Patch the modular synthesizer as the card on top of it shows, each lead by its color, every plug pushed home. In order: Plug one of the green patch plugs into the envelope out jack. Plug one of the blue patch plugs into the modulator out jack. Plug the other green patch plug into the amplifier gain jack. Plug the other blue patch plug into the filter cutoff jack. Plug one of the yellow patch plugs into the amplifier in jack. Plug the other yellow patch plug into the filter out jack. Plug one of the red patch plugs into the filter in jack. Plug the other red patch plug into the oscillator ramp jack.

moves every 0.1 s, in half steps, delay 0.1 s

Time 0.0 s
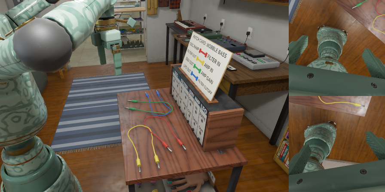C530 R471561406499600500556501417110e458521337 L444540490500600500557500418110e384507524

hold
B501501499
B503503496
L498500501 B506505493
B510508490
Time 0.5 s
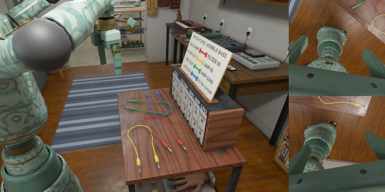C530 R471561406499600500555501416110e458521337 L444540490500600500556500417110e385507526

B513510486
R498498501 L501500502 B515513483
B517515480
B520517477
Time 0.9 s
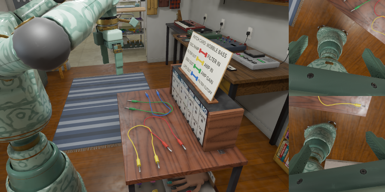C530 R473561408499600500551501414110e456521339 L450541493500600500552500415110e391507530

B523518475
B524519474
B525521472
B526522470
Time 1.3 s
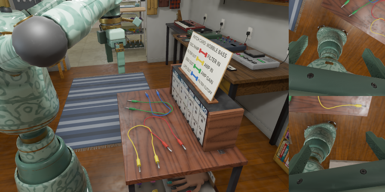C530 R476561411499600500543501410110e453521344 L460541498500600500544500410110e406507541

B528522470
B528522470
B528522469
R500500500 B527522469
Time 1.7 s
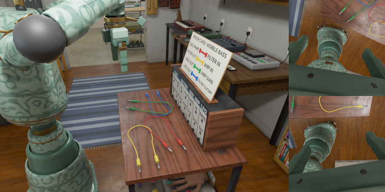C530 R478561414499600500536501407110e451521349 L471541502500600500537500407110e418507548

B526521471
B525520473
B523519474
B522518476
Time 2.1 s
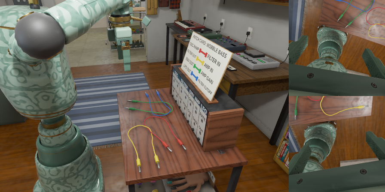C530 R482561417499600500527501404110e448521354 L482541505500600500528500404110e434507555

B519516478
B517514481
B514512484
B512510487
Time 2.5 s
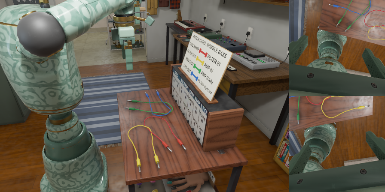C530 R485561419499600501521501402110e447521359 L491541507500600500522500402110e448507561

B509507491
B505505494
hold
hold
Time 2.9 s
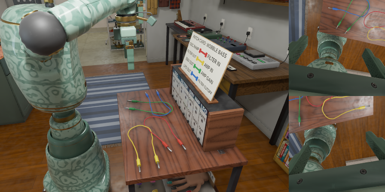C530 R486561419499600501519501402110e446521360 L493541507500600500520500402110e452507562

hold
hold
hold
hold
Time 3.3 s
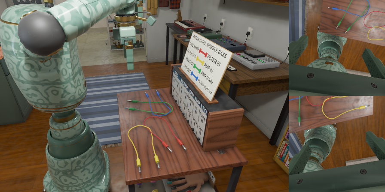C530 R485561419499600501519501402110e446521361 L493541507500600500520500402110e452507562

hold
hold
R499500503
R497502507503500501500
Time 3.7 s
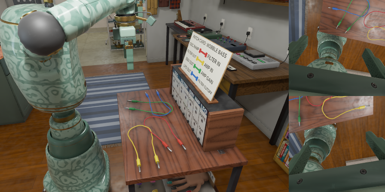C530 R485561419499600501519501402110e446521361 L493541507500600500520500402110e452507562

R497506514507500503500
R497510521511500505500
R496512529515500507500
R494514541518500509500e508502504
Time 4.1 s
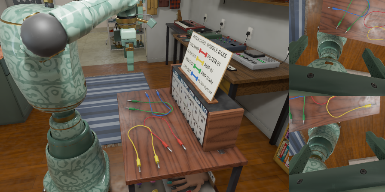C530 R485563423496600507519507402110e447522361 L493541507500600500520500402110e452507562

R492516549522502511500e509500506
R491514557526504514500e513504508
R487514567531508517500e515510507
R486510575536512521500e516518506
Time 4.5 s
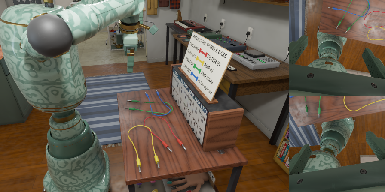C530 R483566434488596524515526405110e450522362 L493541507500600500520500402110e452507562

R486504582539516525500e517516508
R486498589542522529500e516518506
R492490595545530534500e517522508
R499482595547536540500e516524506
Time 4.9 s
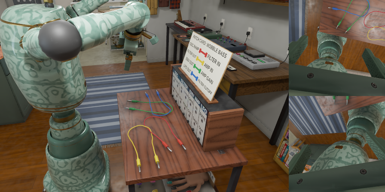C530 R481567453475581553494553416110e454525364 L493541507500600500520500402110e452507562

R513474593546544546500
R527468588546550553500
R544468582546556560500e518534509
R563474568542564566500
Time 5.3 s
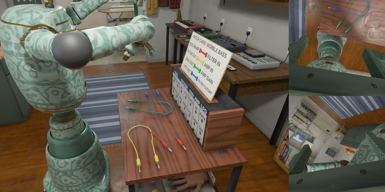C530 R485561473475547584447566447110e458531366 L493541507500600500520500402110e452507562

R582486553537570572500
R599508534531572578500
R612534515529576585500e514542510
R613560495521578587500
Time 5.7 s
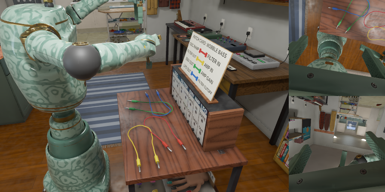C530 R505560483507517598404529502110e462540369 L493541507500600500520500402110e452507562

R600572483518574590500
R578564476518568587500
R555558474516560584500
R537560472513556583500e504516509
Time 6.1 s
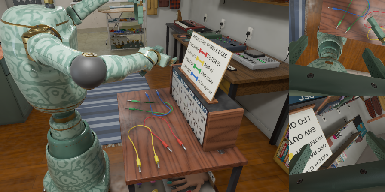C530 R525575479545522587422463550110e464547371 L493540507500600500520500402110e452507562

R520570472512552584500e502518506
R500582471507548585500e502516503
R481582472504544580500e503516505
R463580474500540578500e503514505
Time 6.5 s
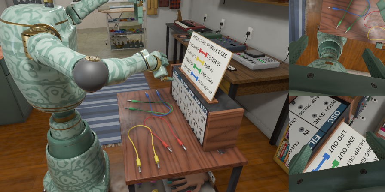C530 R527591473553548570482426564110e465550372 L493541507500600500520500402110e452507562

R448574477496536575500e505512507
R434570482494530572500e505512507
R427560485493526568500e504512509
R419550485492522566500e503510508
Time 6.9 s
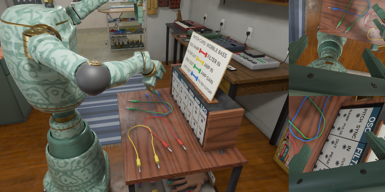C530 R515607468534575557541434563110e466553373 L493540507500600500520500402110e452507562

R419536488490518560500e503508505
R419528488490514556500e503508505
R423518490489510551500e502508503
R428510491489506544500e503512508
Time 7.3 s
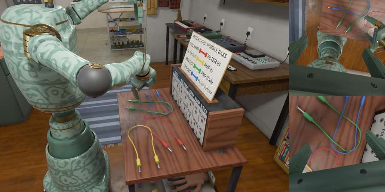C530 R498615466504587549572463558110e466556374 L493541507500600500520500402110e452507562

R437506492490504538500e503506505
R444502492492504534500e502506503
R454498493493502529500e501506502
R463496496495500521500e501504502
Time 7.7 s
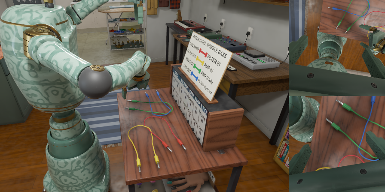C530 R484616464481588543581490557110e466557375 L493541507500600500520500402110e452507562

R473496496496500515500e501502502
R482496498498500511500e500500500
R492498498499500506500e499500498
Re500502500
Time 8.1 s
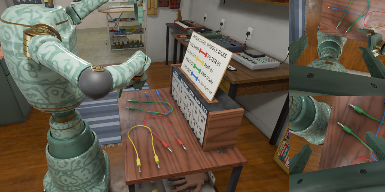C530 R479616463472586541582500557110e466558375 L493540507500600500520500402110e452507562

hold
hold
hold
R502506506500490500460
R506516513500478500460
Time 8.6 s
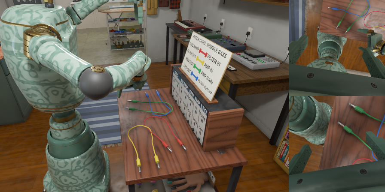C530 R479616463471587541582500557110e466558375 L493541507500600500520500402110e452507562

R513528523500462500460
R519542528499448498460
R521552534499440498467
R519560535500438500500
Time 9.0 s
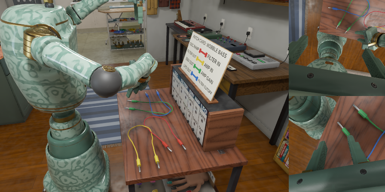C530 R482622467461587532563500577030e473562386 L493541507500600500520500402110e452507562

R513564530500446500500
R509562523499460498500
R502546513501478497500
R496530505
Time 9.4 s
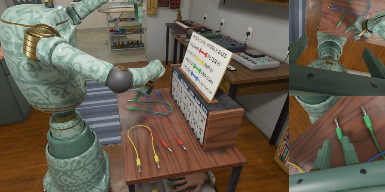C530 R485636474451586514528500596024e479570405 L493541507500600500520500402110e452507562

R496514501
hold
hold
hold
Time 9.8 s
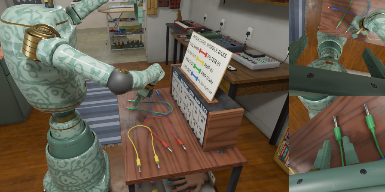C530 R485640475452587513525500597024e478573407 L493541507500600500520500402110e452507562

R500498500
hold
R500496500
hold
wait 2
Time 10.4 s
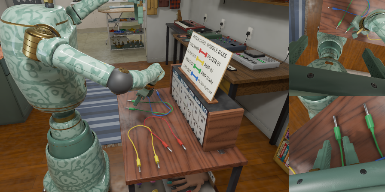C530 R485639475452587513525500597024e478573407 L493541507500600500520500402110e452507562

R494512502
R488526503
R482536505
R478542507
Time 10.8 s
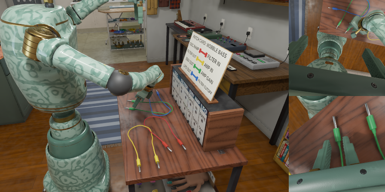C530 R483643475452587513525500597024e478574407 L493541507500600500520500402110e452507562

R483534507
R488522503
R491510501
hold
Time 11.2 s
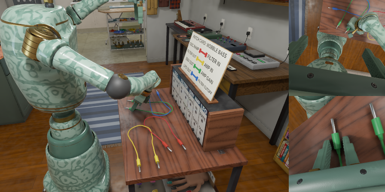C530 R480650476452587513525500597024e476579409 L493541507500600500520500402110e452507562

hold
R497502499500500500476
hold
hold
hold
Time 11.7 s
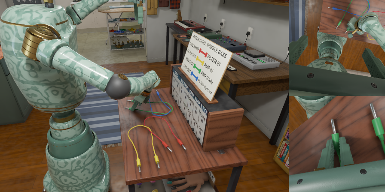C530 R480650476452587513525500597012e476579409 L493541507500600500520500402110e452507562

R498498501
R500480500
R502454499500504500500
R510426490500520500500e511454463
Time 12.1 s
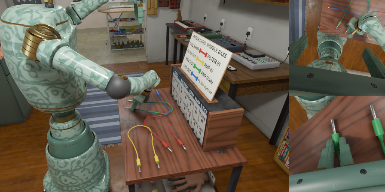C530 R480648476452587513525500597012e476578408 L493541507500600500520500402110e452507562

R521408481500538500500
R530412472501556502500
R538424467501568502500
R541438465501574502500
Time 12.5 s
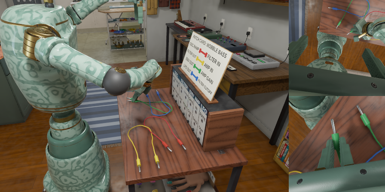C530 R484631473458587525550499586012e476568396 L493541507500600500520500402110e452507562

R541452465501574502500
R542460466500576500500
R542466466500576500500
R542474466500574500500
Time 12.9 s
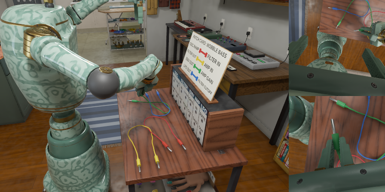C530 R494619465478587545589500545012e469561380 L493541507500600500520500402110e452507562

R541480465500574500500
R541488465500576500500e471478464
R541494465502574499500
R541502465502574499500
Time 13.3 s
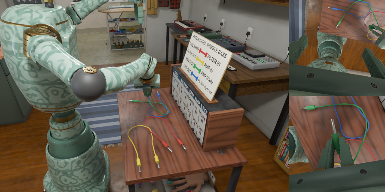C530 R503615457506587549599500489012e462556370 L493541507500600500520500402110e452507562

R541510465500576500500
R542514466500576500500
R544518465500576500500
R547522466500576500500
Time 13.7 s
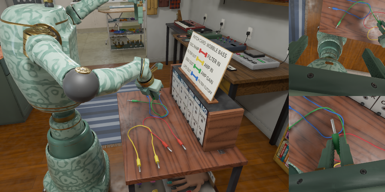C530 R512617449532586539578500437012e459556367 L493541507500600500520500402110e452507562

R551524468500574500500
R554526473499566498500
R557526480499554498500
R545520491500532500500
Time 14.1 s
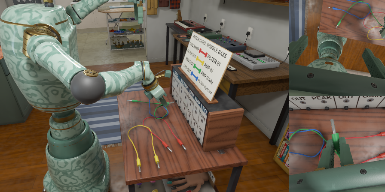C530 R524622442547586517534500406012e463560372 L493541507500600500520500402110e452507562

R530512499500514500500e519500521
R514504500e510498510
Re502500503
hold
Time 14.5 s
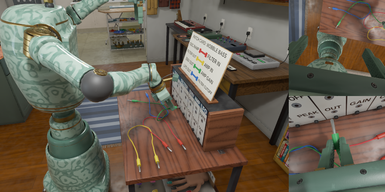C530 R531625441549586510519500402012e467561376 L493541507500600500520500402110e452507562

hold
R504510502
R508524502
R513536501501502497500
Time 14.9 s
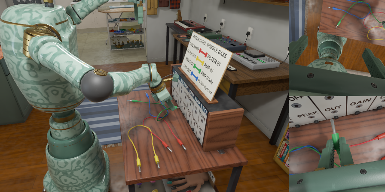C530 R532627441549586510520500402012e467562378 L493541507500600500520500402110e452507562

R517544500
R521546503501502497500
R523542501
R522526504
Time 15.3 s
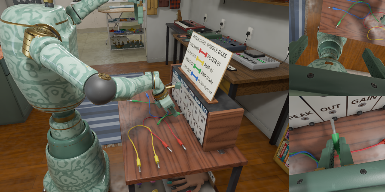C530 R536637441551586509518500402012e468568382 L493541507500600500520500402110e452507562

R519508504
R519500504
R519498504
R521498505
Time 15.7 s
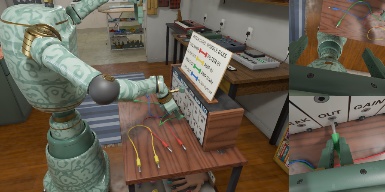C530 R540640442551586509518500402012e470569384 L493540507500600500520500402110e452507562

R526498506
R526498506
R533500506
R536500507
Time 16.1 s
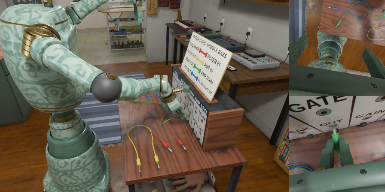C530 R544639442550586509518500402012e471569387 L492540507500600500520500402110e452507562

R543500507
R546500507
R549500508
R545500506
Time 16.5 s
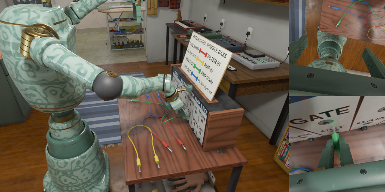C530 R546639443547588509518500402012e473569390 L491540507500600500520500402110e452507562

hold
hold
hold
R515500504
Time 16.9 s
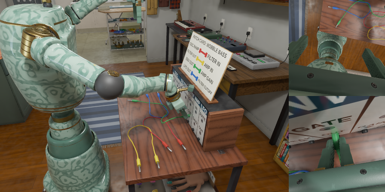C530 R547639443547588509518500402012e474569391 L492540507500600500520500402110e452507562

R498500501e492498481
R494500502
hold
hold
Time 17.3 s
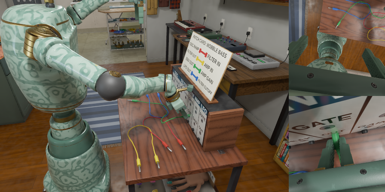C530 R547639443549587509518500402012e473568389 L494541507500600500520500402110e452507562

hold
R498498501500500500500 B500500500
hold
hold
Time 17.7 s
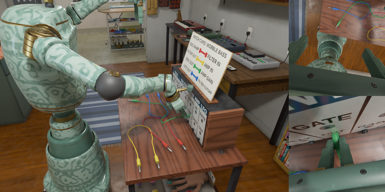C530 R547639443549587508518500402012e473568390 L493541507500600500520500402110e452507562

hold
R498498501500500500513
hold
R499500498
R499500498
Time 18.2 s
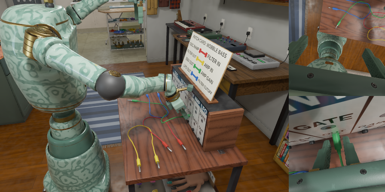C530 R547639443549587508518500402025e473568390 L493541507500600500520500402110e452507562

hold
R490484500501498494500
R477468501501496494500
R459456521502482499500
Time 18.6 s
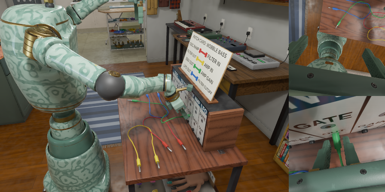C530 R547638443550586509518500402025e473568388 L493541507500600500520500402110e452507562

R444452546500462500500
R439464566500446500500
R436482583499436503500
R437496589499430503500
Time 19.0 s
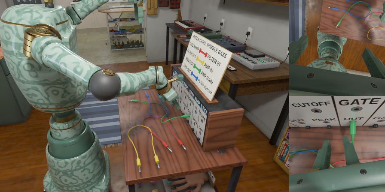C530 R534629454546586524548500412025e471564383 L493541507500600500520500402110e452507562

R440500592500428500500
R440502592500430500500e521498534
R440502589498432501500
R438500591498430501500
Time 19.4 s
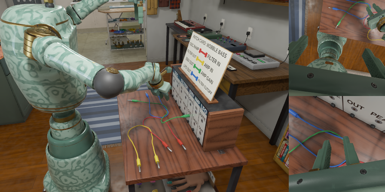C530 R523629472529586542582499443025e474564388 L493541507500600500520500402110e452507562

R440502589499430503500
R440506589500430500500
R443510587500434500500
R452522574500444500500
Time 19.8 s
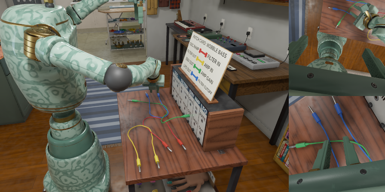C530 R508630494501586550600500499025e480567405 L493541507500600500520500402110e452507562

R463534559500458500500
R477534537500476500500
R490526517
R496516505
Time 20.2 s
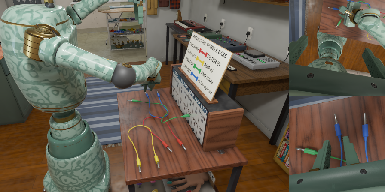C530 R502636505487587548597500525025e480571415 L493541507500600500520500402110e452507562

hold
hold
R499508503
R500518510
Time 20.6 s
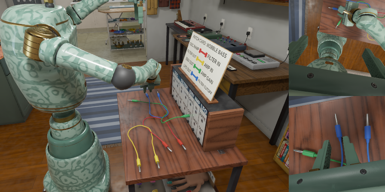C530 R501639506487587548597500525025e480573416 L493541507500600500520500402110e452507562

R498528518
R497534521
R497538521
R498536518
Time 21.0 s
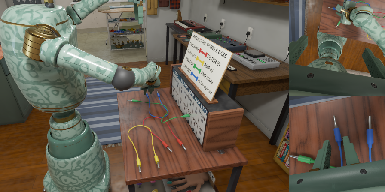C530 R501644509487587548597500525025e479576421 L493541507500600500520500402110e452507562

R497526514
R497516509
hold
R498506504500502500500
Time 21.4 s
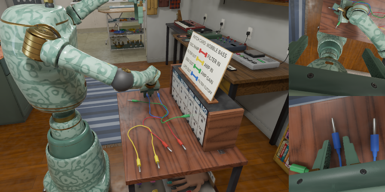C530 R501650512487587548597500525025e477580425 L493540507500600500520500402110e452507562

hold
hold
R498506504502500499475
hold
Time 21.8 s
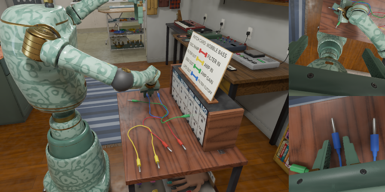C530 R501650512488587548597500525025e477580425 L493541507500600500520500402110e452507562

hold
R502506503500502500500
R502502503
R502482503
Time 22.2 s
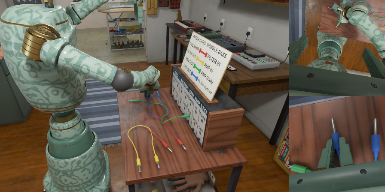C530 R501650512487587548597500525012e477580425 L493540507500600500520500402110e452507562

R502454499e514470485
R504424485500506500500
R506408469500514500500
R513412448500522500500
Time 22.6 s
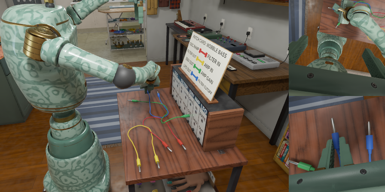C530 R502641512489587549597500522012e480574421 L493541508500600500520500402110e452507562

R519424432500528500500
R522436419501534502500
R524442411501538502500
R524446408498540501500
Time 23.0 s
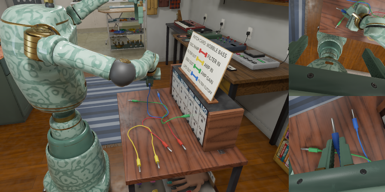C530 R505624498500586550600499501012e481563404 L493541507500600500520500402110e452507562

R524448408498542501500
R526448407500542500500e470456424
R526450407500540500500
R527458401500542500500
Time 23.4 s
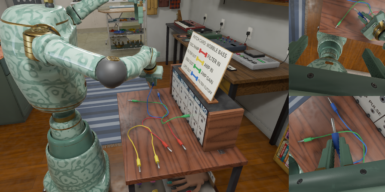C530 R511612478515586548596499471011e475554386 L493541507500600500520500402110e452507562

R528470399500544500500
R530484395500546500500
R530500395498546501500
R528514396498546501500
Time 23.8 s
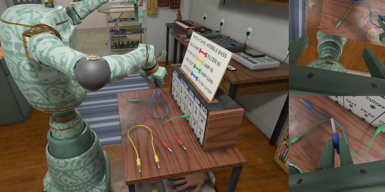C530 R517606453532586539578500438011e462549369 L493541507500600500520500402110e452507562

R529524398500546500500
R528528396500546500500
R528530399500544500500
R532530401499544498500
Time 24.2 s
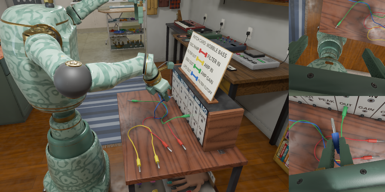C530 R523610432541587528556500417011e455550363 L493541507500600500520500402110e452507562

R535532403499544498500e481498486
R541530421500538500500
R546528444500528500500
R538522471497516499500
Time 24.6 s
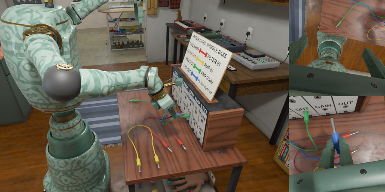C530 R531617412548586514527501404011e451550360 L493540507500600500520500402110e452507562

R527512494
R512504504
hold
hold
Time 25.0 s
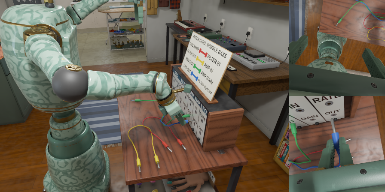C530 R537621408549586509520500402011e455552363 L493541507500600500520500402110e452507562

hold
R503512501
R507528503
R509546503502502499500
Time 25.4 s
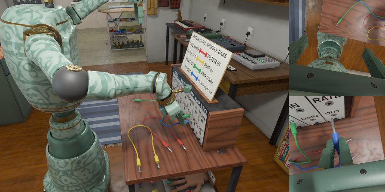C530 R537622409549586510520500402011e455552363 L493540507500600500520500402110e452507562

R512558504
R516560506499502498500
R518554505499502498500
R521536505
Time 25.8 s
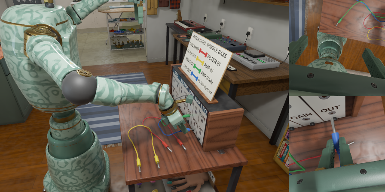C530 R541634409550586509518500402011e459558367 L493541507500600500520500402110e452507562

R522516504
R521502505
R519498506
R521498505
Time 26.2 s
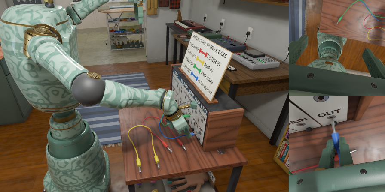C530 R545639411550586509518500402011e462561371 L493541507500600500520500402110e452507562

R523498506
R525498505
R532498507e517498522
R537498508
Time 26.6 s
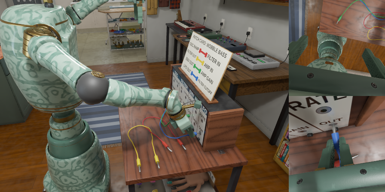C530 R549639411549587509518500402011e465562375 L492540507500600500520500402110e452507562

R544498508
R547498509
R550498509
hold
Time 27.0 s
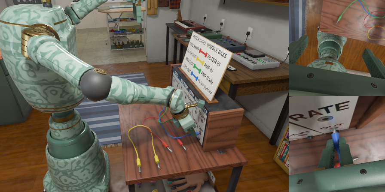C530 R551639411546588508518500402011e468562378 L491540507501600500520500402110e452507562

hold
hold
hold
hold
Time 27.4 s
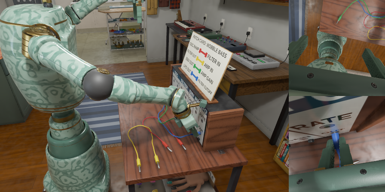C530 R552639412546588508518499402011e469562379 L492540507500600500520500402110e452507562

hold
R534500508
R537500508
R540500509
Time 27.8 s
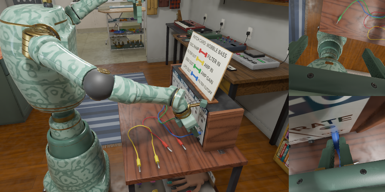C530 R553639412547588508518499402011e469562379 L492540507500600500520500402110e452507562

R543500509
hold
hold
R521498505
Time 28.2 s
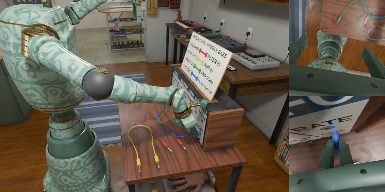C530 R553639412546588508518500402011e469562380 L491540507501600500520500402110e452507562

R501498502
R498498501
R499498503503500493500
R501498504
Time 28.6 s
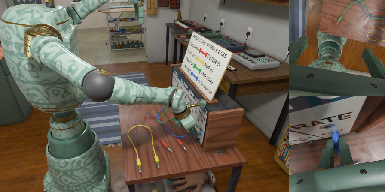C530 R553639412549587508518499402011e468561377 L494541507500600500520500402110e452507563

hold
R501498504502500499514
hold
hold
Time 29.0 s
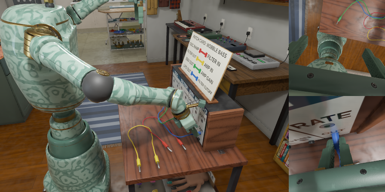C530 R553639412550586509518500402011e467562377 L493541507500600500520500402110e452507562

hold
R496496498
R487480499499498498500
R478462503499492498500
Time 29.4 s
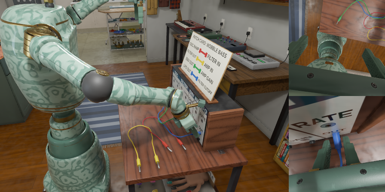C530 R552639412550586509518500402025e467562377 L493541507500600500520500402110e452507562

R459454528500470500500
R444454556501446502500
R440470572501432502500
R446488581501426502500
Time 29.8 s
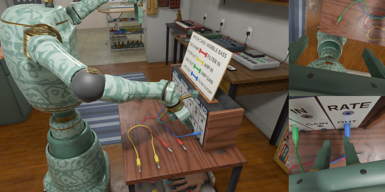C530 R544630418547586519539500408025e462557370 L493541507500600500520500402110e452507562

R450498583500424500500e512498511
R449500585500422500500e518504519
R451500584501424502500
R448502584499424503500
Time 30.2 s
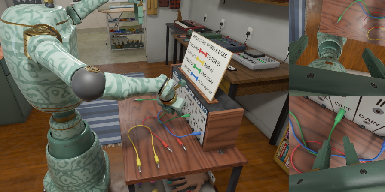C530 R533628436530586541582499443025e463557371 L493541507500600500520500402110e452507562

R450502583500422500500
R450502583500424500500
R450500583500424500500
R450500580500426500500
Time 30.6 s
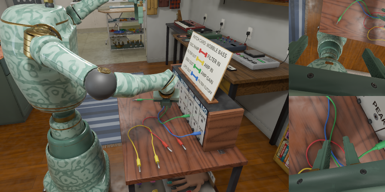C530 R522629454501586551600500498025e470561381 L493541507500600500520500402110e452507562

R450502580498426501500e540510579
R450502580498424501500e539506592
R452500582500424500500e533506598
R450500583499426498500
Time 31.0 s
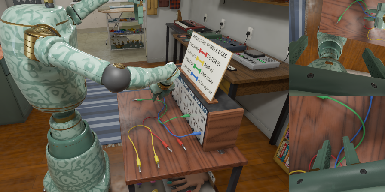C530 R511630474470586541581500559025e480564404 L493540507500600500520500402110e452507562

R449506581499426498500
R451510577500428500500
R453524569500438500500
R462536550499454498500
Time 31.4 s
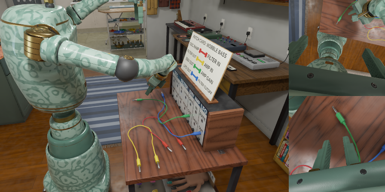C530 R501631490454586522542500591025e483566423 L493541507500600500520500402110e452507562

R474536530499474498500
R488526511499492498500
R496514501
hold
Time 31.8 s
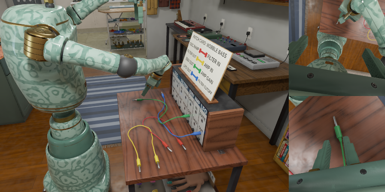C530 R495639497451587510521500598025e480571437 L493541507500600500520500402110e452507562

hold
hold
R497506502500498500500
R492516506500494500500
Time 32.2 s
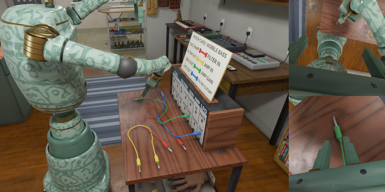C530 R495639497451587510521500598025e480571437 L493541507500600500520500402110e452507562

R486526507500490500500
R481532508500490500500
R481534508500492500500
R485532506502494499500
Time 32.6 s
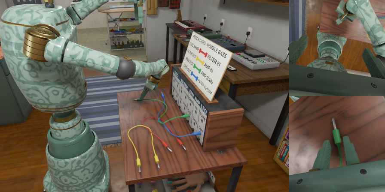C530 R492645499451587507514500599025e478574440 L493541507500600500520500402110e452507562

R485524503
R491516501
hold
hold
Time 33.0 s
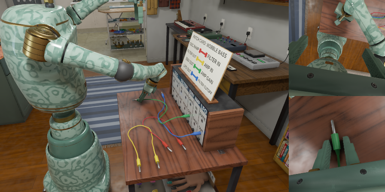C530 R490650500451587507512500599025e476577442 L493540507500600500520500402110e452507562

hold
R497502499500500500475
hold
hold
hold
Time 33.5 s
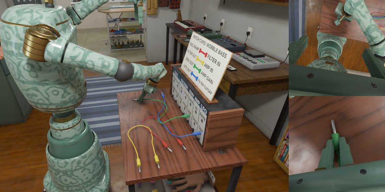C530 R490650500451587507512499599012e476577442 L493541507500600500520500402110e452507562

R499490498
R499470498500502500500e513478487
R503440493500508500500
R508414480500520500500
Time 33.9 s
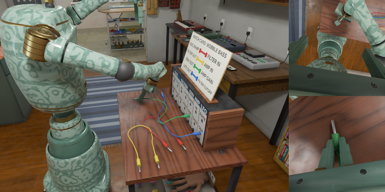C530 R490647500451587507513500599011e478575440 L493541507500600500520500402110e452507562

R515408465500536500500
R524412450499552503500
R528422438499564503500
R530434434501570502500
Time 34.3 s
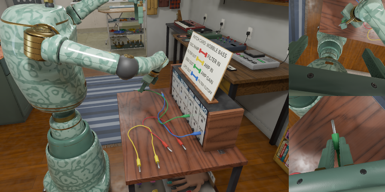C530 R494627491456587522544500590011e483563415 L493541507500600500520500402110e452507562

R532440430501572502500e482458379
R532444430501572502500
R533448431501574502500
R533454431500572500500
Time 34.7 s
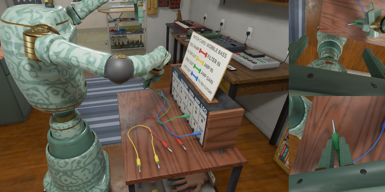C530 R501614476474587542585500553011e477555389 L493541507500600500520500402110e452507562

R532462430500572500500
R533472431500574500500
R533486431500572500500
R533496431500572500500
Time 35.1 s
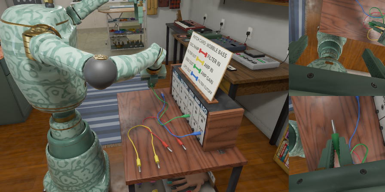C530 R507607462497587550600500506011e469551376 L493541507500600500520500402110e452507562

R533506431500572500500
R532516430500574500500e465488466
R532522430500574500500e469494473
R533524431500574500500
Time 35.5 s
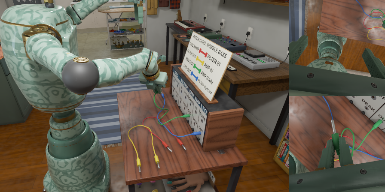C530 R515609445527586543585500447011e458548364 L493541507500600500520500402110e452507562

R535528430500574500500
R539528432499572498500
R543528439499568498500
R551530451500560500500
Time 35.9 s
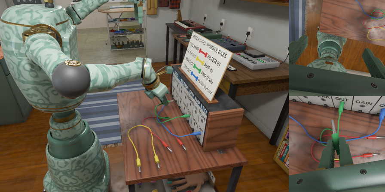C530 R522614431543586525550500413011e455550363 L493541507500600500520500402110e452507562

R546526468500542500500
R534516489500520500500
R521508498
R508502502
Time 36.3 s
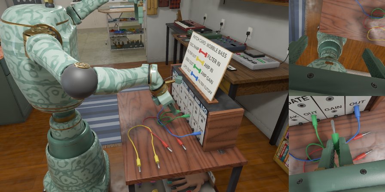C530 R532620424549587510520500402011e459552366 L493541507500600500520500402110e452507562

hold
hold
hold
R504514502501500497500
R507530503500502493500
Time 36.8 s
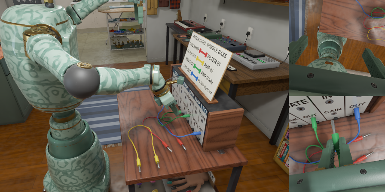C530 R533621424549586510520500402011e460553367 L493541507500600500520500402110e452507562

R512546504502504489500
R516558506503504486500e511526517
R518564505503504486500
R521560505503504486500
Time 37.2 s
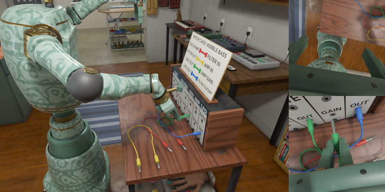C530 R536630425555583510518500402011e462557370 L493541507500600500520500402110e452507562

R522540507
R522518504499502496500
R519504504
R514498503
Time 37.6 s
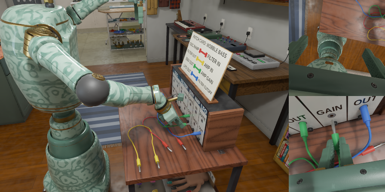C530 R541639426561579509515500401011e464563374 L493541507500600500520500402110e452507562

R508498502
R507498500
hold
R501498502
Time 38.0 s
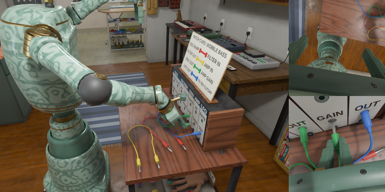C530 R543640426561579509515499401011e465563376 L493541507500600500520500402110e452507562

hold
hold
R506498501
R509498503
hold
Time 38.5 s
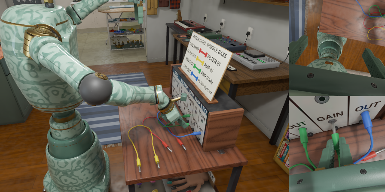C530 R544640426561579509515499401011e466564376 L493541507500600500520500402110e452507562

hold
hold
R506498501
R514498503
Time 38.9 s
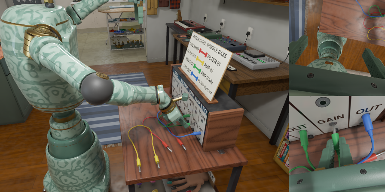C530 R545640427561579509515499401011e466564377 L493540507500600500520500402110e452507562

R521498505
R531498506
R536498507
R538498506
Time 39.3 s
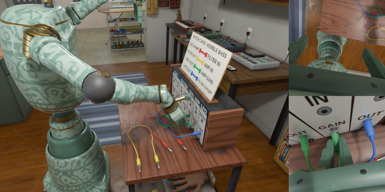C530 R548640427560580509515500401011e468564379 L492540507500600500520500402110e452507562

R545498506
R548500506
hold
R532498505
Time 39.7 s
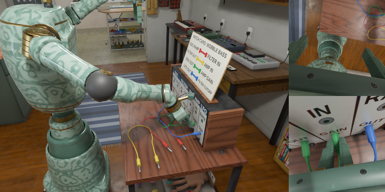C530 R550640428559580509516499401011e470564381 L492540507500600500520500402110e452507562

hold
hold
R514498503
R497498499503500493500
R496498501
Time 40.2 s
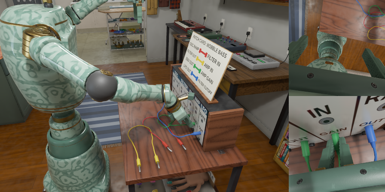C530 R550640428559580509516499401011e469564381 L493540507500600500520500402110e452507562

hold
hold
hold
R497496502501500497514
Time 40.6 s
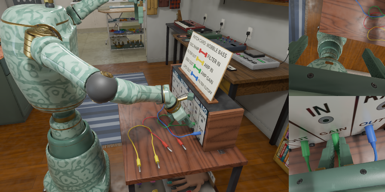C530 R550640428560579509516500401011e469564380 L493540507500600500520500402110e452507562

hold
hold
hold
R497498499
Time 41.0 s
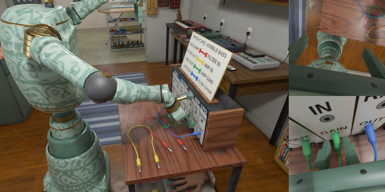C530 R550639428561579510516500401025e468564379 L493540507500600500520500402110e452507562

R487482499
R476464504500496500500e491476480
R461454532498482501500e495468482
R452454564495468503500
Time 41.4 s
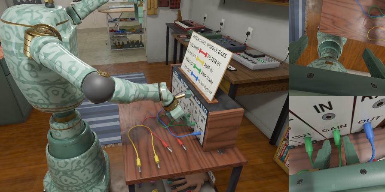C530 R547635428561578510517500401025e467562377 L493541507500600500520500402110e452507562

R453470590493458505500
R460488605493450505500
R464498610493448505500
R465502611495448503500
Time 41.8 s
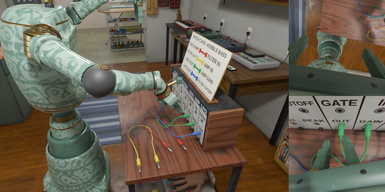C530 R538629446554581524545497411025e469558378 L493541507500600500520500402110e452507562

R466502610495450503500e537492557
R466500610494450502500
R465502609492450503500
R466504606492450503500
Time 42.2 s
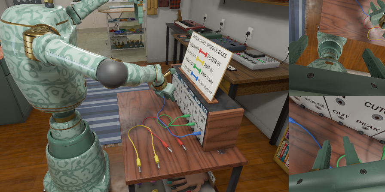C530 R531629471540583539576494435025e477557391 L493541507500600500520500402110e452507562

R467506607493450500500
R469510604494452499500
R475524587496462498500
R481536568496472498500
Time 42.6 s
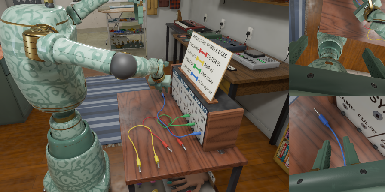C530 R523632497521586547595492471025e483560412 L493541507500600500520500402110e452507562

R489536541497484499500
R496526515
R499512503502500499500
hold
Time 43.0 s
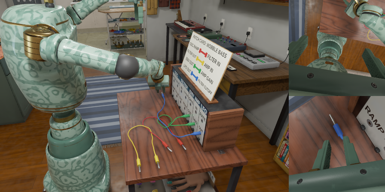C530 R522639504517587547598491481025e483564419 L493541507500600500520500402110e452507562

hold
hold
R503506505500496500503
R507516510500494500500
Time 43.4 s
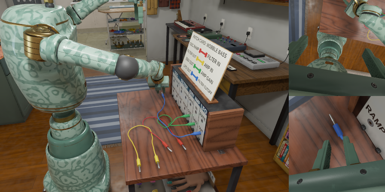C530 R522639504517586548598491481025e483564418 L493541507500600500520500402110e452507562

R509526516500492500500
R511532519500490500500
R510532522500492500500
R506532520500494500500
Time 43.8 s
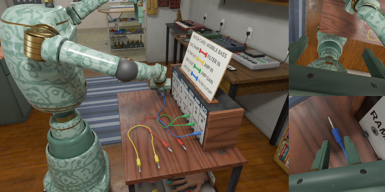C530 R524646508513586548599492488028e482569424 L493541507500600500520500402110e452507562

R505524514
R503516508
hold
hold
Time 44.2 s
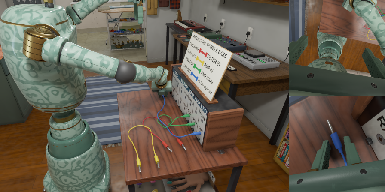C530 R525650510512586549599492490028e480574430 L493540507500600500520500402110e452507562

hold
R499508503499500498472
hold
hold
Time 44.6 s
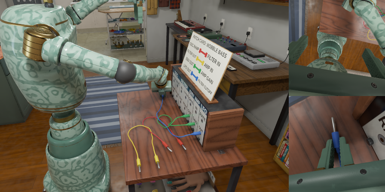C530 R525650511512587549599492490012e480574430 L493540507500600500520500402110e452507562

R504506502
R504492502e504488499
R503468501501502497500e512472489
R497436492500506500500e519452468
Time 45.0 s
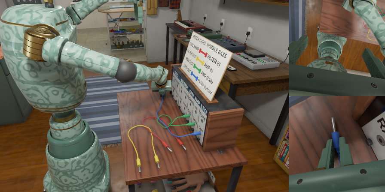C530 R525648511513587549599491490012e480573430 L493541507500600500520500402110e452507562

R487412477500512500500e522434446
R476408461501520502500e517426430
R466418446499530503500
R456430433501538504500
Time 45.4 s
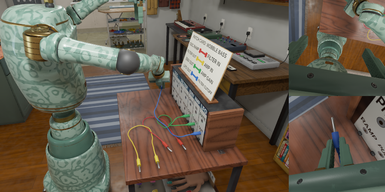C530 R522631505519586547597491478011e484560420 L493540507500600500520500402110e452507562

R452438423501544504500
R454446415501548504500
R462454409502554503500
R482466403502562503500
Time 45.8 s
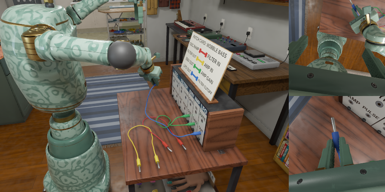C530 R512618488531586540584494447011e483547402 L493541507500600500520500402110e452507562

R511480396502570503500
R539500401504570502500
R560514408504568502500
R571524423504560502500
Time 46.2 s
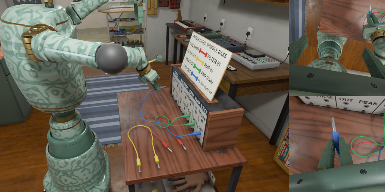C530 R516615467545586523548498412011e477545389 L493540507500600500520500402110e452507562

R570526447503546501500e504510509
R557520470500528500500e509506516
R539514490500512500500e507504514
R522508500
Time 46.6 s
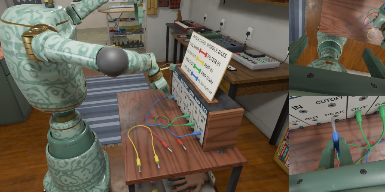C530 R531621457549587510520500402011e478548389 L493541507500600500520500402110e452507562

hold
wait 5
R498500501
hold
hold
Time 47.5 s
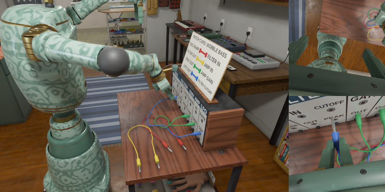C530 R532621457549587510520500402011e478548390 L493541507500600500520500402110e452507562

hold
R506504501500502500500
R513508501499504498500
R517506500
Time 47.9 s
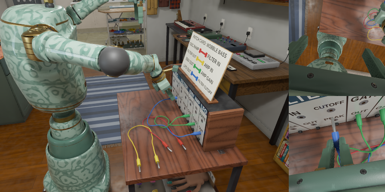C530 R533622457549587509519500402011e478548391 L493541507500600500520500402110e452507562

R517502503
R517500503
R519498504
R521498505
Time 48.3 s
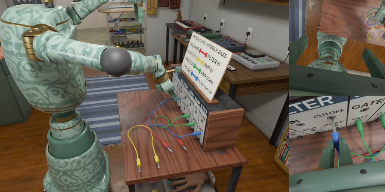C530 R537623458549586509518499402011e479549393 L493540507500600500520500402110e452507562

R526500502502502499500
R526500502
R534500503
R540500502499502498500
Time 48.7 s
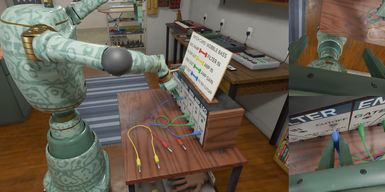C530 R541623458549587509518500402011e480550395 L492540507500600500520500402110e452507562

R544500501
R550502502
R550502502
R542502501
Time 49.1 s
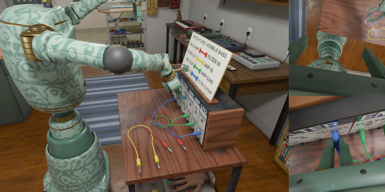C530 R544623459547588509519500402011e481550398 L492540507500600500520500402110e452507562

hold
hold
hold
R516500499
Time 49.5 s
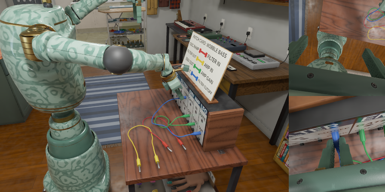C530 R544623459547588509519500402011e481550399 L492540507500600500520500402110e452507562

R498500497
R494500499
hold
hold
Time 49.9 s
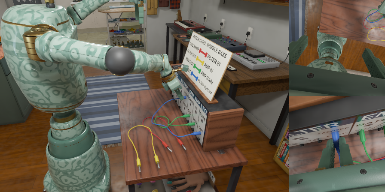C530 R544623459548587508518500402011e481550397 L494541508500600500520500402110e452507563

hold
R500498500500500500500 B500500500
hold
hold
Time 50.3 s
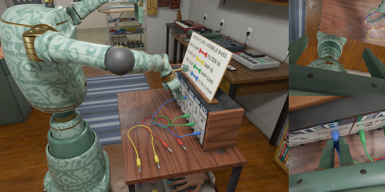C530 R544623459548587508518500402011e481550397 L493540507500600500520500402110e452507562

L500500500
R500500500500500500514
hold
hold
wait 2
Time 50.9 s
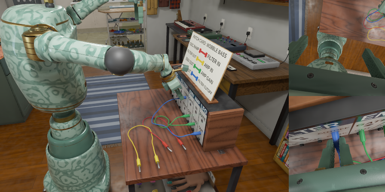C530 R544623459548587508518500402023e481550397 L493541507500600500520500402110e452507562

hold
R497498499
R498498501501500497500e494522492
R498498501e488548486
Re485560489
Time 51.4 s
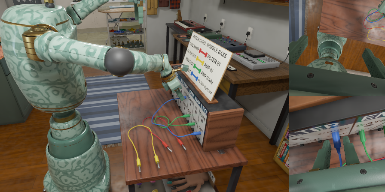C530 R544623459549587509518500402025e481552397 L493541507500600500520500402110e452507562

Re483562492
Re482564498
R498500501e479564502
Re480562506
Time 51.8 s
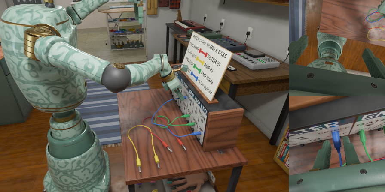C530 R544623459549587509518499402025e477565395 L493541507500600500520500402110e452507562

Re479562512
R500500500502502499500e476562519
Re474562525
R498500501e473562531
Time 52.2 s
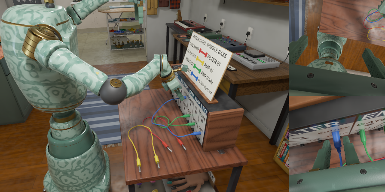C530 R544623459549587509518500402025e472579398 L493541507500600500520500402110e452507562

Re472560536
Re473556542
Re471554549
Re471550556
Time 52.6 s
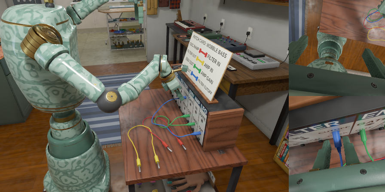C530 R544623459549586509518500402025e466592405 L493541507500600500520500402110e452507562

R498498501e470546562
Re470538566
Re470532574
Re473524574
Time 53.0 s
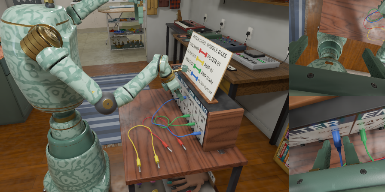C530 R544623459549586509518500402025e460602419 L493541507500600500520500402110e452507562

R496492501e476518567
R485476496e482510544
R469460483500508500500
R448460456500528500500
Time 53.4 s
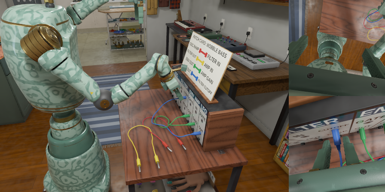C530 R542621458550586509518500402025e454606432 L493541508500600500520500402110e452507562

R434472431500546500500
R430494415500558500500
R431514407498566501500
R432522404498568501500
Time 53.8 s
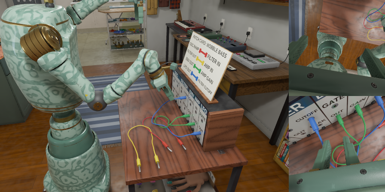C530 R529616445550586494488500401025e444612437 L493541507500600500520500402110e452507562

R432526404498568501500e449522503
R432526404497568499500
R433524403499568498500
R435524404500568500500
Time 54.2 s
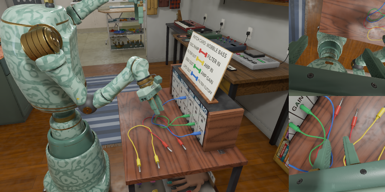C530 R514622423540586470441500419025e433616439 L493541507500600500520500402110e452507562

R434526407500566500500e476508497
R434530407498566501500e479508487
R441536410498562501500e484506487
R455544427499548498500
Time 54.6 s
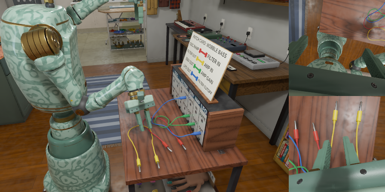C530 R497629400518587453407500463025e426619438 L493541507500600500520500402110e452507562

R471546447499532498500
R487538470500516500500
R497526488
R499512496
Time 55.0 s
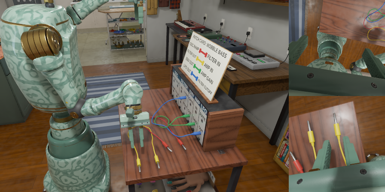C530 R491638390508587451401500483025e423620435 L493541507500600500520500402110e452507562

R500502500
hold
hold
hold
R501506494500502500500
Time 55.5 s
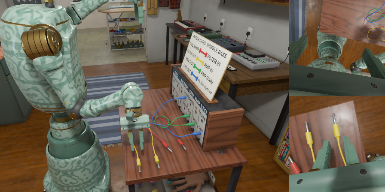C530 R491639390508587451401500483025e422620434 L493541507500600500520500402110e452507562

R501516487
R501526480
R503532476
R503534476e491504465
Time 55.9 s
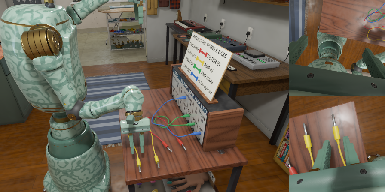C530 R492642387508587451401500484025e422620432 L493541507500600500520500402110e452507562

R501534477e489504466
R501526484e493502478
R500514493e495500489
R499508496499502498500e497500492
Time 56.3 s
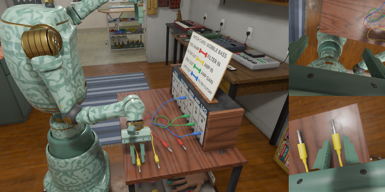C530 R493649383508587451401500484025e420621426 L493541507500600500520500402110e452507562

hold
hold
hold
R501508497501500502475
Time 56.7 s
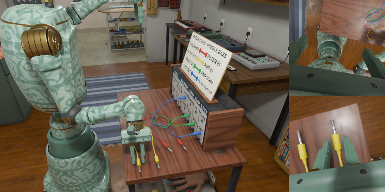C530 R493649383508586450401501485025e420621425 L493541508500600500520500402110e452507563

hold
hold
hold
R499504496
R499482496
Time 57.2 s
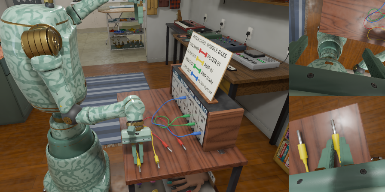C530 R493649383508586450401500485012e420621425 L493541508500600500520500402110e452507562

R502456499500496500500
R508426512500486500500
R517408525500474500500e532492519
R532410539500458500500e531492510
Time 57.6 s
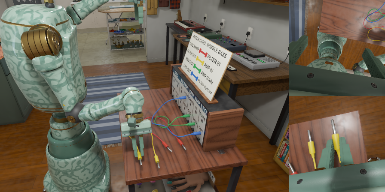C530 R495635385513587452403500474012e425620429 L493541507500600500520500402110e452507562

R544422550498442501500
R548436557500434500500
R549446561500432500500
R550452563500430500500e529492490
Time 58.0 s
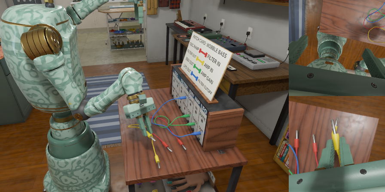C530 R504622395531586461422500437012e430619430 L493541507500600500520500402110e452507562

R551454560502430499500
R551454560502428499500
R552452562502428499500
R554454565500430500500e559472508
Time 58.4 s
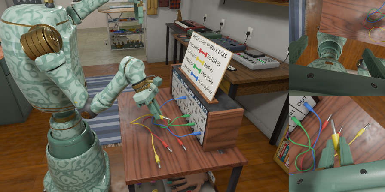C530 R515612409547586482466499406012e438616429 L493541507500600500520500402110e452507562

R558458564500432500500e562468506
R559470554500444500500e557468495
R559482544502456499500e546472483
R545494527502474499500e529480478
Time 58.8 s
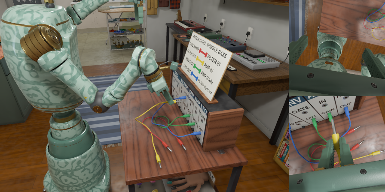C530 R528604422549587505512499401012e451609430 L493541507500600500520500402110e452507562

R528502512e513490479
R512504504
hold
hold
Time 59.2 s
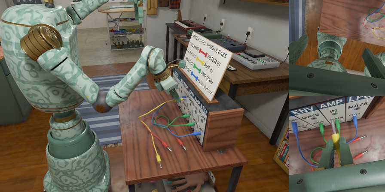C530 R534604424549586509520499402012e455606427 L493541507500600500520500402110e452507562

hold
R502514499
R507530500
R513548501
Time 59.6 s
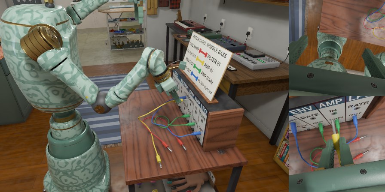C530 R534606424549587509519499402012e454607426 L493541507500600500520500402110e452507562

R518560502502502499500
R521564503
R522558504501502497500
R524536503
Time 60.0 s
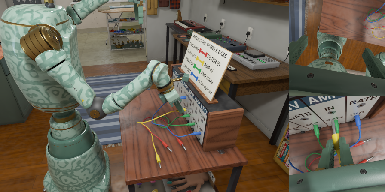C530 R539619425549586509518500402012e450609419 L493541507500600500520500402110e452507562

R524516503
R522504504
R519500506
R521498505
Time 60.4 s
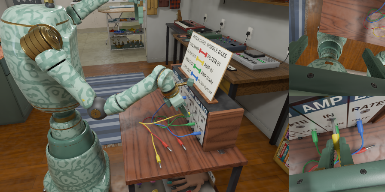C530 R544623425550586509518500402012e451608418 L493541507500600500520500402110e452507562

R527500504
R527500504
R529500504
R532502505
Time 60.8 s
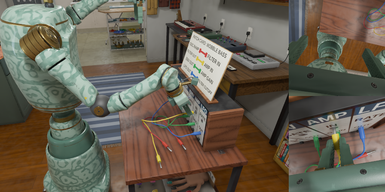C530 R548622426549587509519500402012e456605418 L492540507500600500520500402110e452507562

R541502506
R545502506
R545504506
R539504505
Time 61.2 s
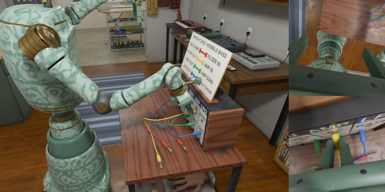C530 R551622427548588509518500402012e459602419 L492540507500600500520500402110e452507562

hold
hold
hold
R514502500
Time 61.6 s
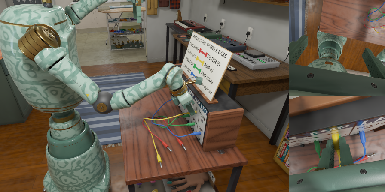C530 R551622427548588509518500402012e459602419 L492540507501600500520500402110e452507562

R496502498
R494502499
R494500499
hold
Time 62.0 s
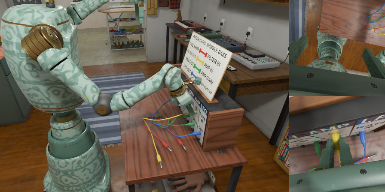C530 R551623427550586509518500402012e457605419 L494541508500600500520500402110e452507563

hold
R499498498500500500500 B500500500
hold
hold
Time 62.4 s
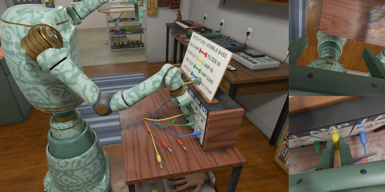C530 R551623427550586509518500402012e457604419 L493541508500600500520500402110e452507563

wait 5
R500498500500500500513
hold
hold
R497500499
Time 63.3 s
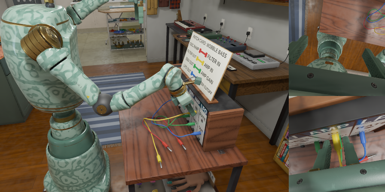C530 R551622427550586509518500402025e458604419 L494541508500600500520500402110e452507563

hold
R491488497499502498500
R479472495499504498500
R460466481500522500500
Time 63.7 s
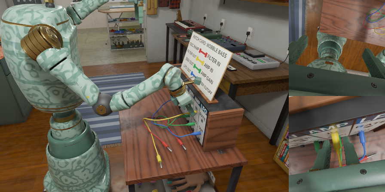C530 R550622426550586508518499402025e457605419 L494541508500600500520500402110e452507563

R439470464500548500500
R430488451500564500500
R433508449501572502500
R438522448501576502500
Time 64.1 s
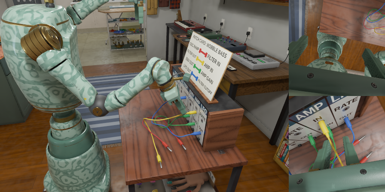C530 R537616418550586490480500402025e448611427 L493541508500600500520500402110e452507563

R441528449498574501500
R441530449498574501500
R440530451498574501500e478508532
R439532450499576503500e483504528
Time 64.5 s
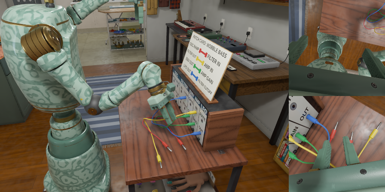C530 R525622409540586468436501423025e443613433 L494541508500600500520500402110e452507563

R441538449501576502500
R447546451498566501500
R456554457498554501500
R471550469500536500500
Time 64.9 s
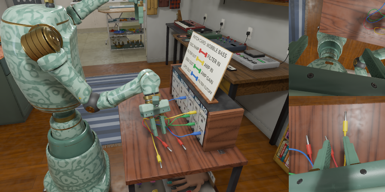C530 R512632396514586452404500472025e439614439 L494541508500600500520500402110e452507563

R489536483500516500500
R497520492
hold
R498500501
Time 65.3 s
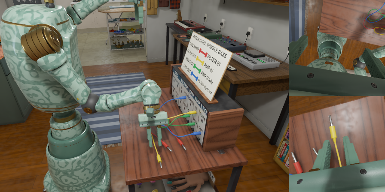C530 R509639393509586451401500483025e438615438 L494541508500600500520500402110e452507563

hold
hold
R503504498
R505512494
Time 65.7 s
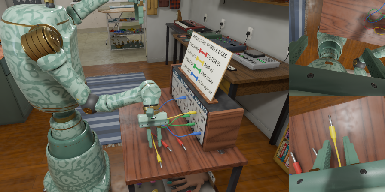C530 R509639393509586451401500483025e438615438 L494541508500600500520500402110e452507563

R508522487e501504477
R512530482e503504469
R513536479500502500500
R508536480
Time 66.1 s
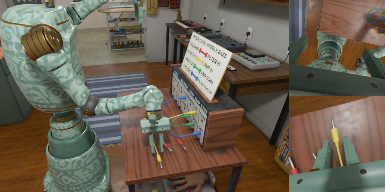C530 R512644390508586450401500483025e438615433 L494541508500600500520500402110e452507563

R504528485
R502518489
R501510494
hold
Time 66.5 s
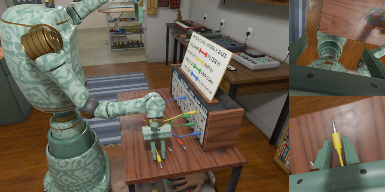C530 R513649387508586450401500484025e439616429 L493540508500600500520500402110e452507563

hold
R501506497500500500475
hold
hold
hold
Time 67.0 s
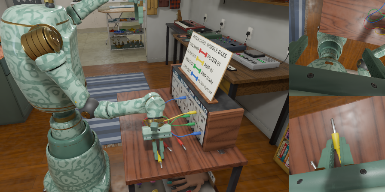C530 R513649387509586450401501484012e438616429 L493541508500600500520500402110e452507563

hold
R498492497
R498468497
R500434507500494500500
R501410523500488500500e516488528
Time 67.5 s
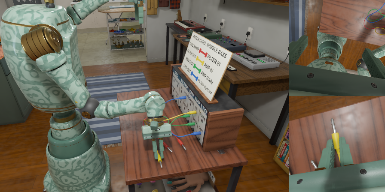C530 R513647387508586450401500484011e439615430 L494541507500600500520500402110e452507563

R503404539500478500500e515488533
R503410558498468501500e510490539
R505420571498460501500e504490541
R505428581501456502500e502490542
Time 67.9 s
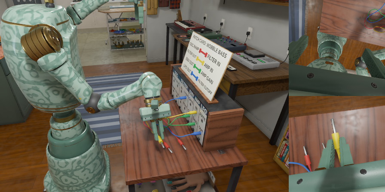C530 R513627395517586452405500468011e442613438 L494541508500600500520500402110e452507563

R504434587501452502500
R506436590500450500500
R507444595500448500500e500486539
R506458600500444500500e496494519
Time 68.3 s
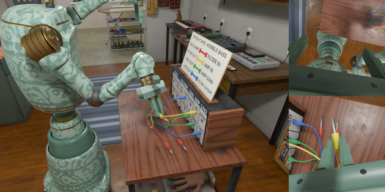C530 R515612414532586461423500436011e442611447 L494541508500600500520500402110e452507563

R505480606500440500500e491506497
R506504608501438502500e485512489
R507524609503438501500e480516482
R506540608503440501500e480518470
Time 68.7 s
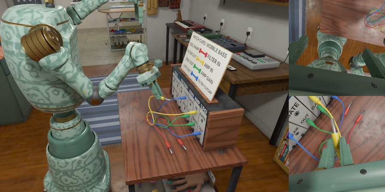C530 R516608437545586478458499409011e440611448 L494541508500600500520500402110e452507563

R506550605501442502500e488516457
R511552601503444501500
R519550591503452501500
R528546573503462501500
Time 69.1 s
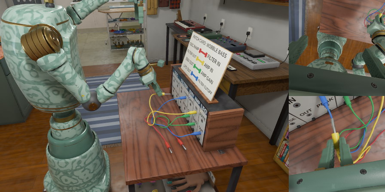C530 R518617459550587499500499400011e438614440 L493541508500600500520500402110e452507563

R531534549502476499500
R527520522502488499500
R517508508
hold
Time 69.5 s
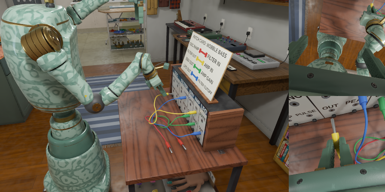C530 R525625471549587509520499402011e444613435 L494541508500600500520500402110e452507563

hold
R500500500
hold
R502502499
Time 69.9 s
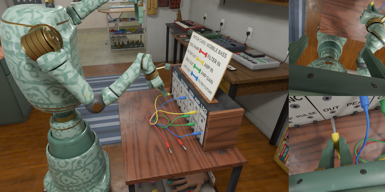C530 R526625471549586510520500402011e444613435 L494541508500600500520500402110e452507563

R503512501
R507526503
R512538504
R518546505500502500500
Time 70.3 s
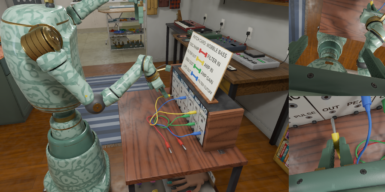C530 R527628471549587509519499402011e444613434 L494541508500600500520500402110e452507563

R522548504
R522540504
R521524505
R521508505
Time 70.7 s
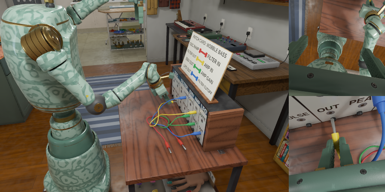C530 R532639472549587509518499402011e447612431 L494541508500600500520500402110e452507563

R519500504
R519498504
R525498505
R529502504
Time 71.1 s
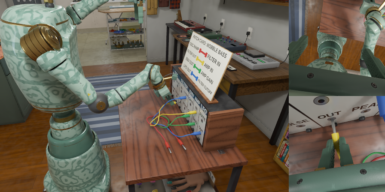C530 R535639473549586509519500402011e449610432 L493540508500600500520500402110e452507563

R527500504
R532500505
R538500503
R544500504
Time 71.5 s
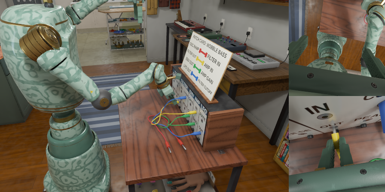C530 R539639474547588509519499402011e453607434 L492540507500600500520500402110e452507563

R547502504
R547502504
R506504501500500500500
hold
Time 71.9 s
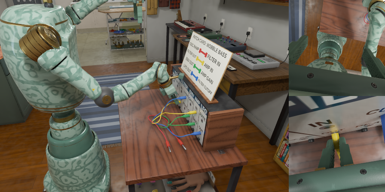C530 R541639474546588508519500402011e455605435 L493540508500600500520500402110e452507563

R506506501500500500500
hold
hold
R506504501
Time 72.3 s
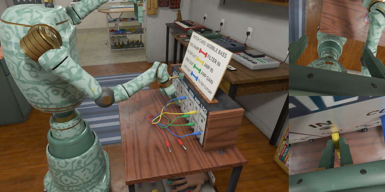C530 R542639474545589508519500402011e455605435 L493540508500600500520500402110e452507563

hold
R503504501
R500502500
R497502499
hold
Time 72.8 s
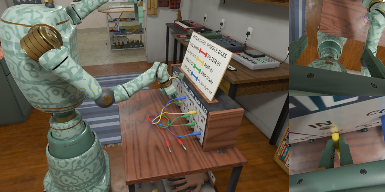C530 R542639474545589508519500402011e455606435 L493541508500600500520500402110e452507563

hold
R494500499
hold
hold
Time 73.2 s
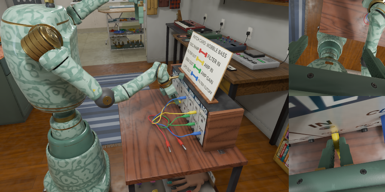C530 R542639474546589508519500402011e455606435 L494541508500600500520500402110e452507563

hold
R496500498500500500514
R497502499
hold
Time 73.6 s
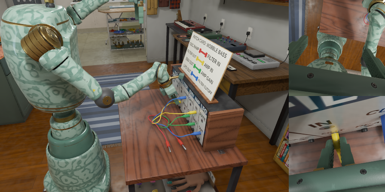C530 R541639474546589508519500402025e455606435 L494541508500600500520500402110e452507563

hold
R500498500
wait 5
R497498499
hold
hold
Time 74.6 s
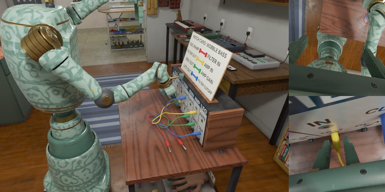C530 R541639474546589508519500402025e455606435 L494541508500600500520500402110e452507563

hold
R500500500500500500475
hold
hold
hold
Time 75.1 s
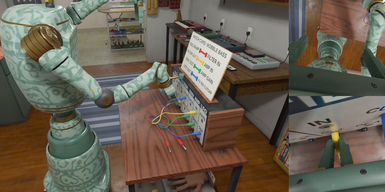C530 R541639474545589508519500402011e455606435 L494541508500600500520500402110e452507563

R502498499
R506498498
R510498500
R514500500
R519500499
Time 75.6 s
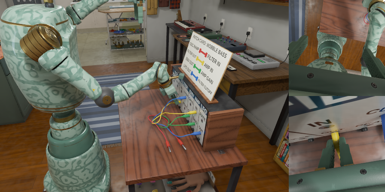C530 R541639474545589508519500402011e455605435 L493540508500600500520500402110e452507563

R522500500
hold
hold
R527500501
R533500499
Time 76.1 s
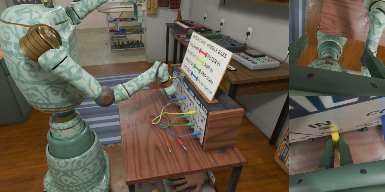C530 R541639474544590508519500402011e456605435 L493540508500600500520500402110e452507563

hold
R532500500
hold
hold
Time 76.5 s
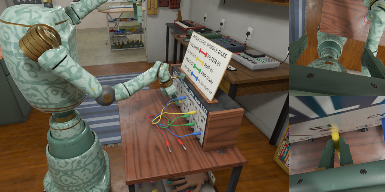C530 R542639474543590508519500402011e457604436 L492540508500600500520500402110e452507563

R514500500
R501500497
R497500499
hold
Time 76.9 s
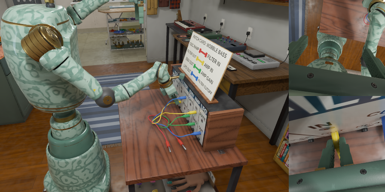C530 R542639474545589508519500402011e455606435 L494541508500600500520500402110e452507563

R499498498
hold
R499498498500500500513
hold
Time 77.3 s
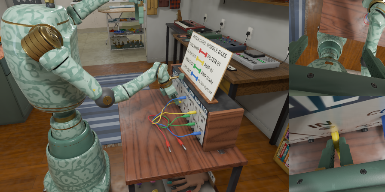C530 R542639474545589508519500402011e455606435 L494541508500600500520500402110e452507563

R497498499
hold
hold
Re508498483
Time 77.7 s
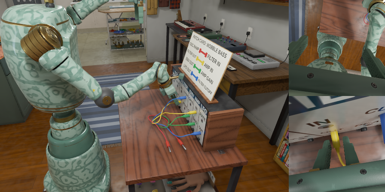C530 R541639474545589508519500402024e455606435 L494541508500600500520500402110e452507563

Re514494471
R497496499e512492475
R492480498e499500491
R480460492502502499500e487508502
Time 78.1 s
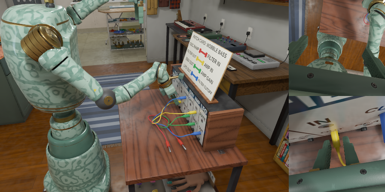C530 R541639474545589508519499402024e457605431 L494541508500600500520500402110e452507563

R461444478502510499500
R444436461500520500500
R431438445500528500500
R427448436497534499500
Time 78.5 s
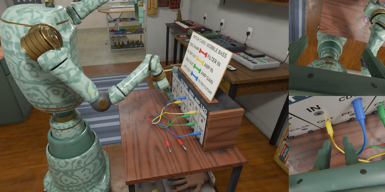C530 R529625466547588504506501400024e448610433 L494541508500600500520500402110e452507563

R425456430497538499500
R423460427498540501500
R424464424498542501500e444514546
R430470419498546501500e457510532
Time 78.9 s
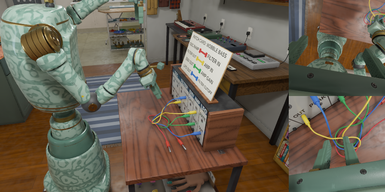C530 R515617453547588492481501402024e438614440 L494541508500600500520500402110e452507563

R451486407497556499500e474506515
R480508400497566499500e492504498
R513532409497566499500e513500479
R541550421497562499500e530498462
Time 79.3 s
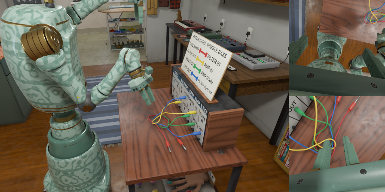C530 R507615433540587472442501419024e432616443 L493541508500600500520500402110e452507563

R554562429497556499500
R555566436497550499500
R544566448499538498500
R532562461499526498500
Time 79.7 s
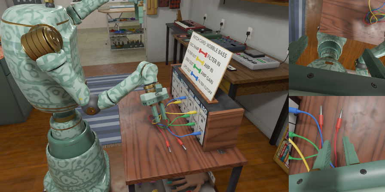C530 R519631417524587457413500450024e441614433 L494541508500600500520500402110e452507563

R517548476499512498500
R507532488499504498500e499502474
R502516496
R500504500
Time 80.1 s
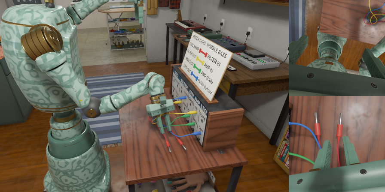C530 R521638414522586455410500456024e442614428 L494541508500600500520500402110e452507563

hold
hold
R501506494500508500500
R502514489500518500500
R504524485500530500500
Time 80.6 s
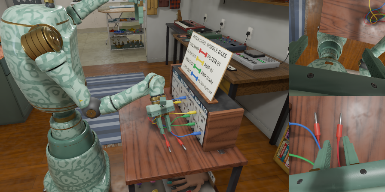C530 R522639413521586454409500458024e442614428 L493541508500600500520500402110e452507563

R505534482500534500500
R504536481500528500500
R503534479500520500500
R501526484500510500500
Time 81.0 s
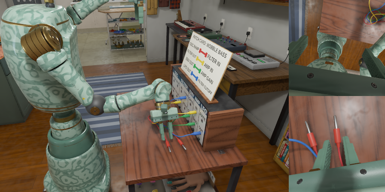C530 R523647409509587451402499481024e447611430 L494541508500600500520500402110e452507563

R502516492
R501508497
hold
R499506498500500500500
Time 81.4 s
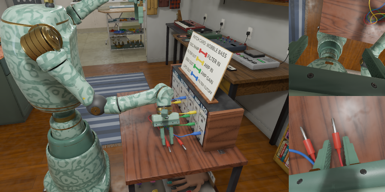C530 R523650407508587451401500484024e447611429 L493540508500600500520500402110e452507563

hold
R499506498500500500476
hold
hold
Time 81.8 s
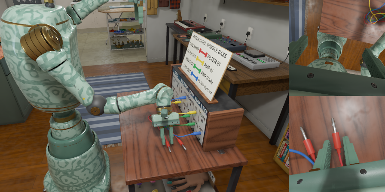C530 R523650407509586450401501484016e447612429 L493541508500600500520500402110e452507563

hold
R501502497
R501480497e503498498
R500452500500498500500
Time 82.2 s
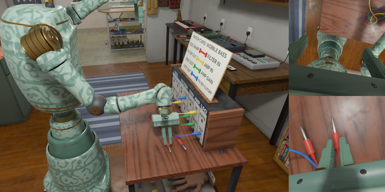C530 R523649407508587451401500484012e447611429 L493541508500600500520500402110e452507563

R500420514500488500500
R497402531500478500500
R498402550498464501500e502494535
R499410566498452501500e500496532
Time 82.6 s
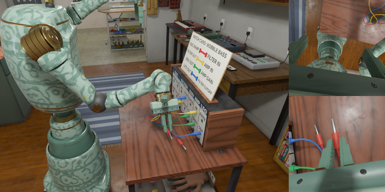C530 R523632412515587452404501472011e448611433 L494541508500600500520500402110e452507563

R500420578501442502500e497496531
R498428589501436502500e496496529
R498442596500430500500
R498458603500426500500
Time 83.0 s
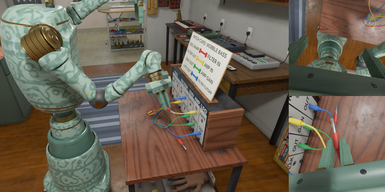C530 R523615429534587463426500433011e447610440 L494541508500600500520500402110e452507563

R499480605500424500500
R500500607500422500500e494508477
R500518607500422500500e501508456
R503532604503426501500
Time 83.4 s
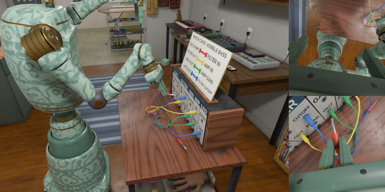C530 R523612452549586486474499403011e445611440 L494541508500600500520500402110e452507563

R516538594503434501500
R528534573503450501500
R529526546501470502500
R524516520
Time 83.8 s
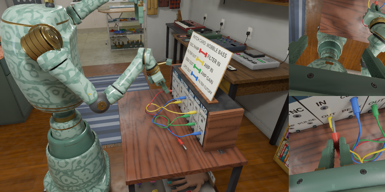C530 R528620470549587508517499401011e450610431 L494541508500600500520500402110e452507563

R512506507502496499500
hold
hold
R500500500
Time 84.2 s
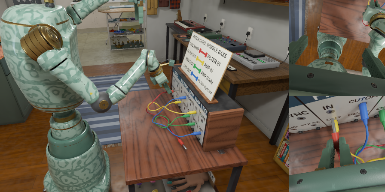C530 R530621472549587510520500402011e452608429 L494541508500600500520500402110e452507563

hold
R506506501501502497500
R509510503501504497500
R512508504501504497500
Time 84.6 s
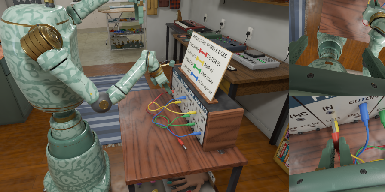C530 R531622472550586509519500402011e452608429 L494541508500600500520500402110e452507563

R515504504
R517502503
R518500505
R521498505
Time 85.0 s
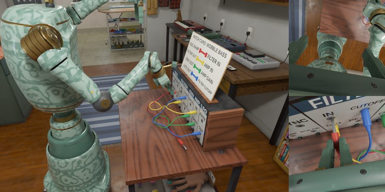C530 R535623473551586509518500402011e454607429 L493541508500600500520500402110e452507563

R526500502
R526500502
R531500503
R536500502
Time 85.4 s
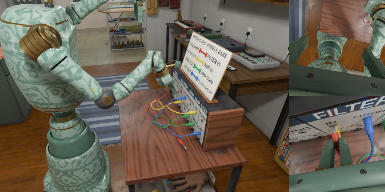C530 R538623474549586509518500402011e457604430 L493540508500600500520500402110e452507563

R540500502
R544500501
R546502503
R537502501
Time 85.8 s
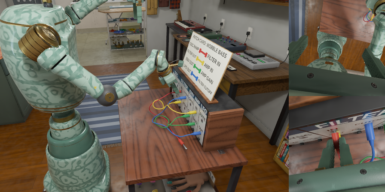C530 R541623474548587509518500402011e460601432 L492540507500600500520500402110e452507563

hold
hold
hold
R513502498
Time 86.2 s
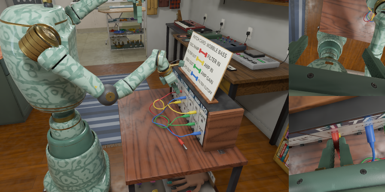C530 R542623474548588509518500402011e461601432 L492540507500600500520500402110e452507563

R499500498
R496500498
hold
R497500499
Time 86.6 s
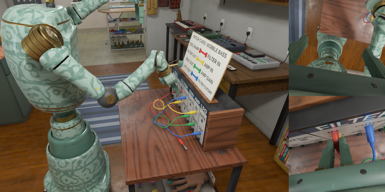C530 R542623474550586509518500402011e459603431 L494541508500600500520500402110e452507563

hold
R500500500500500500500 B500500500
hold
hold
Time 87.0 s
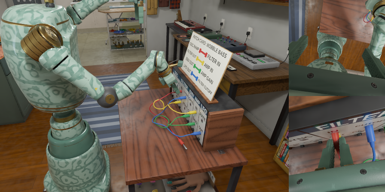C530 R542623474551586509518500402011e459603431 L494541508500600500520500402110e452507563

hold
R500500500500500500514
hold
hold
hold
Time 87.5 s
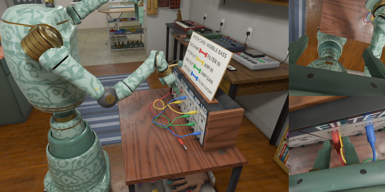C530 R542623474551586509518500402025e459603431 L494541508500600500520500402110e452507563

R497496499
R488484493500502500500
R475468488502504499500
R460458467502516499500
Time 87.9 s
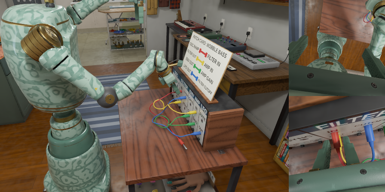C530 R541622474551586509517500402025e459603431 L494541508500600500520500402110e452507563

R449458436500534500500
R446474414498548501500
R447496398499558503500
R457514394499562503500
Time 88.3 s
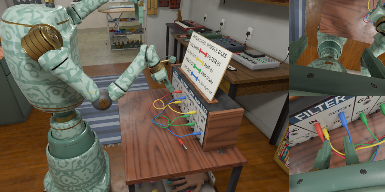C530 R531614461552585498495501400025e451609434 L494541508500600500520500402110e452507563

R464524391497564502500e465518502
R478532389498568504500e478512493
R490540390499570503500
R503548394498566501500
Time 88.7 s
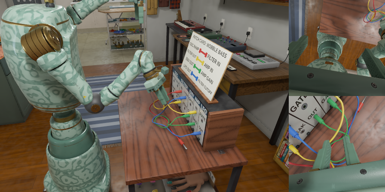C530 R523618438544586475450500414025e443613435 L494541508500600500520500402110e452507563

R511556403498562501500
R512560419500552500500e514496471
R510560437500536500500e510498464
R507550461500520500500
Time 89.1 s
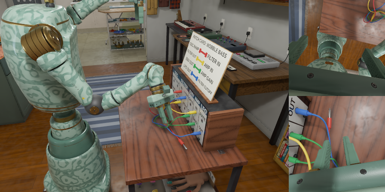C530 R525630418528587459417500444025e444613431 L494541508500600500520500402110e452507563

R503534483499508498500
R501518494
R499506498500500500500
hold
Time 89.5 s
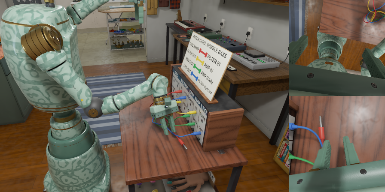C530 R526639412524586456412500452025e445613426 L494541508500600500520500402110e452507563

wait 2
R500498500
R501498502
R502498503
R501498502
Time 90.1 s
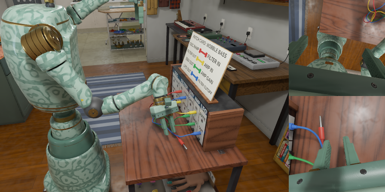C530 R526639412524587456412500452025e445613426 L494541508500600500520500402110e452507563

hold
hold
R502508496502494496503
R504518495504486492500
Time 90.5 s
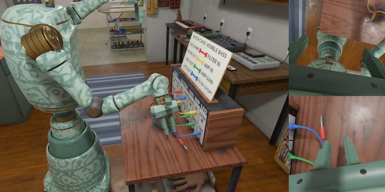C530 R526639412524587456412500452025e445613427 L494541508500600500520500402110e452507563

R510526493508482490500
R523528494509482489500
R533518502504488492500
R536504507e527486486
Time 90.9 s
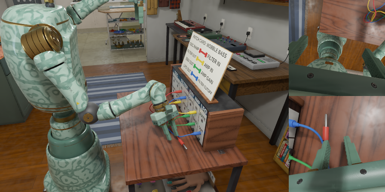C530 R530644411535586464419509442028e441614418 L494541508500600500520500402110e452507563

R531498506502498499500e528486495
R518498502e517492500
R508498502
hold
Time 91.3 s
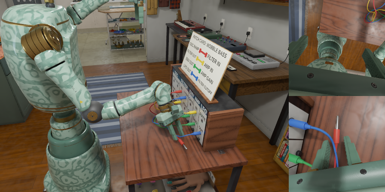C530 R536644412537586465420510440028e446612416 L494541508500600500520500402110e452507563

hold
R491494494
R484488487
R486484473
R497484461498502501500
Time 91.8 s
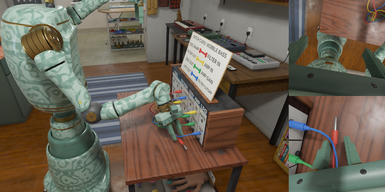C530 R534643411537586465420510440028e445612416 L494541508500600500520500402110e452507563

R515494458
R528506459
R532522473
R530534484
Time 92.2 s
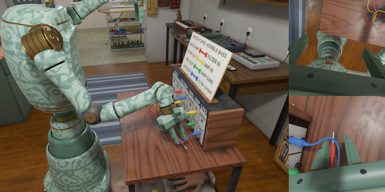C530 R537642403536586465420509441028e447610412 L494541508500600500520500402110e452507563

R520532486
R511524488
R503514498
R496510505
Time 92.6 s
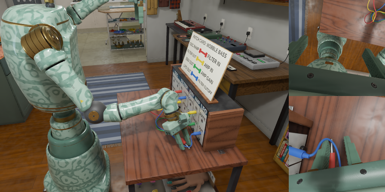C530 R542648401537586465420510440028e451608410 L493541508500600500520500402110e452507563

R491510516e496502505
R488510528e494506509
R486510536e492508517
R485510542
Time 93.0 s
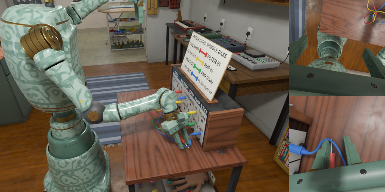C530 R540648404537585463419510442028e449609412 L494541507500600500520500402110e452507562

R487510538
R491512533
R494512523
hold
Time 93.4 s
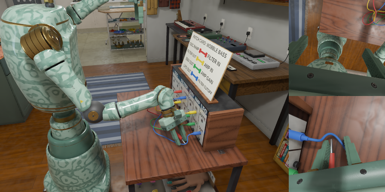C530 R539648409537585463419510442028e448610415 L493541508500600500520500402110e452507563

hold
hold
R494504509
R492496510
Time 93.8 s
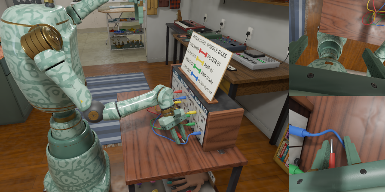C530 R538648410537585464419510442028e448610415 L493541508500600500520500402110e452507563

R492488510
R492482510
R485486520500494500500
R478490532500488500500
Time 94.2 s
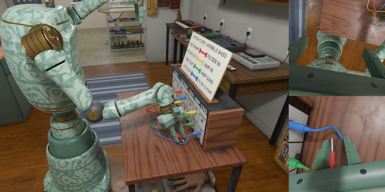C530 R537646412536586464420509441028e447611417 L494541508500600500520500402110e452507563

R478496539498484504500
R481500540493484507500
R494500531494490509500
R507500517496498508500
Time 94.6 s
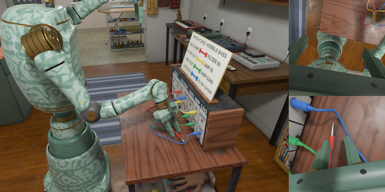C530 R532645420537586466427505432028e444613420 L494541508500600500520500402110e452507563

R512500511497500507500
R513500508497500507500e523486506
R509500506498500504500
hold
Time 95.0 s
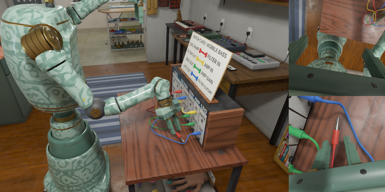C530 R534645422533588465427500431028e448611422 L494541508500600500520500402110e452507563

hold
hold
R505502497499504498500
R508508494498506497500
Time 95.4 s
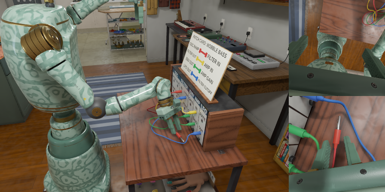C530 R535645423533588465427500431028e449611422 L494541508500600500520500402110e452507563

R509516492498506497500
R509520489
R510516490499502498500
R507512493
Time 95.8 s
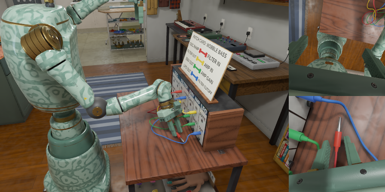C530 R536649421533587462425500434028e449610422 L494541508500600500520500402110e452507563

R502508496
hold
hold
hold
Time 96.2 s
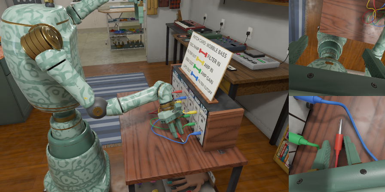C530 R537650421534586462425500434028e450610421 L493540508500600500520500402110e452507563

hold
hold
hold
R501504497501500502472
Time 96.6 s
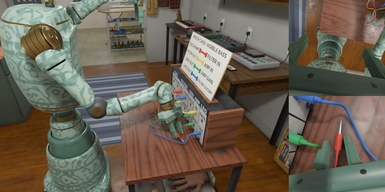C530 R537650421534586462425500434028e450610421 L493541508500600500520500402110e452507563

hold
hold
hold
R498502497
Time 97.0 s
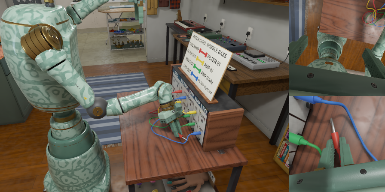C530 R537650421533587463425500434012e450610421 L494541508500600500520500402110e452507563

R488494496
R471482493
R452462494500498500500
R439448496500492500500
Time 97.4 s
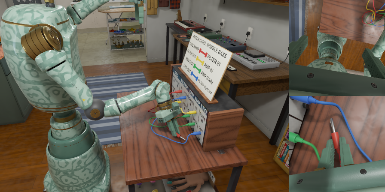C530 R533647420534587463425500433012e447611421 L494541508500600500520500402110e452507563

R438436509498482501500e452522504
R441430523498474501500e460518508
R448432541498468501500
R454436556500464500500
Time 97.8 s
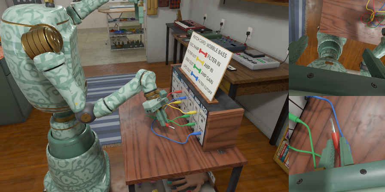C530 R520633424540586468437500422012e437616422 L494541508500600500520500402110e452507563

R462448572500462500500
R468460585498462501500e490502538
R474468593498462501500e496498537
R479472597501462502500e500496539
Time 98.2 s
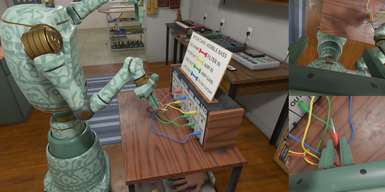C530 R512623441547586480462499408012e432618430 L494541508500600500520500402110e452507563

R485476598503466501500e503494539
R487478598502466499500e507492539
R492480598500468500500e512490535
R495484598500470500500e518486534
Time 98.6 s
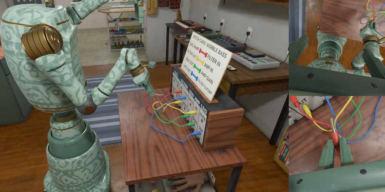C530 R509617465550586494490499401012e434616440 L494541508500600500520500402110e452507563

R500488602500472500500e523484533
R506492600500474500500e528480530
R512494599503476501500e535478527
R517494595503478501500e540474523
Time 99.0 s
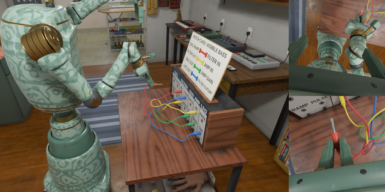C530 R510616484550586503508499400012e438613446 L494541508500600500520500402110e452507563

R525496582502484499500
R530498565502488499500
R527500540
R522500519
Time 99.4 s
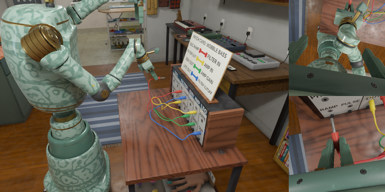C530 R516615500549587508519499402012e447607451 L494541508500600500520500402110e452507563

R512500507
hold
hold
hold
hold
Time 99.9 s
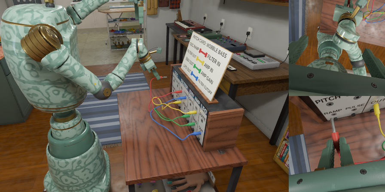C530 R518616502550586509519500402012e449605451 L494541508500600500520500402110e452507563

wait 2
R503514501
R507528503
R511544502502500499500
R515554504502500496500
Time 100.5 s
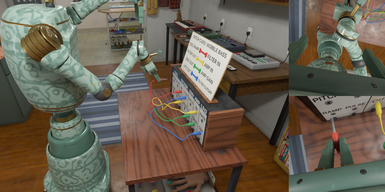C530 R519620502550586509519500402012e450605450 L494541508500600500520500402110e452507563

R517560503
R516560506501502497500e512500475
R518558505
R519552504501500497500
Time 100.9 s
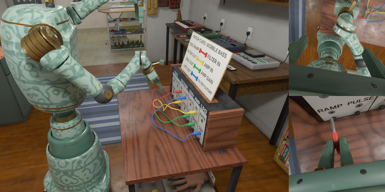C530 R523633503552585509517499402012e452606444 L494541508500600500520500402110e452507563

R521534505
R522512504502500499500
R522502504
R521500505
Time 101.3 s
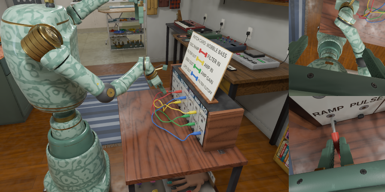C530 R528640504552585509517500402012e454604443 L494541508500600500520500402110e452507563

R521498505
R525500505
R524500503
R531500503
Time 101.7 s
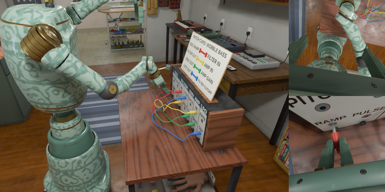C530 R532640505552585509517500402012e457601445 L493540508500600500520500402110e452507563

R538500503
R546500503
R548502503
R552502501
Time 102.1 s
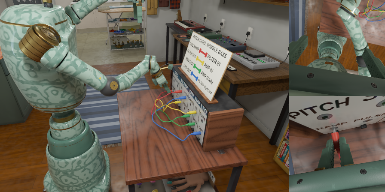C530 R534640505548587509518500402012e460597448 L492540507501600500520500402110e452507563

R508506502500500500500 B500500500
R506506501
hold
hold
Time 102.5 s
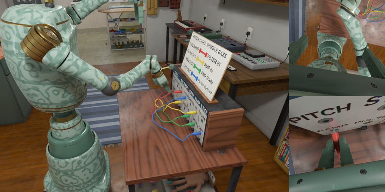C530 R534640505548587508518500402012e460598448 L493540508500600500520500402110e452507563

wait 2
R504504499
R503504501
R502502499
R499502498
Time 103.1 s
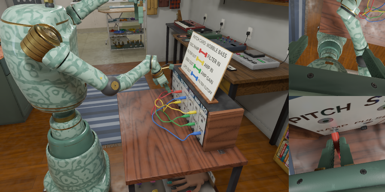C530 R534640505548587509518500402012e460598448 L493541508500600500520500402110e452507563

R499500498
R504500499
R512500499501500497500
R519500499
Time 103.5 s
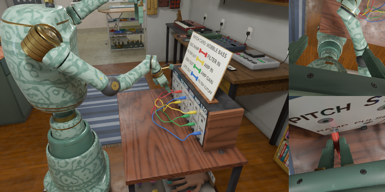C530 R534640505548587509518500402012e460598448 L493541508500600500520500402110e452507563

R526500499501500494500
R530500499
R535500498502500492500
hold
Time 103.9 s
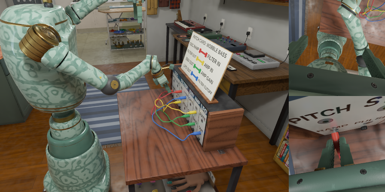C530 R535639505548587509519500402012e460597448 L492540508500600500520500402110e452507563

R533502499500502490500
hold
hold
R533500499
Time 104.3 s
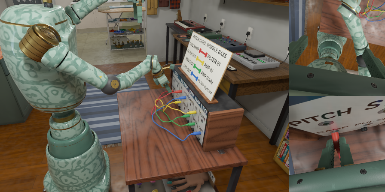C530 R535640506548587509518500402012e461597448 L492540508500600500520500402110e452507563

R535500498
R536500500
R538500498
hold
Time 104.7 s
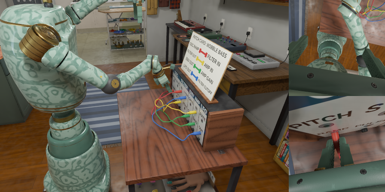C530 R536639506548587509519500402012e461596449 L492540508500600500520500402110e452507563

hold
R516500499501500494500
R499500498500500500500
R496500498
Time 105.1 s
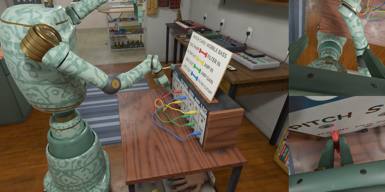C530 R536639506548587509519500402012e461597448 L493540508500600500520500402110e452507563

R496500498
hold
hold
R496500498500500500528
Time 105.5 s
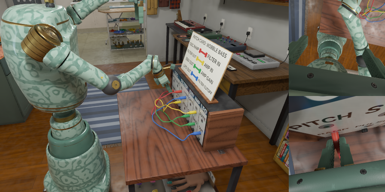C530 R536639506548587509519500402012e460597448 L494541508500600500520500402110e452507563

hold
hold
hold
R497496499
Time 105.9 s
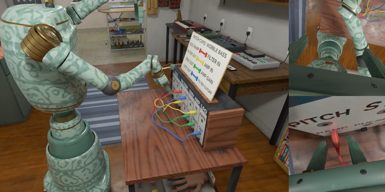C530 R535640505548587509519500402040e460598448 L493541508500600500520500402110e452507563

R492482498
R481464496
R464442493e487514495
R449428489
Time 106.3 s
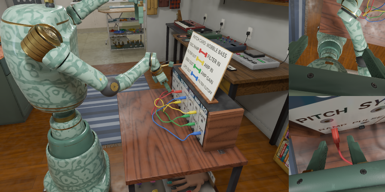C530 R531632505548587509519500402040e458600447 L494541508500600500520500402110e452507563

R438426487
R432432486
R435440486
R443450488
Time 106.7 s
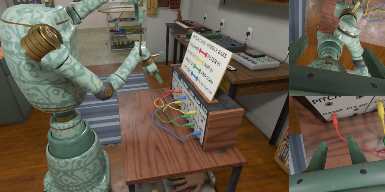C530 R519619502548587510519501402040e451604449 L493541508500600500520500402110e452507563

R460466491
R475480495
R487490499
hold
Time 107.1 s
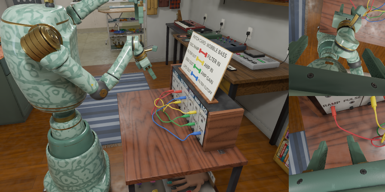C530 R511612501548587510519500402040e444607454 L494541508500600500520500402110e452507563

R499500498
hold
hold
hold
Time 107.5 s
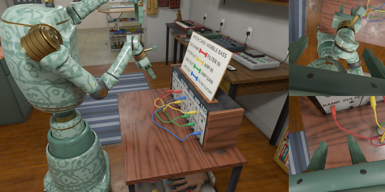C530 R511612500548587509519500402040e444607454 L494541508500600500520500402110e452507563

hold
hold
hold
hold
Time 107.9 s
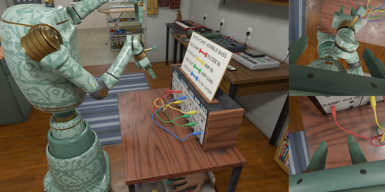C530 R511612500548587509519500402040e444607454 L494541508500600500520500402110e452507563

done
